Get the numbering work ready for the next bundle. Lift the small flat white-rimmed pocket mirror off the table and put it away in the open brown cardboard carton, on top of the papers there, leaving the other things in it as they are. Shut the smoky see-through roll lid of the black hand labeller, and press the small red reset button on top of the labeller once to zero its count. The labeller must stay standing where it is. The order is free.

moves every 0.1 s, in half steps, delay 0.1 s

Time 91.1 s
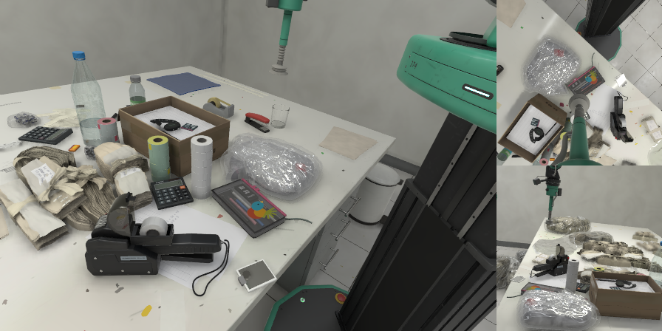C532 R517539412500600500511500401040e562413382

hold
R500504500
R500514500e500514500
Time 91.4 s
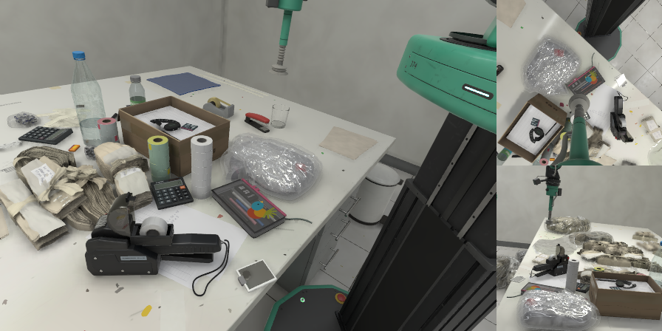C532 R517540412500600500511500401040e562413382

R500526500e502528499
R502538501e500538500
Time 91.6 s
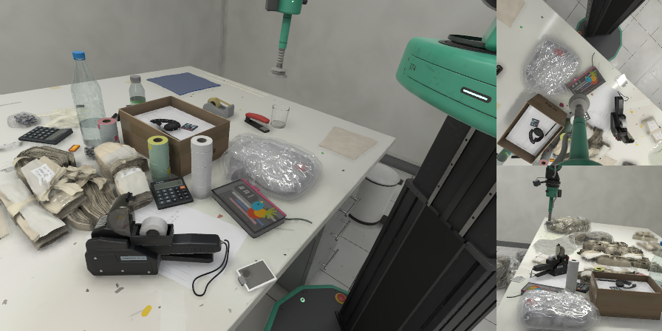C532 R517543412500600500511499401040e562416382

R501546502e495542503
R502548501e495542503
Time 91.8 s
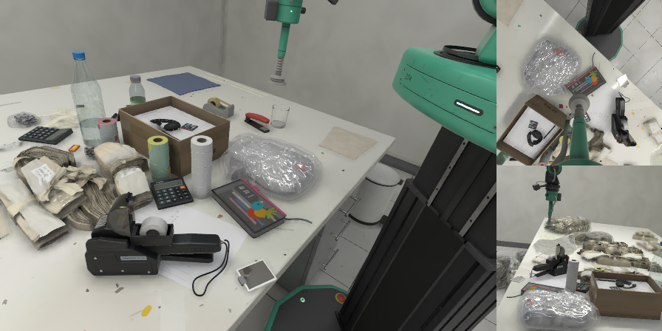C532 R517547412500600500511500401040e562418382

R500542500e499540502
R500538500e500540500
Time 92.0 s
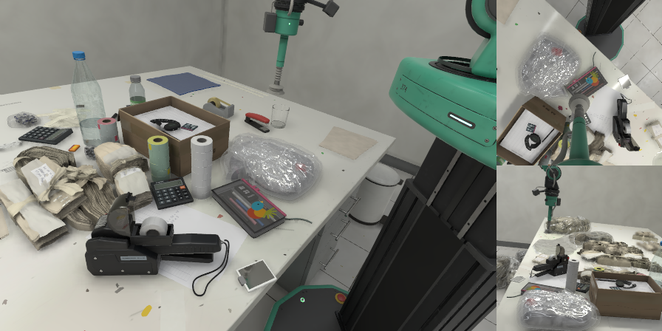C532 R517553412500600500511499401040e561425383

R500538500e501540498
R500540500e500540500
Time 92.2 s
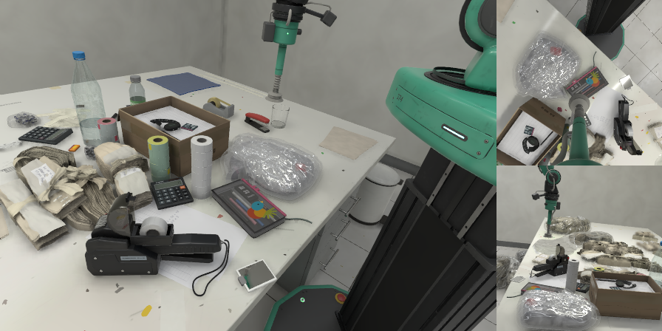C532 R517557412500600500511499401040e561428383

R499536502e502538501
R499538502e500538500
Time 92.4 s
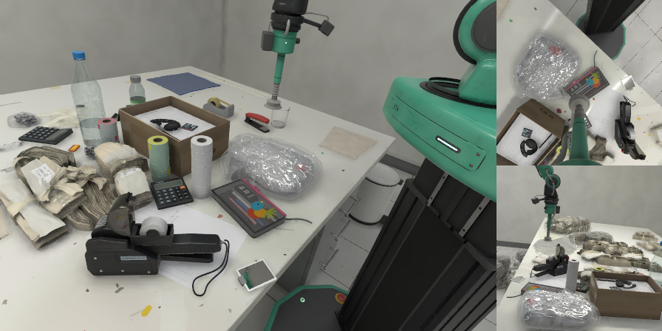C532 R517562412500600500511499401040e561434383

R502536501e502538499
R502538501e502540499
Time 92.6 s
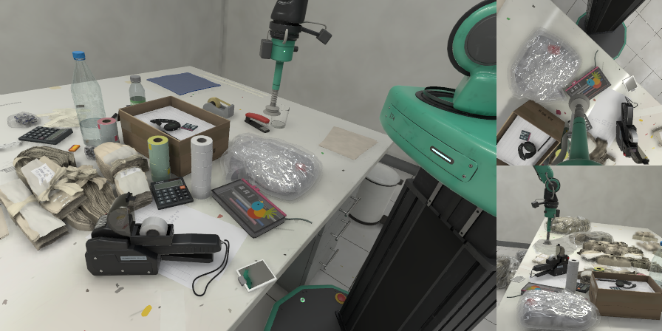C532 R517566412500600500511499401040e561439383

R500540500e500542500
R500538500e502540499
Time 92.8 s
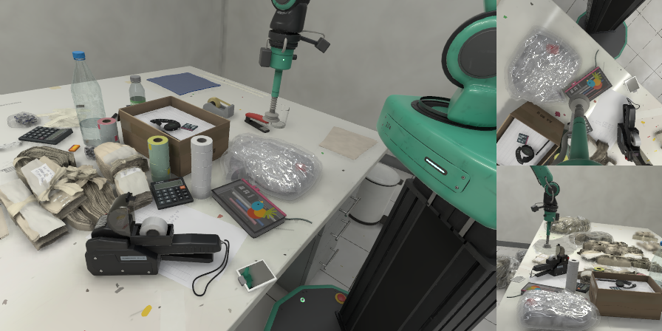C532 R517570412500600500511500401040e561441383

R500526500e507534496
R502512501e506518495
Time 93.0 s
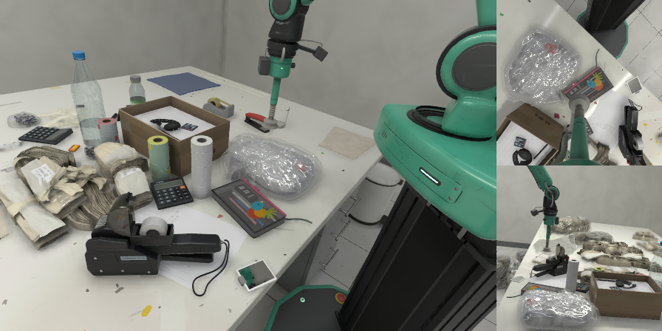C532 R517574412500600500511500401040e562447382

hold
R499500502
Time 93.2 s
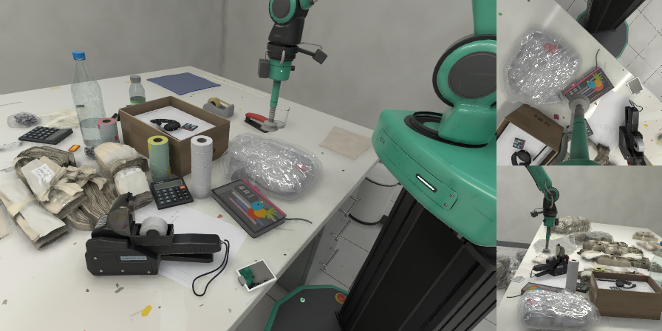C532 R517574412500600500511500401040e562448382

hold
hold
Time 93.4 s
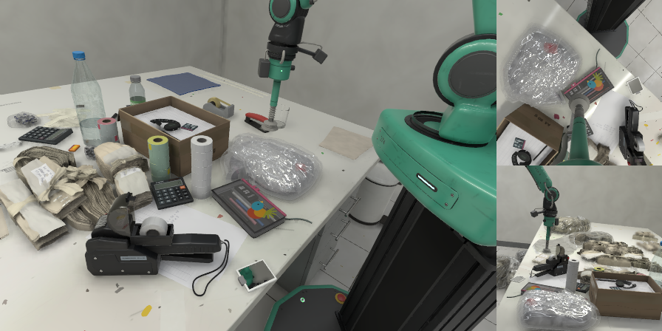C532 R517574412500600500511500401040e562448382

R475500485499500502500
R449500467499500504500
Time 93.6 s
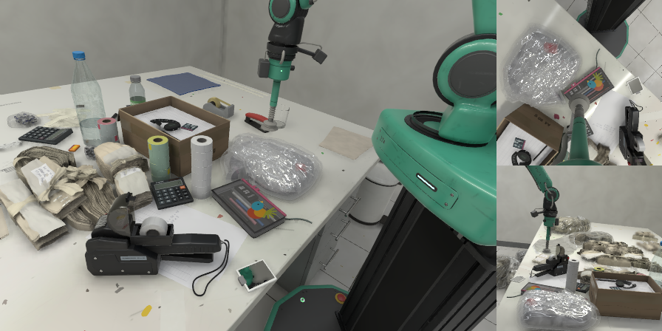C532 R517575412500600499511499401040e562448382

R430500453501500504500
R420500446500500506500
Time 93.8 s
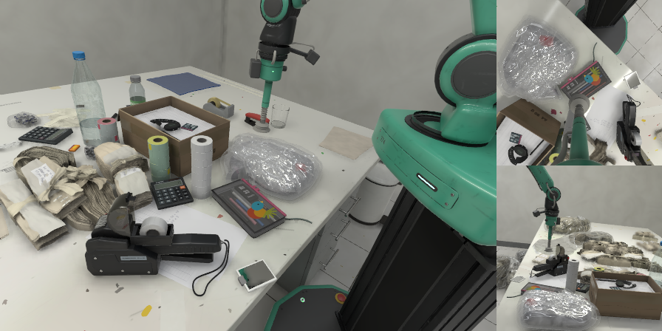C532 R508574406499600500511500401040e558449380

R416500444498500508500
R416500444498500508500
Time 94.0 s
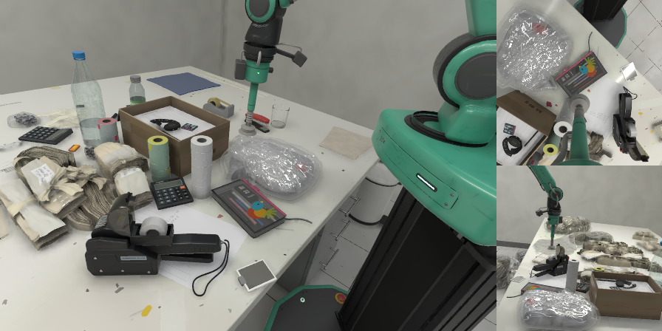C532 R498574399496600500511500401040e554450378

R416500444498500508500
R416498444498500508500
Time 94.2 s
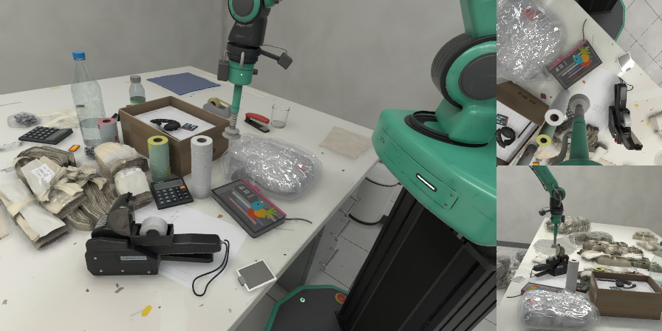C532 R489575393494600499511500401040e549452376

R416498444500500508500
R414500444500500508500
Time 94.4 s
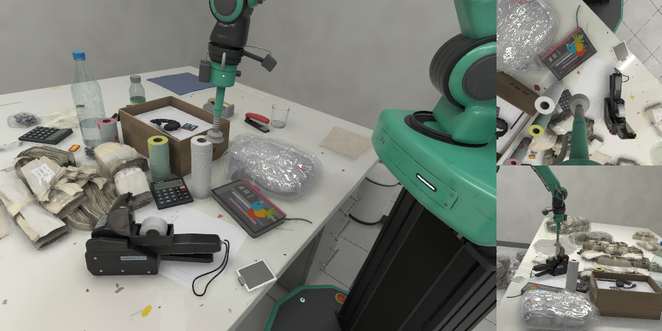C532 R479574387492600499511500401040e545455374

R416500444498500508500
R416500444498500508500
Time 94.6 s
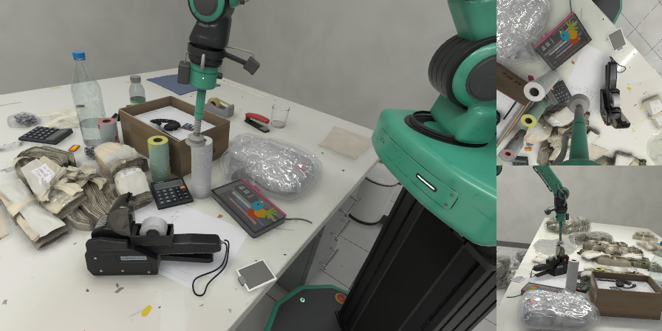C532 R470575380489599499511500401040e540458371

R416498444498500508500
R418498445498500508500
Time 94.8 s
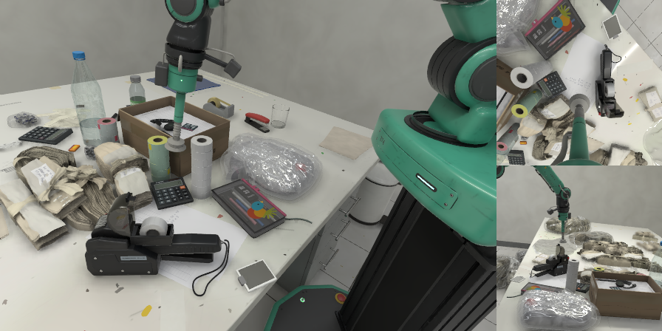C532 R460575374487599499511500401040e535462369

R418498445500500508500
R418498445500500508500
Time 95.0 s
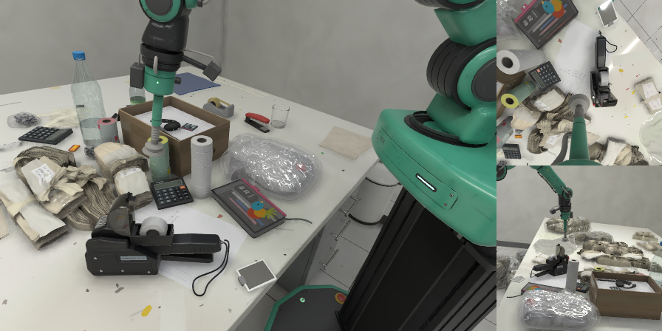C532 R451575367485599499510500401040e530466366

R418502445498500508500
R421508444498500508500
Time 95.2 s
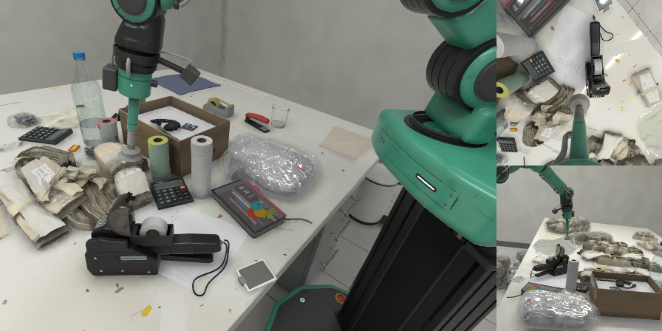C532 R444575362483599499510500401040e528469364

R437526444
R454542449499500502500
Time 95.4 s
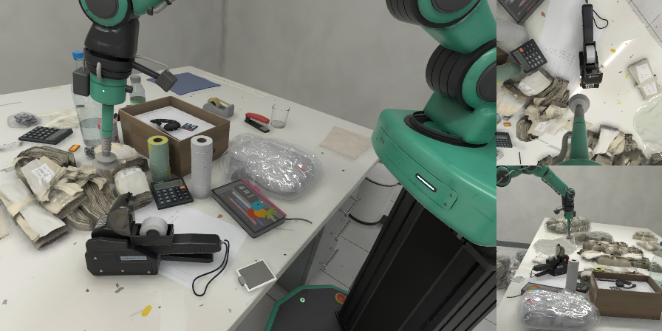C532 R434578354481598498510500401040e520479360

R476548460501500498500
R492542471
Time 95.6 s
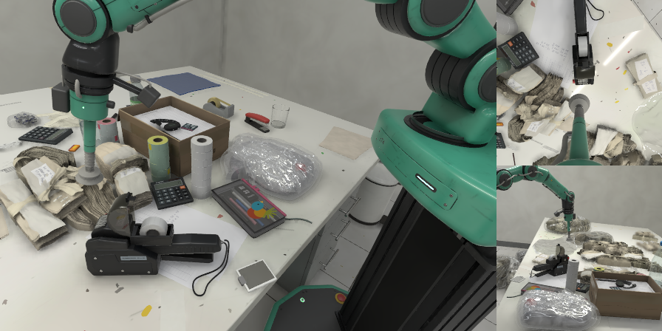C532 R431582350482598498510500401040e518483359

R500526485
hold
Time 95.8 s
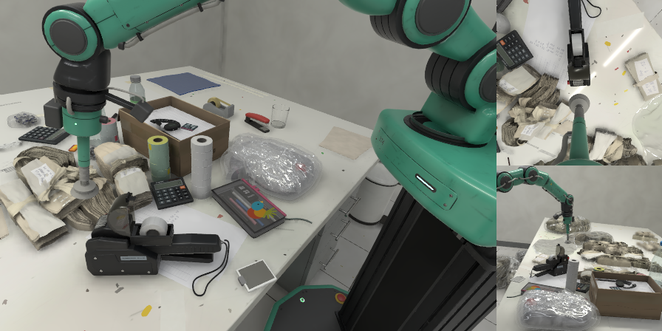C532 R430586347483599499510501401040e516488356

hold
hold
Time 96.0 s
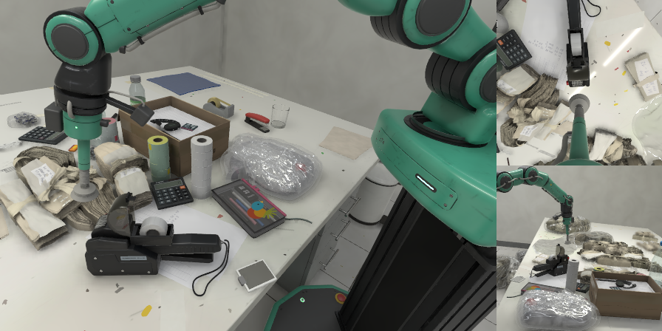C532 R430587347482598499510500401040e516489356

hold
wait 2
R503496503
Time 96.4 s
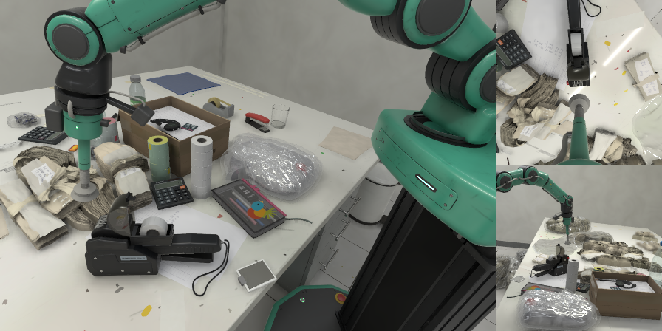C532 R430587347482598499510500401040e516489356

hold
hold
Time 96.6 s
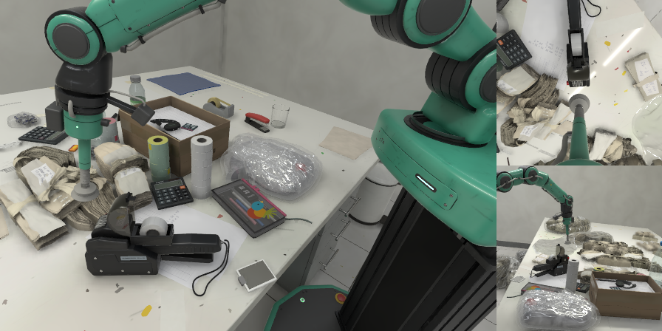C532 R431586347482598499510500401040e516488356

hold
R520516502500500494500
R541532503501500490500
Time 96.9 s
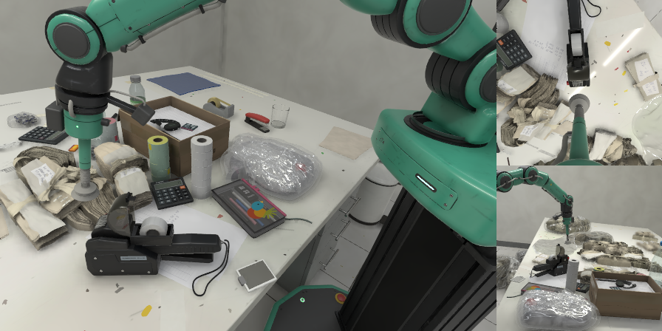C532 R432588347484599499510500401040e516489356

R555528503501500488500
R561512505499500487500
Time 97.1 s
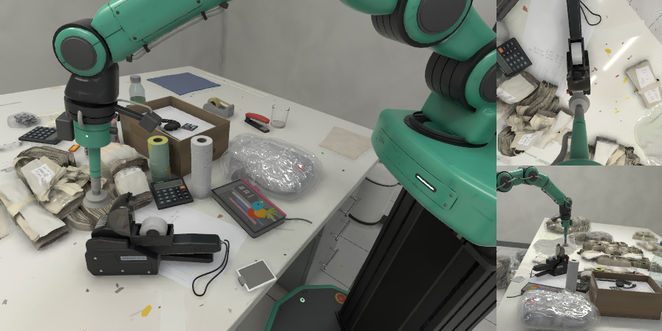C532 R438591347488599499510500401040e517487356

R562508508499500487500
R558510508501500488500
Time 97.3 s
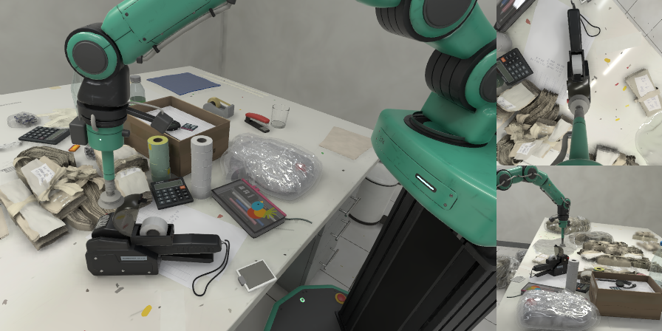C532 R444592348493600499510500401040e518484356

R552512507501500490500
R544514505500500494500
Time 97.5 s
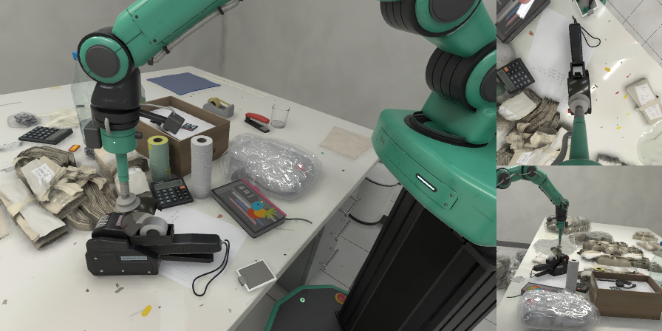C532 R450594349497600500510500401040e520482357

R538520505501500496500
R534524506501500496500
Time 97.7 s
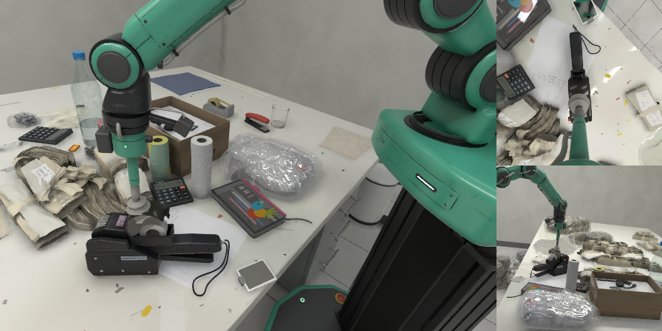C532 R454595349498600500510500401040e520481357

R524528505
R513532504
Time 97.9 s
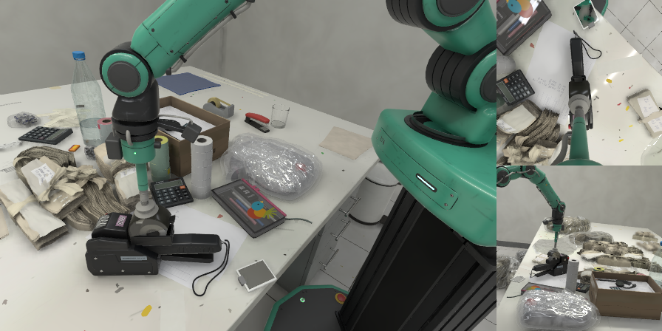C532 R457599349499600500510500401040e520481357

R508534502
R506532502
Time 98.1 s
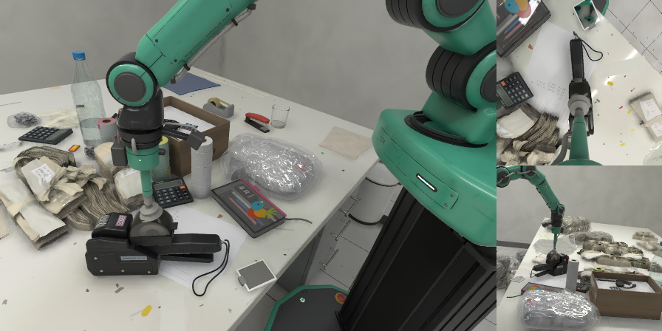C532 R458602350499600500510500401040e520483356

R504520501
R504510501501500498500
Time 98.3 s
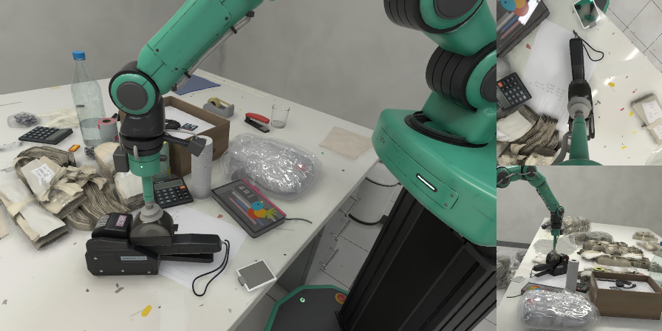C532 R458604350499600500510500401040e519484356

hold
hold
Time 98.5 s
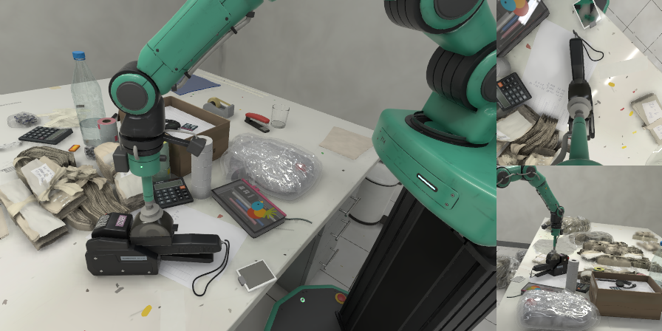C532 R458604350499600500510500401040e519484356

R506516502
R508522502
R510526503
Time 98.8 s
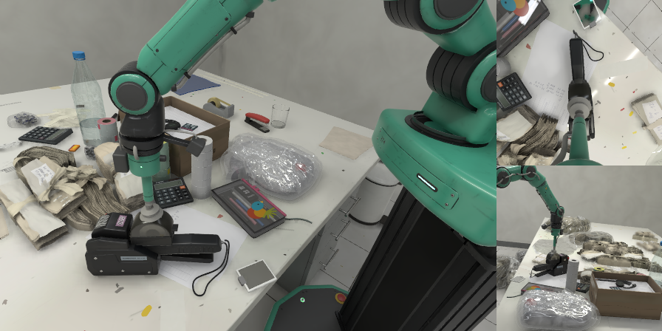C532 R458604350499600500510500401040e519484356

R512532501
R512534501
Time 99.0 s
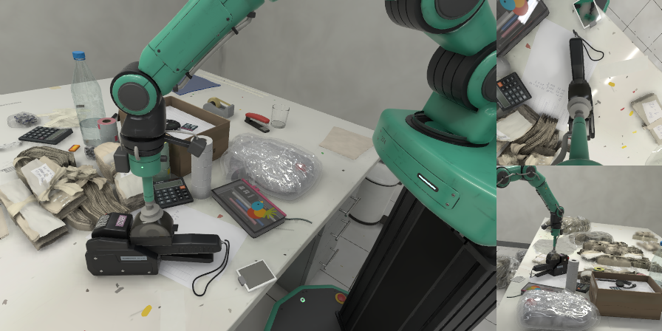C532 R458604350498600500510500401040e519484356

R514538502
hold
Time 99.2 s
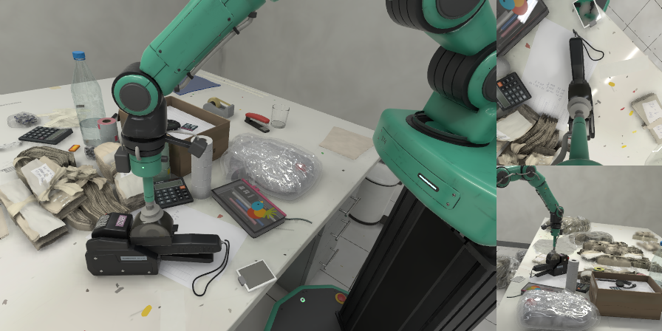C532 R458604350498600500510500401040e519484356

hold
R508528502
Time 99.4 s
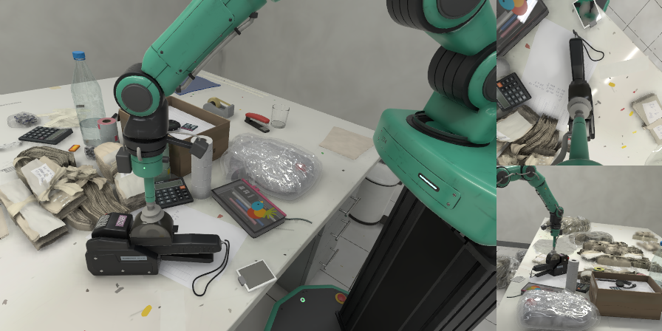C532 R458604350498600500510500401040e519484356

R504520501
R500514500
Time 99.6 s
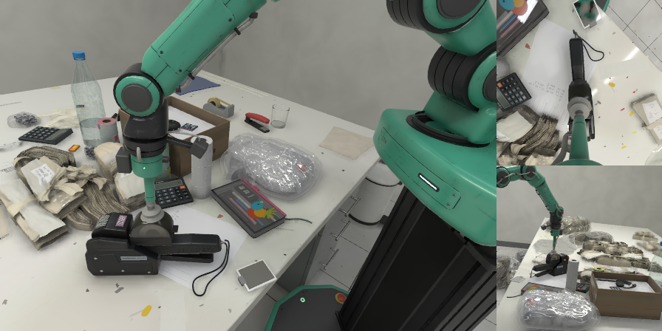C532 R459604350498600500510500401040e519484356

R498508501
hold
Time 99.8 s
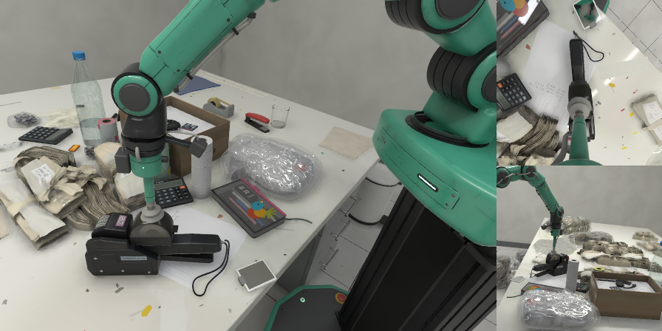C532 R459604350499600500510500401040e519484356

R498508499
hold
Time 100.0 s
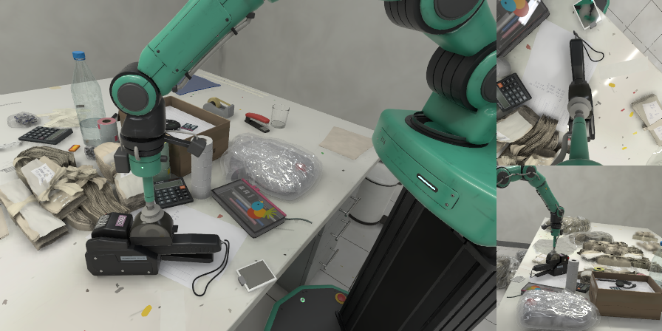C532 R458604350499600500510500401040e519484356

hold
R498482501504494501500
R495456503510486503500
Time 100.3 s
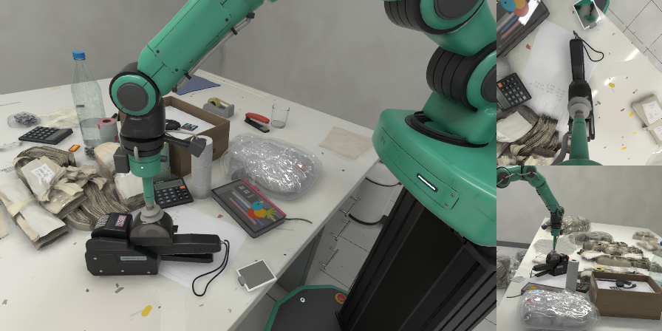C532 R458603350499600501512501401040e520483356

R485444508515480504500
R474448517517478505500
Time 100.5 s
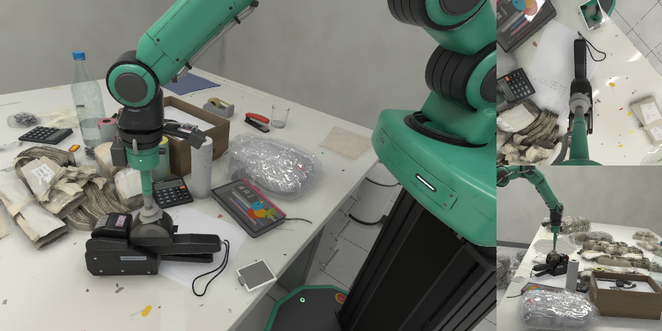C532 R457597350497600507520507402040e522480355

R453468534519476507500
R432492547519476507500
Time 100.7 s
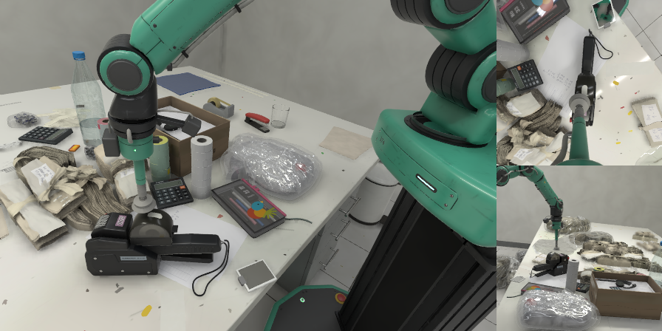C532 R451593353493599513528515405040e521480354

R426510554519476507500
R429518550518476509500
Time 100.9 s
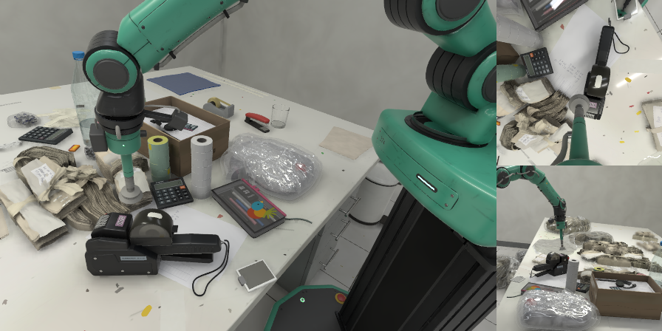C532 R443594359489598519536522409040e518486355

R445530538515482506500
R462546524509490505500
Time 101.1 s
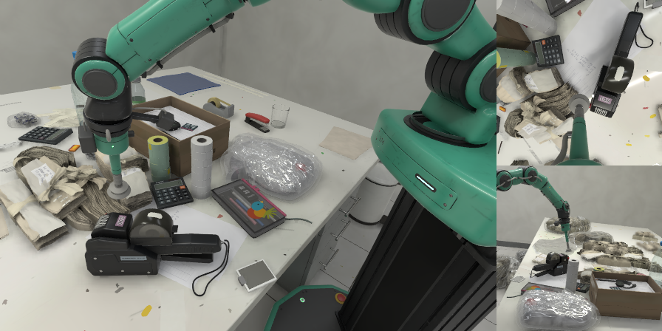C532 R436597363486596524542527414040e515492356

R476558512
R487564502
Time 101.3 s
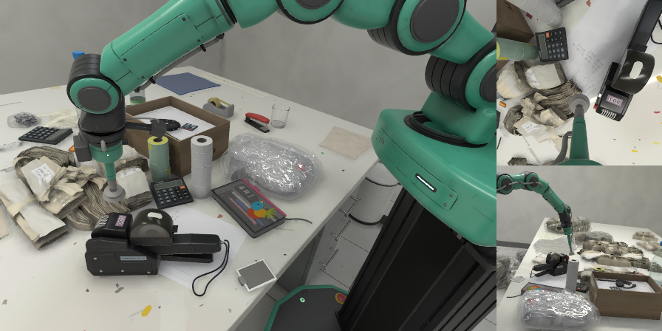C532 R433604364485596525543529415040e513499356

R494558498
R495548496
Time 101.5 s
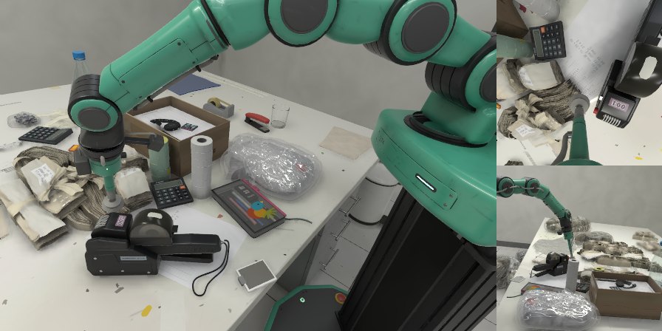C532 R432611364485596525543529415040e512506355

R493538494
R496534493
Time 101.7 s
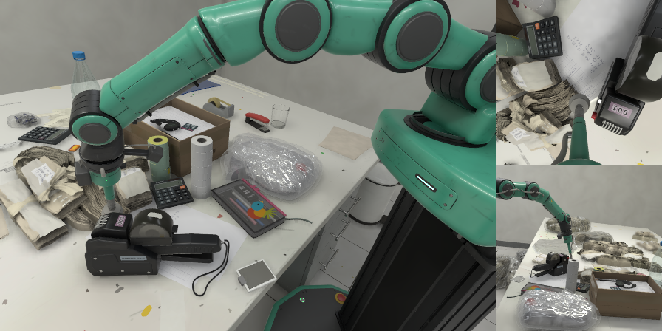C532 R431615363484596525543529415040e511510355

R497520495
hold
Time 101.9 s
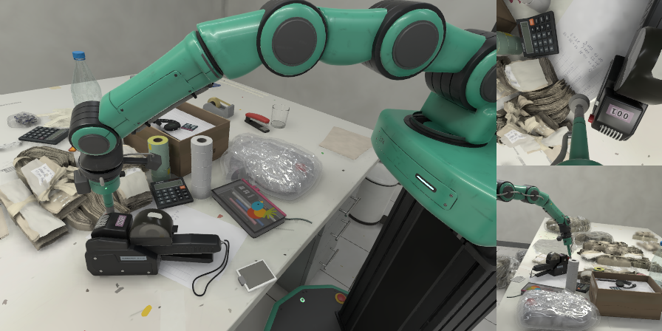C532 R431618363484596525543529415040e511512355

hold
hold
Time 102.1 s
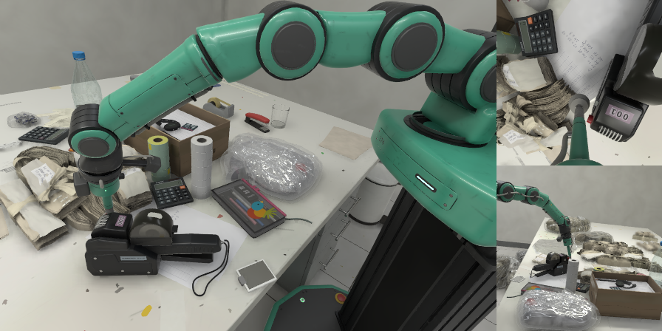C532 R431618363484596525543529415040e511513355

R502502494
R501506488
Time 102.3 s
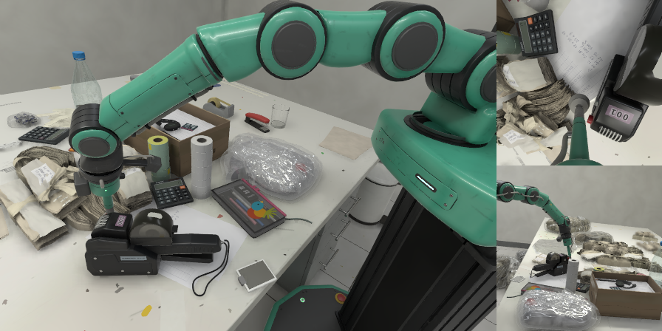C532 R431618362484596525543529415040e511513355

R500508492
R500508500
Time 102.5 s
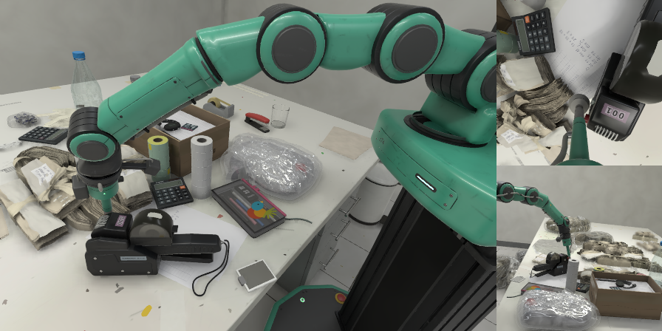C532 R431619361484596525543529415040e511515354

R501508502
R501508502
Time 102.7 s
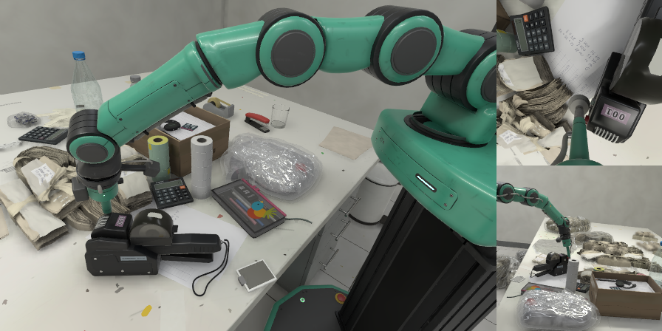C532 R431620361484596525543529415040e511516354

R504508501
R506508502
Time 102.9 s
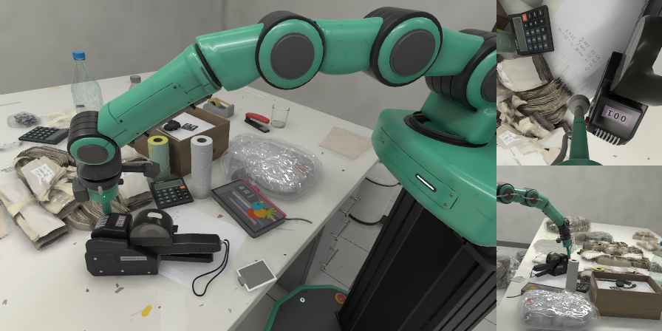C532 R430621361484596525543529415040e511517354

R508506502
hold
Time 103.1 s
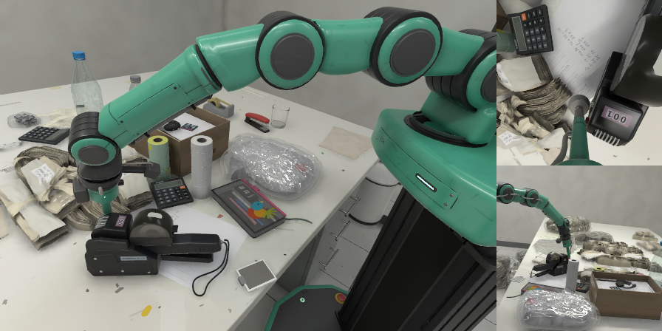C532 R431621361484596524543529415040e511517354

hold
R506508500
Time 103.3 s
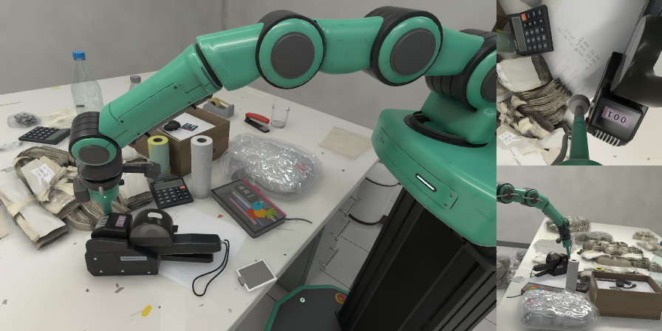C532 R431621361484596524543529415040e511517354

R509508498
R509510496
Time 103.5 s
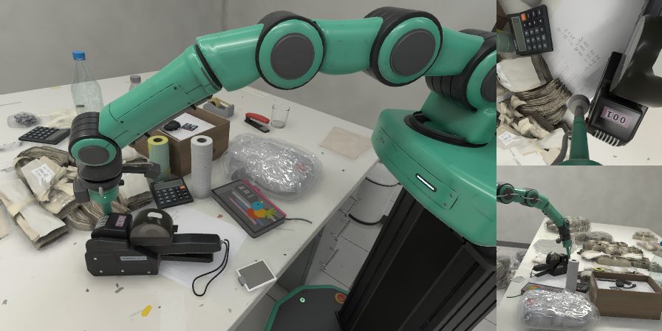C532 R431621361484596524543529415040e511517354

hold
R509510498
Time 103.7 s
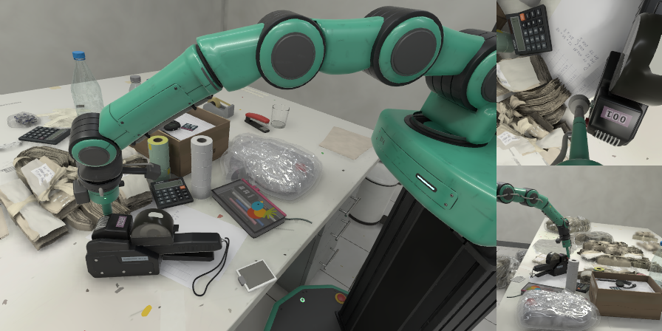C532 R431621360484596524543529415040e511517353

hold
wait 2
R505502504
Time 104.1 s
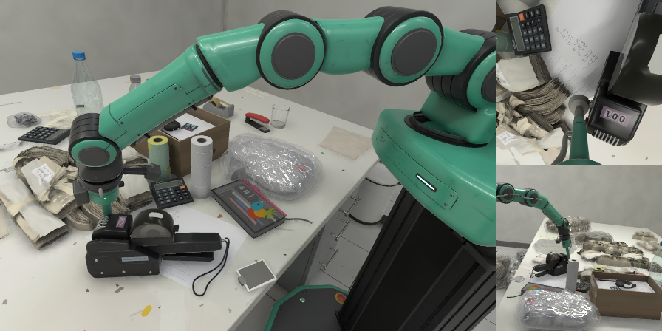C532 R431621360484596524543529415040e511517353

R500496506
R499492512
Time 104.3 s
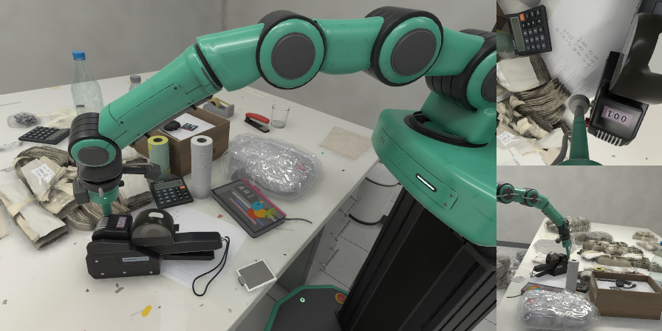C532 R431621360484596524543529415040e511517354

R499486516
R504468516
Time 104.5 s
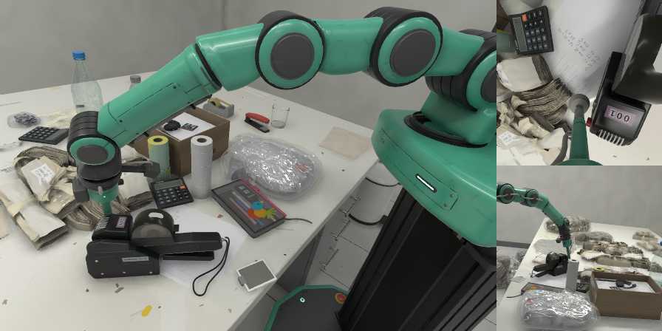C532 R431620362484596525543529415040e511516354

R510450515
R511434512
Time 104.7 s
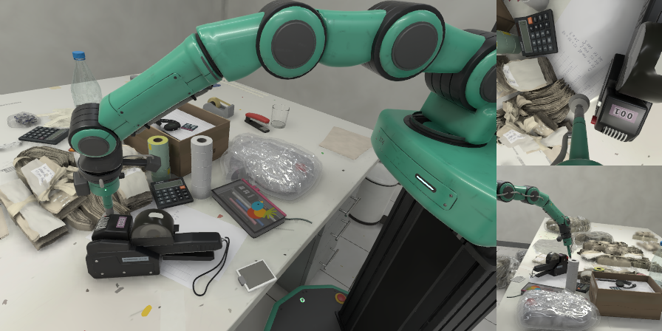C532 R431616363484596525543529415040e511513355

R510426507500498500500
R511416505499494498500
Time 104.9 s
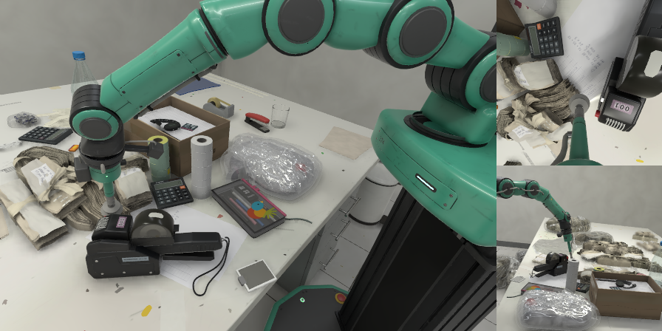C532 R432607364483595525544530415040e513502355

R514408502497490495500
R524406497496480493500
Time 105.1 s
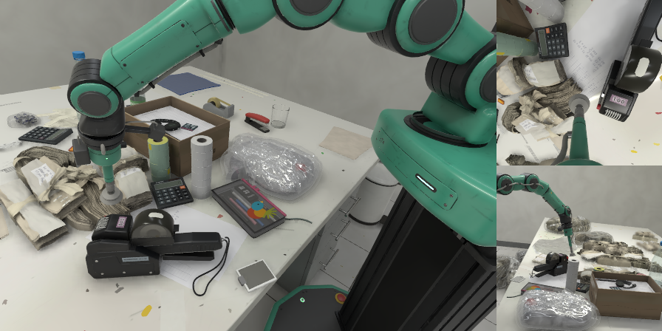C532 R433599364484596524546529416040e514498356

R543418489495472490500
R570452481493470490500
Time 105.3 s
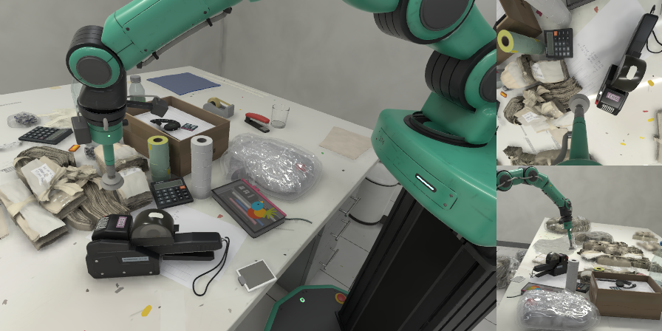C532 R438587363484597520557525422040e519484357

R593488473493470488500
R601506467495472488500
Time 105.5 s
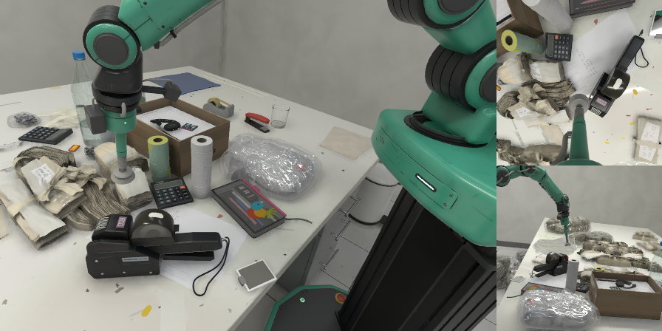C532 R445586361486598516564522427040e522479357

R602508465495472490500
R601508467493470490500
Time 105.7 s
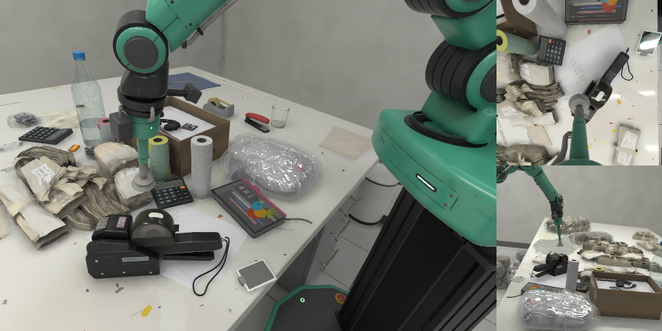C532 R456587357488598513573518434040e527472356

R603508469493472490500
R603510467493472490500
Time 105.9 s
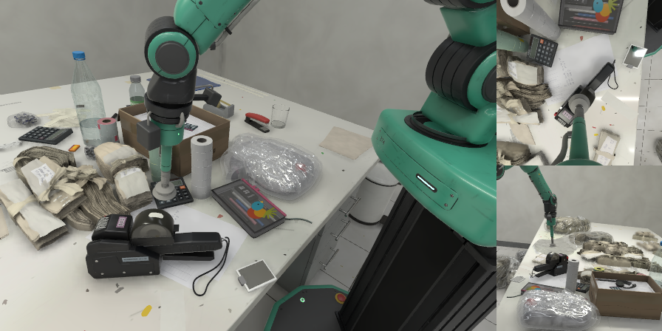C532 R468587353490599509581514442040e532467356

R601510467493472490500
R601512467493472488500
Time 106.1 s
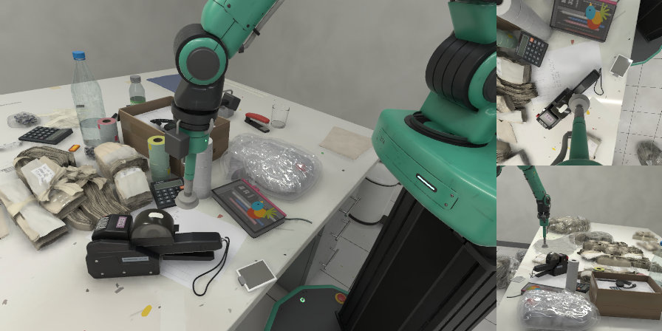C532 R482589348493600505588508454040e538461355

R601518469493472488500
R595534473495476490500
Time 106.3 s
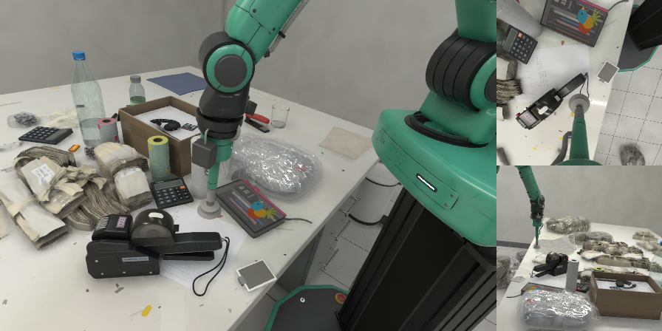C532 R493591345497600502593504463040e542459354

R586552475495482494500
R575570480497490497500
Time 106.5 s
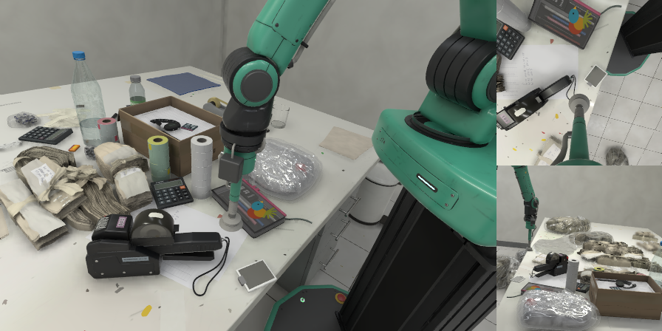C532 R503597342499600501595501470040e542460352

R558578486
R544570492
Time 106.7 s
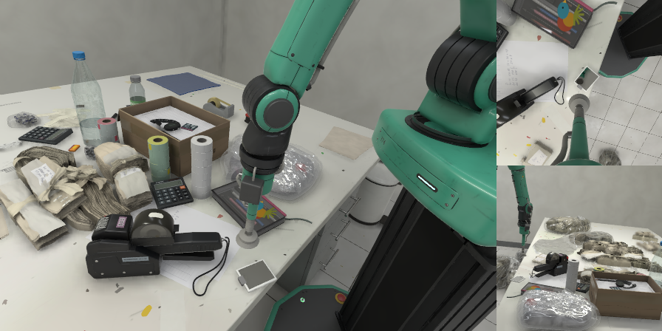C532 R510606340500600500596500472040e539464349

R533554495
R517528499
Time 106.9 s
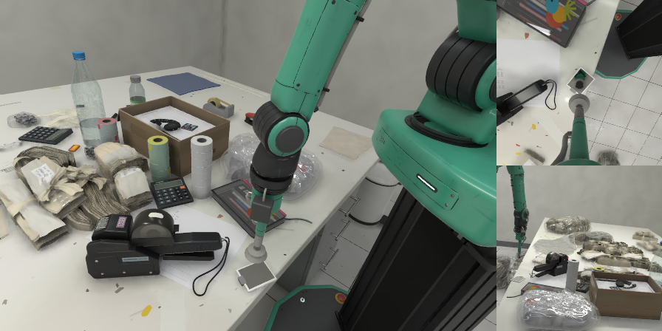C532 R513612339500600500596500472040e537468347

R506508502
hold
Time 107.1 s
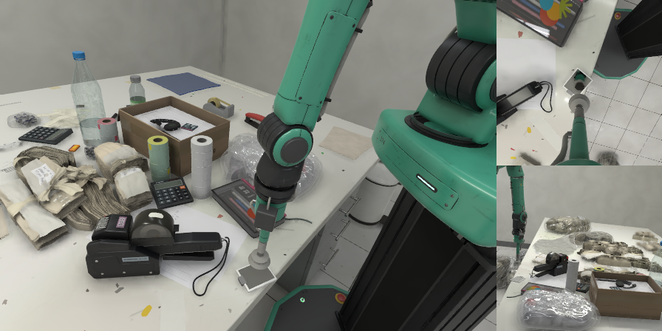C532 R514613339500600500596500472040e536469347

hold
R502524513
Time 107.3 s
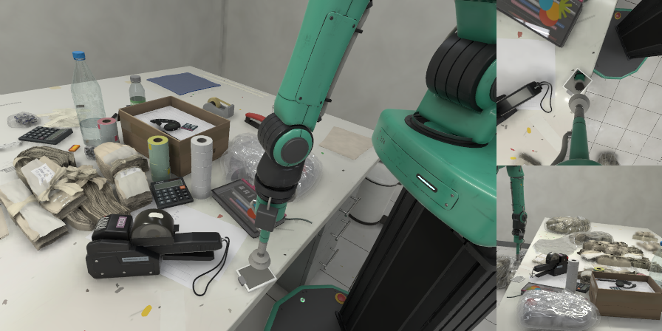C532 R514613339500600500596500471040e536469347

R503550526
R504562530
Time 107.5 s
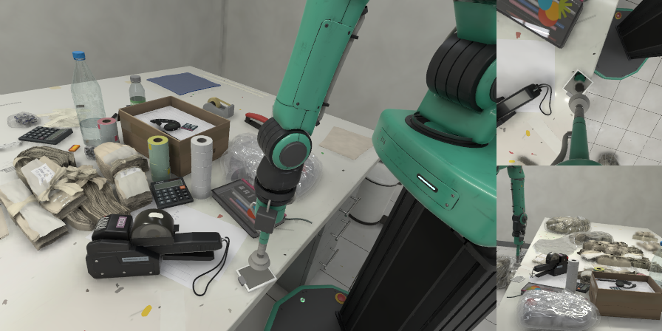C532 R514619342500600500596500471040e533473348

R504560528500500500460
R505550520
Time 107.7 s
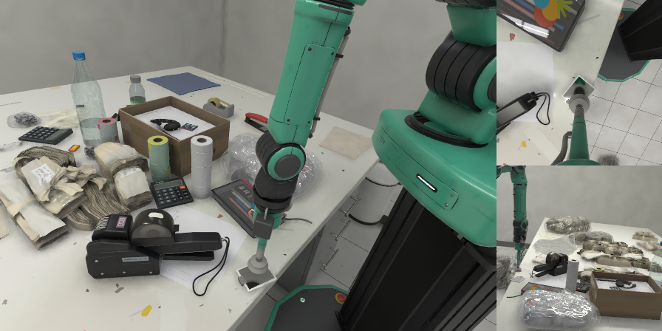C532 R515626345500600500596500471040e529479349

R503540511
R501536504
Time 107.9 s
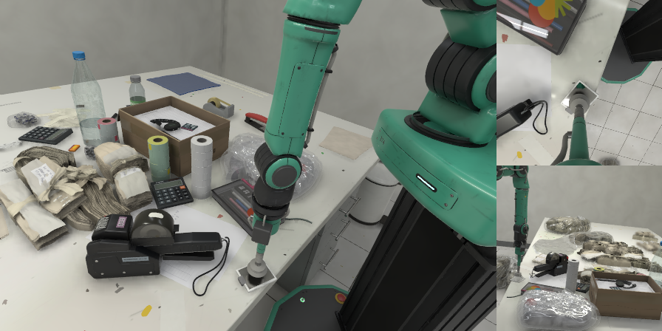C532 R515631346500600500596500472000e526483349

R499534502
R501520502
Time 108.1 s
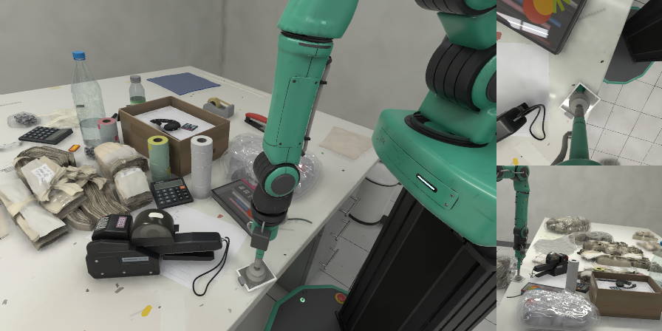C532 R515634346500600500596500472000e525487349

R501508502
R501490502
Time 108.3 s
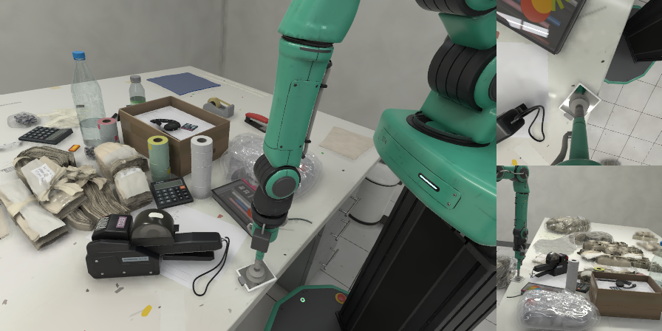C532 R515634346500600500596500471000e525487349

R501466502
R497446503
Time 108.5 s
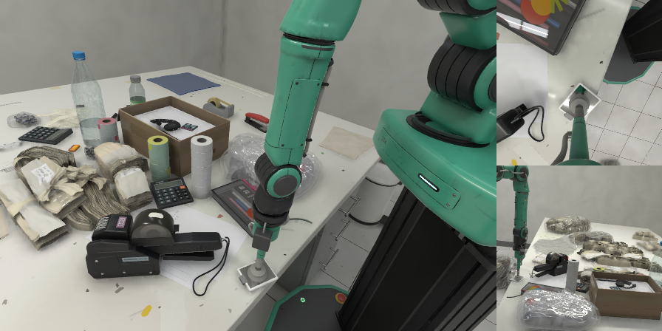C532 R515631346500600500596500471000e527484349

R496438505
R495436511
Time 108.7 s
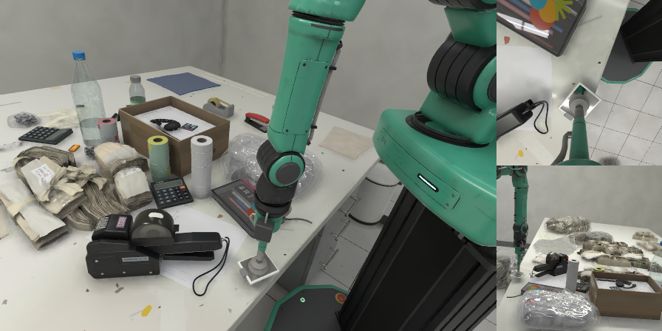C532 R515624347499600500596501471000e530477350

R494436515
R494444515
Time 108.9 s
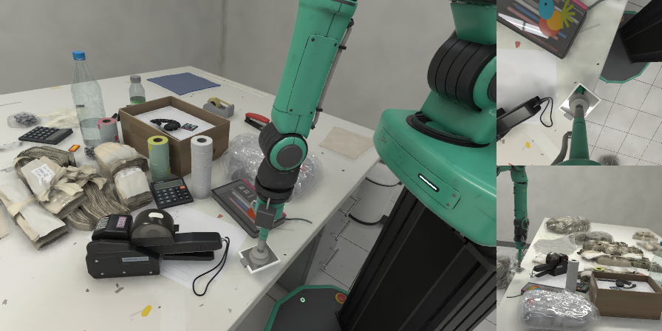C532 R514616348499600500596501471000e534471352

R494458513
R495478509
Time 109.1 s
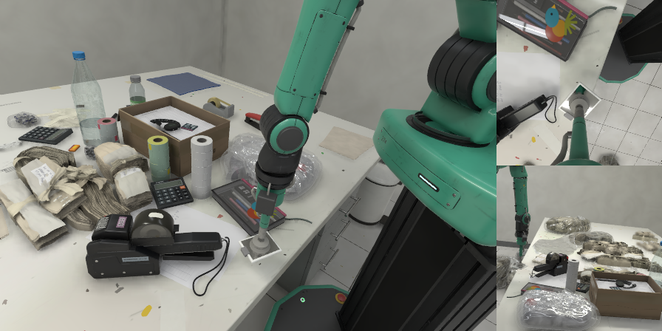C532 R514611349500600500596500471000e536467354

hold
hold
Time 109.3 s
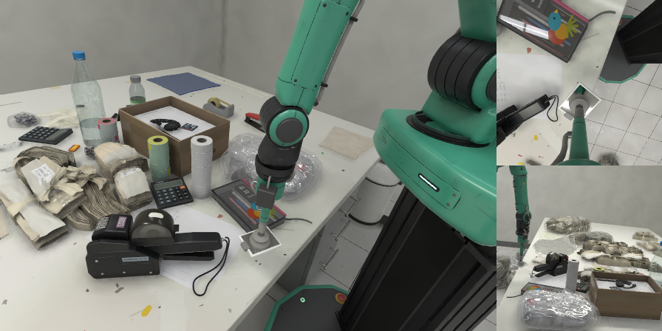C532 R514611350500600500596500471000e537467354

hold
hold
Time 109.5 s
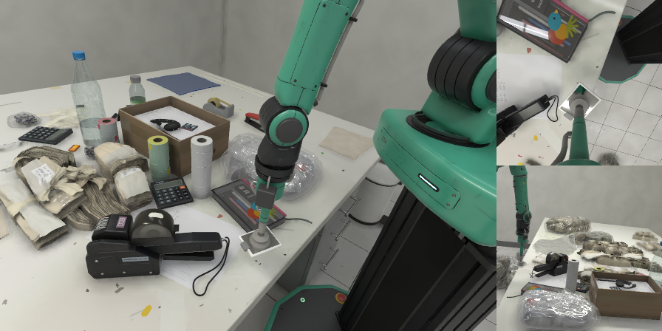C532 R514611350500600500596500471000e537467354

hold
R496502501
hold
R496502501
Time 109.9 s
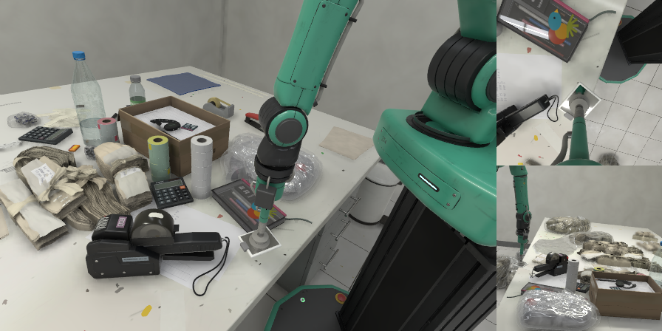C532 R514611350500600500596500471000e537467354

hold
hold
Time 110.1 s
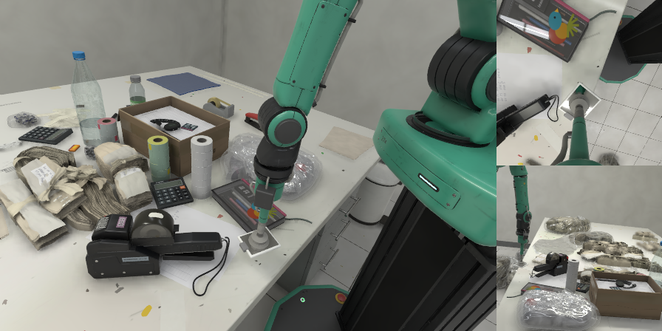C532 R513611350500600500596500471000e537467354

R493476517500498500500
R488450534502494501500
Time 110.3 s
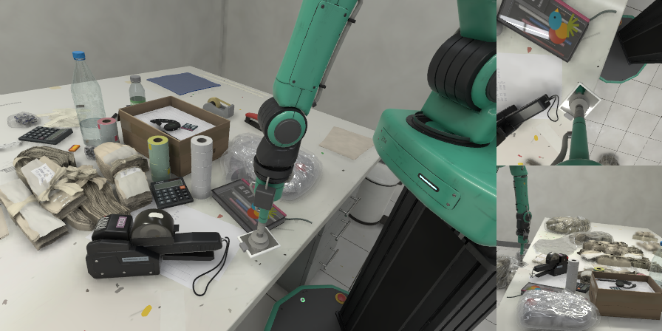C532 R514611350500600500596500472000e536467354

R484430547502492501500
R482422555504492501500
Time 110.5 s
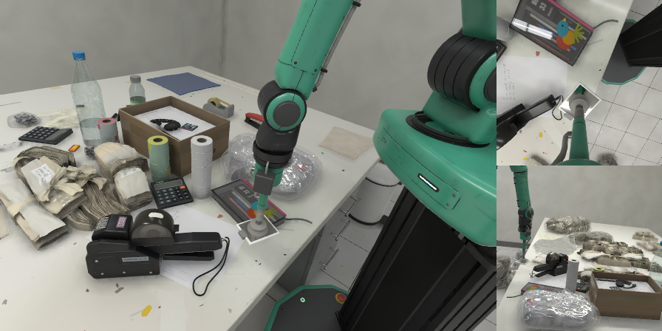C532 R512601356499600501597501475000e543460359

R478422562504492501500
R476428568504492501500
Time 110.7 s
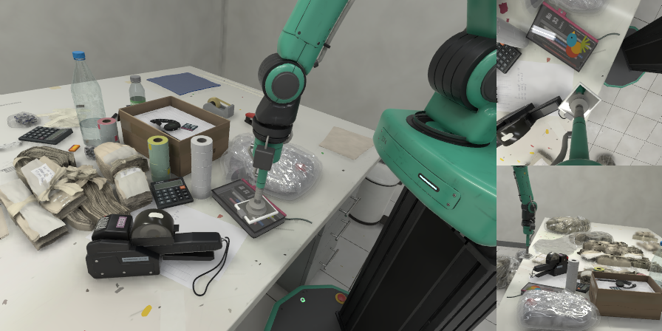C532 R509592362498600502598502478000e548455362

R474436576504490501500
R472446583504490499500
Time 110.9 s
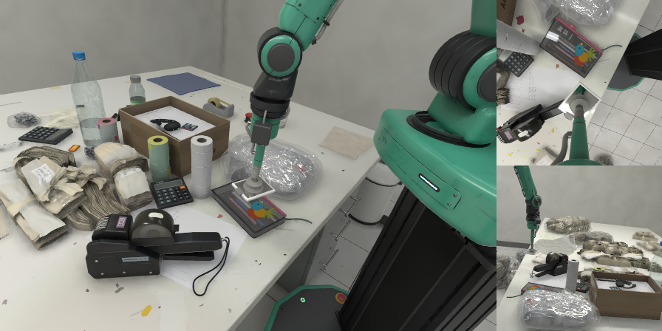C532 R507585370497600502598503482000e553451366

R468460591504490501500
R466474594504490501500
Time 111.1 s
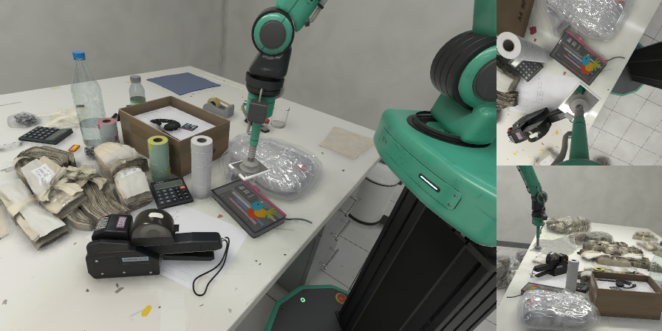C532 R504581377497600503599504485000e554451368

R466486596506492502500
R465496598506492502500
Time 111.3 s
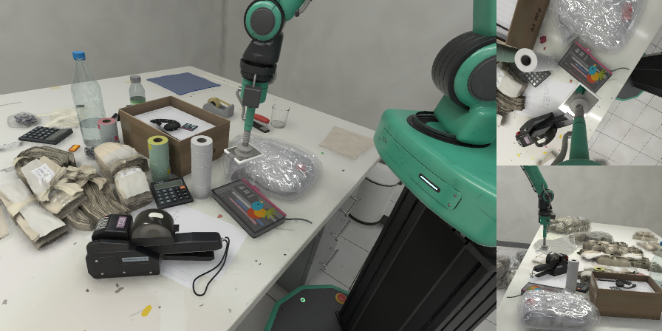C532 R500578390496600504599505489000e553451374

R465500598504490501500
R465500598503492503500
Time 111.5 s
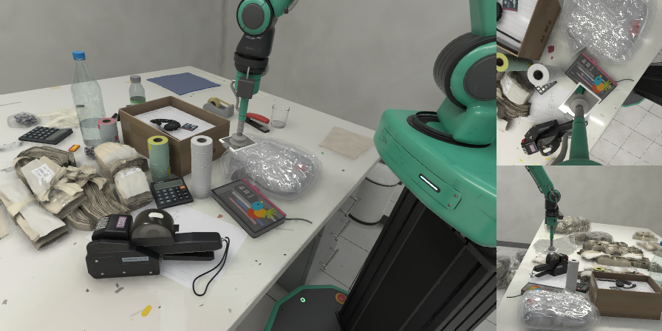C532 R497578398495600505600505492000e552452376

R465500600505492504500
R467500601506490502500
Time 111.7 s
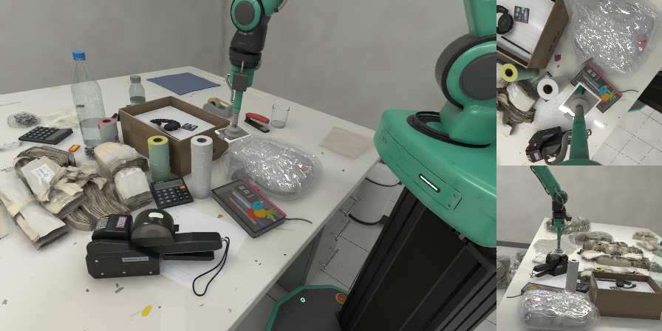C532 R492578412494600506600506496000e548456383

R467502599504490501500
R465502598503492503500
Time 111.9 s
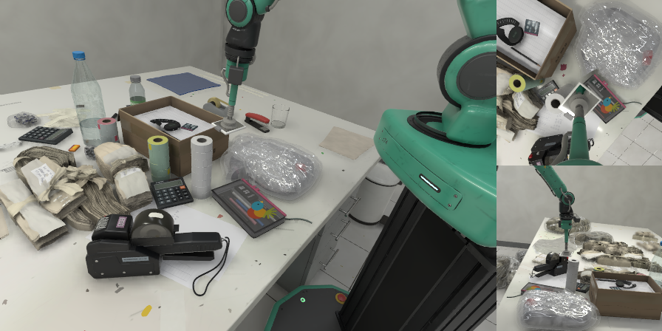C532 R490578420494600507600507499000e547458386

R465502598503492503500
R465500598504492501500
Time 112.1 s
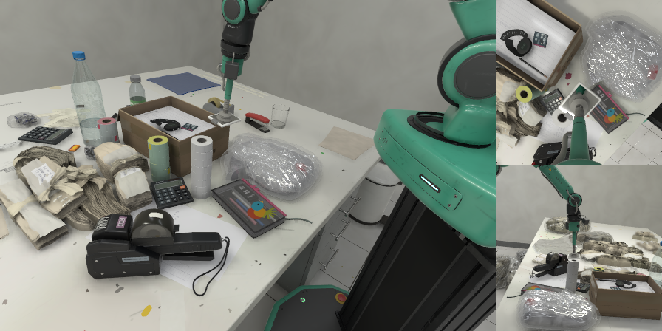C532 R485578434492599507600508503000e543464394

R465500598504492501500
R465504600505492504500
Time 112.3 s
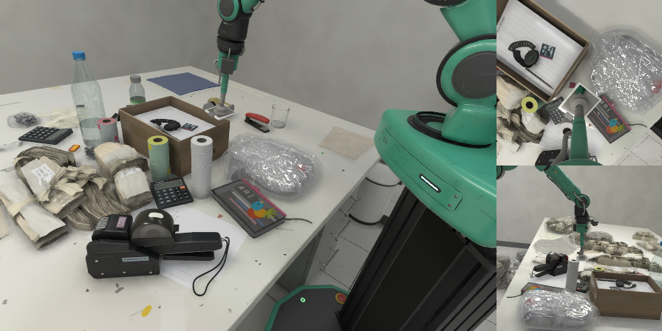C532 R482578442492599508600508506000e542466397

R465512598505492504500
R466522594504492501500
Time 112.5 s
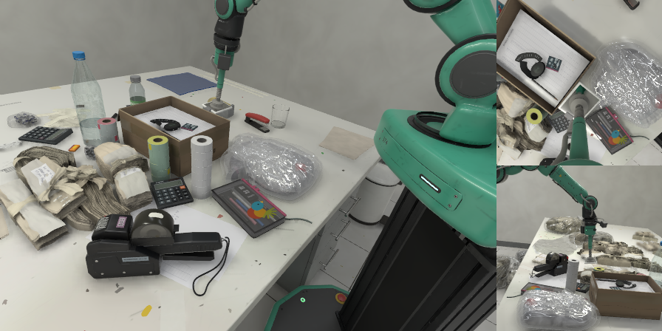C532 R479578452490599509599509509000e540472402

R469538585504494501500
R475554572
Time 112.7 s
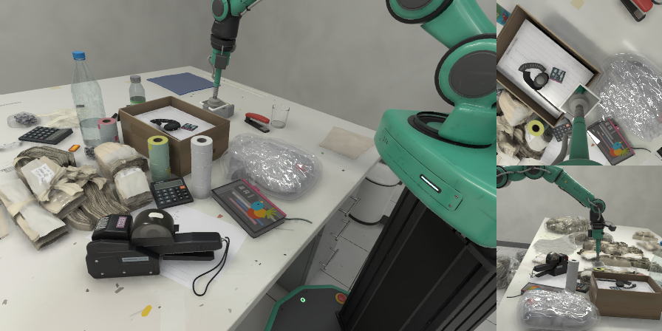C532 R475583464490599509599509513000e536485411

R481556553501498502500
R486548535
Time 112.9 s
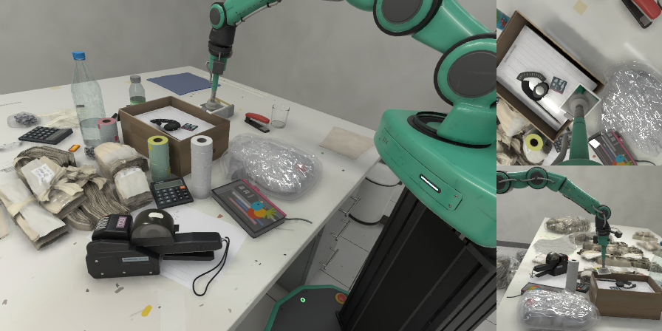C532 R473589470490599509599509513000e534494414

R491528518
R494510507
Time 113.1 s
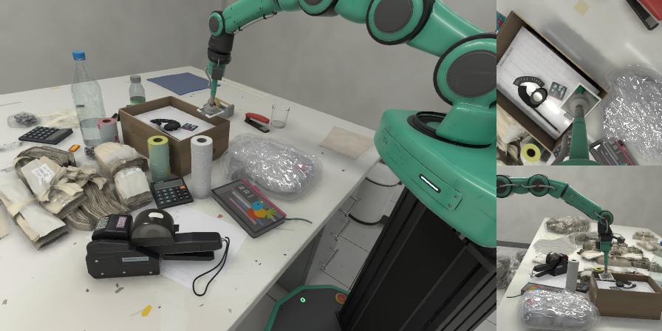C532 R472593472489599510599510514000e534498416

R495500503
hold
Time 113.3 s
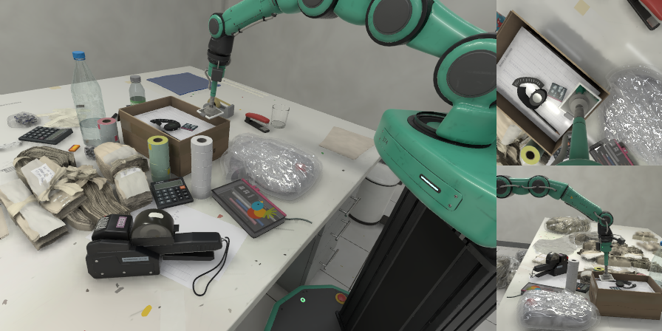C532 R472592472489599510599510514000e534498416

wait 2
R496502505
R494502505
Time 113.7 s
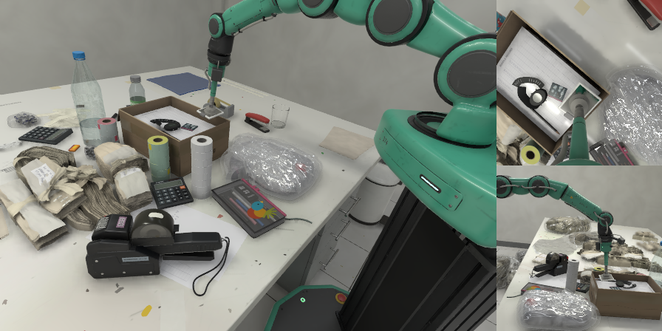C532 R472592472489599510599510514000e534499416

hold
hold
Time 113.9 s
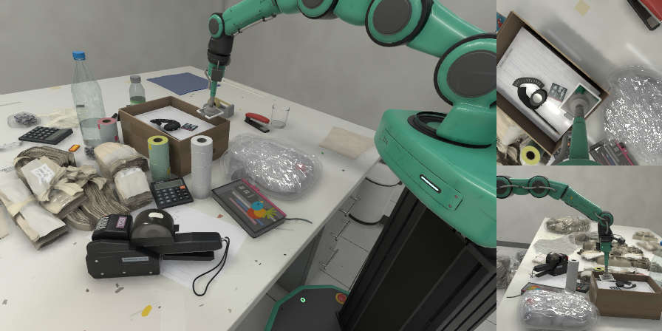C532 R472592472489599510599510514000e534499416

hold
R495524503
R496546501
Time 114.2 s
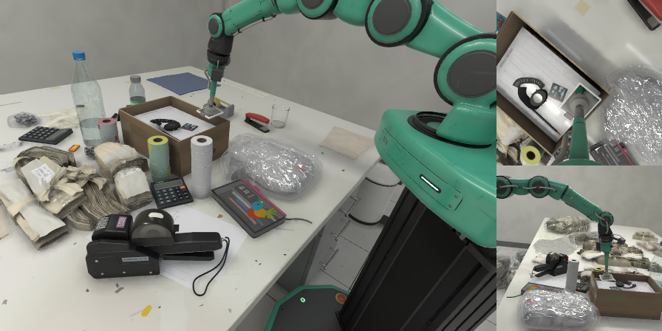C532 R472593472489599510599510514000e534499416

R494552500
R493542502
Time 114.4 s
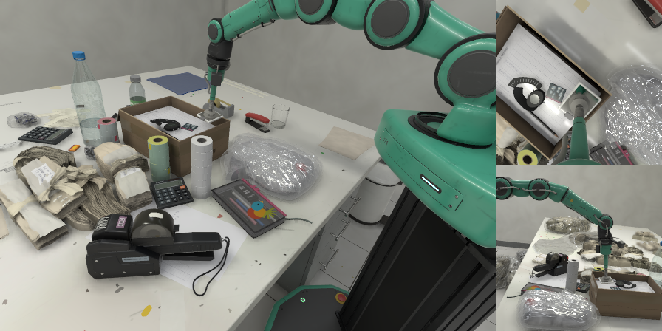C532 R472598472489599510599509514000e533502416

R496536501
R496528501
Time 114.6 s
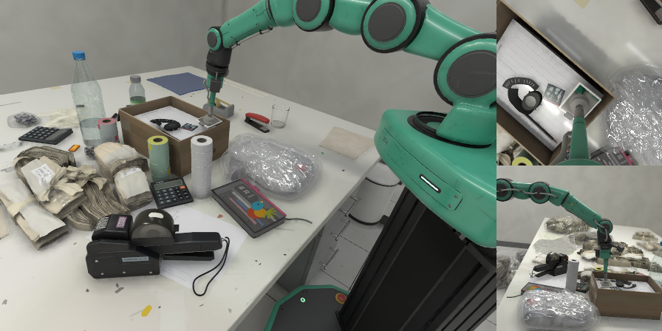C532 R471603472489599510599509514000e532507416

R497524503
R498524501
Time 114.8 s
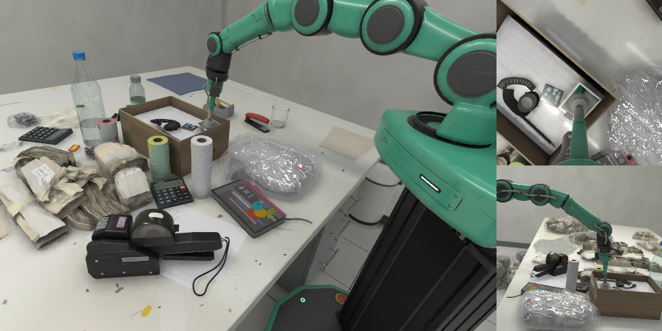C532 R471606472489599510599510514000e532508417

R498516501
hold
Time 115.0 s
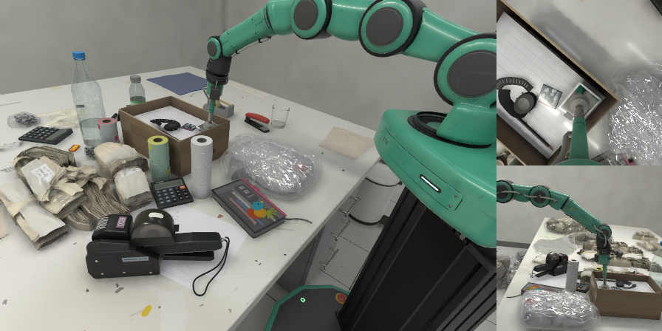C532 R471608472489599510599510514000e532509417

hold
R497506503500500500530
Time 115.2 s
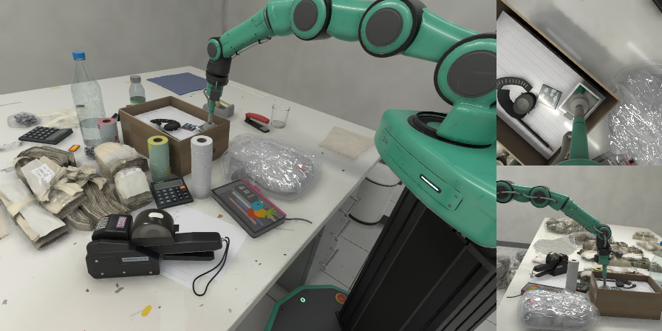C532 R471608472489599510599510514000e532509417

R497510503
R497512503
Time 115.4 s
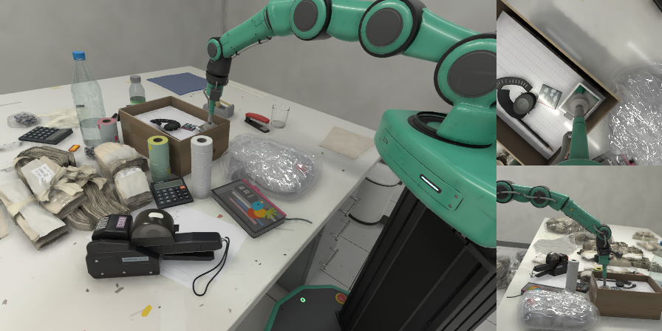C532 R471608472488599510599510514000e532509417

R498506501
R502474499
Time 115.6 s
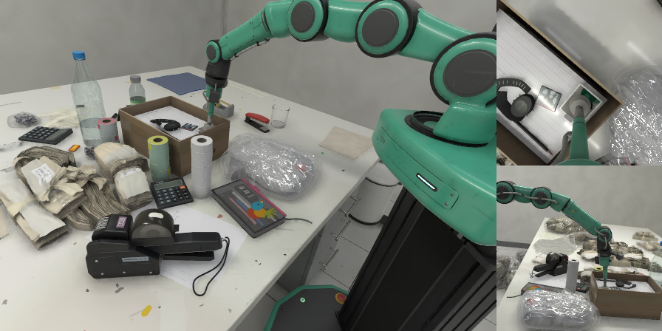C532 R470610472489599510599510514040e532509417

R505452497
R505440497
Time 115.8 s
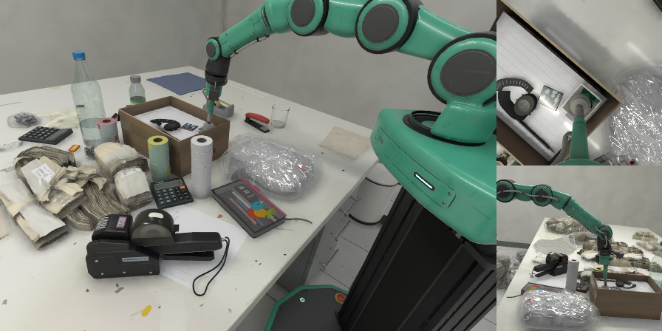C532 R471606472489599510599510514040e532507416

R506438493
R512432489
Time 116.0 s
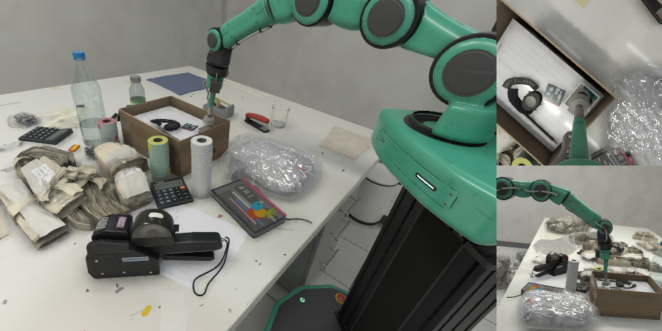C532 R471598472488599510599510514040e533499415

R518428482
R523424478
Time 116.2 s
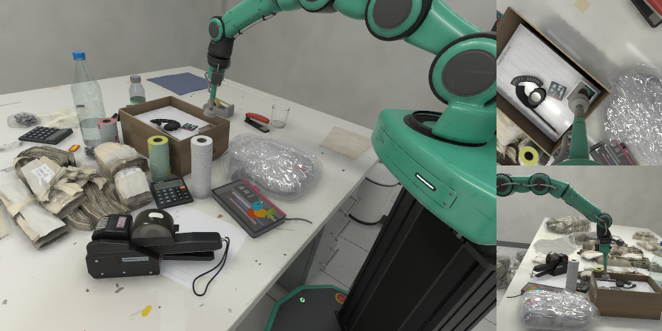C532 R473590470488599510599510514040e535491414

R528426475
R525438478
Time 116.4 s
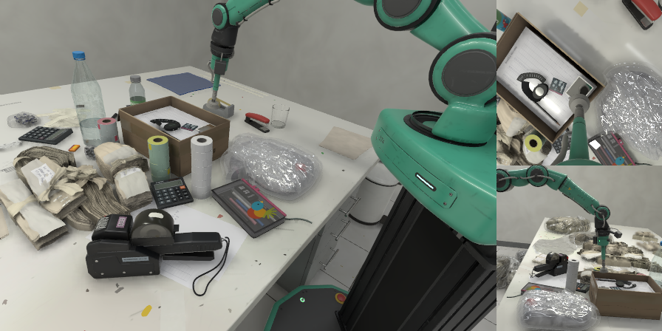C532 R476582467488599510599510514040e538483411

R519454485
R511474491
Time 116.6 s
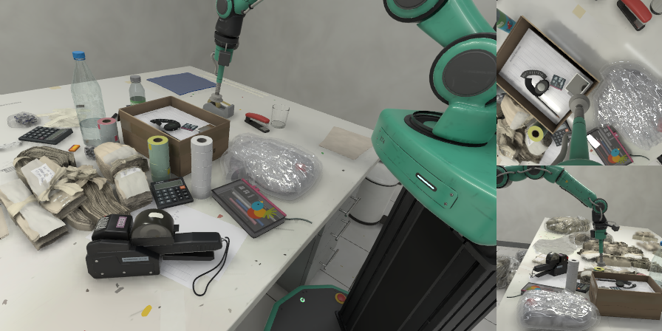C532 R478577466488599510599510514040e540478409

hold
hold
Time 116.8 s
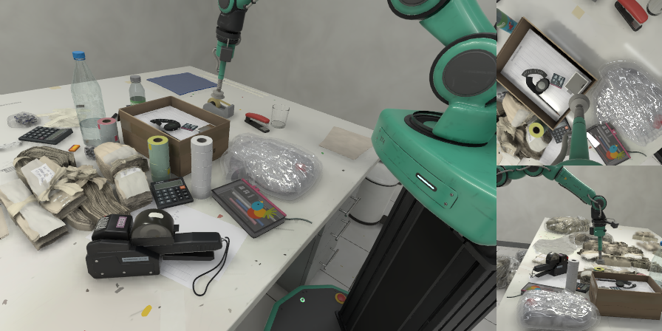C532 R478576465489599510599510514040e540477409

hold
hold
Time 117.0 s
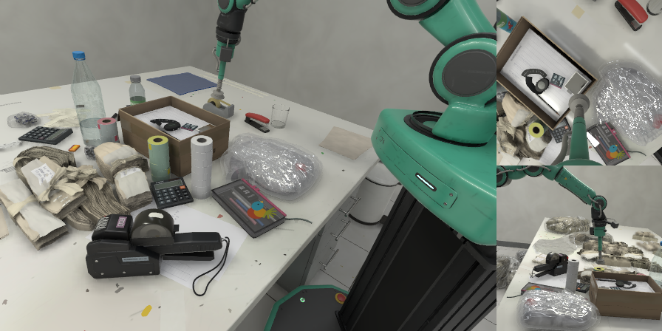C532 R478576465489599510599510514040e540477409

hold
R503496497
R506496495
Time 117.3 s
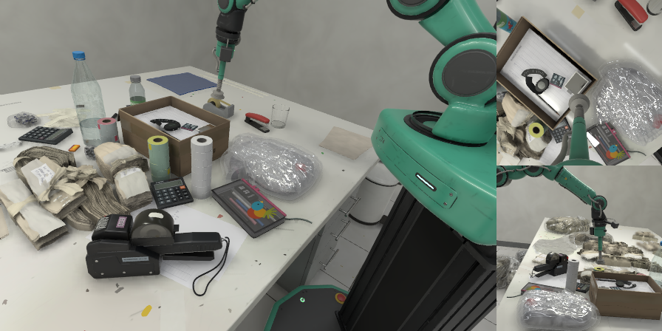C532 R478576465489599510599510514040e540477409

R506496495
hold
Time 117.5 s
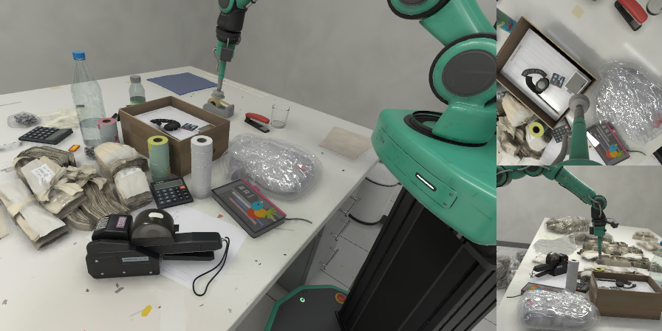C532 R479576465489599510599510514040e541477409

hold
hold
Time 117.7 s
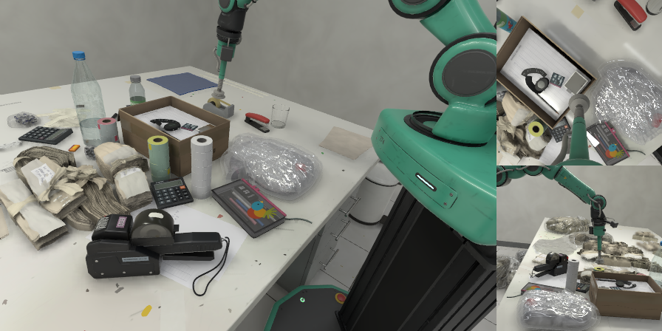C532 R479575465489599510599510514040e541476408

hold
hold
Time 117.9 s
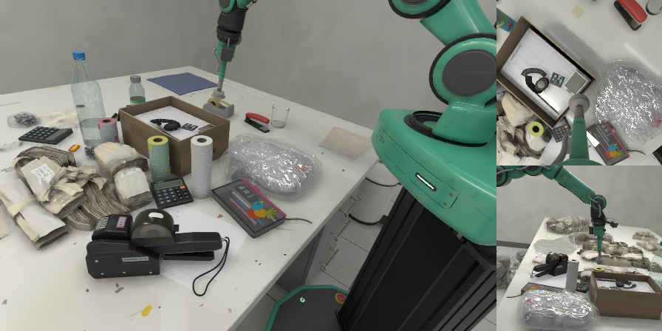C532 R479576465489599510599510514040e541476408

hold
hold
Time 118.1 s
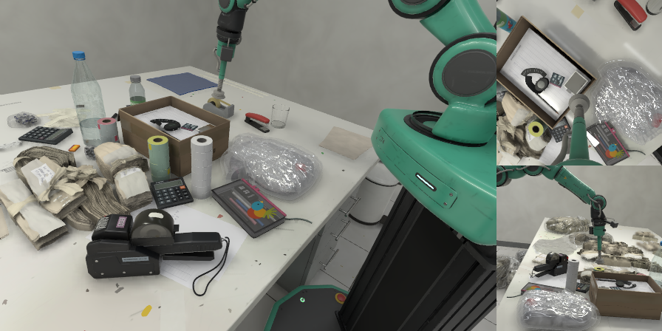C532 R479576465489599510599510514040e541476408

hold
hold
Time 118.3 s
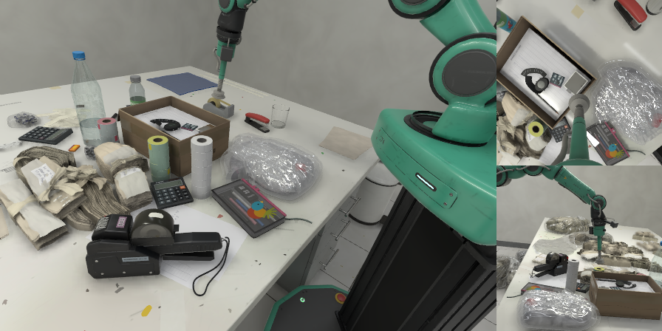C532 R479576465489599510599510514040e541476409

done
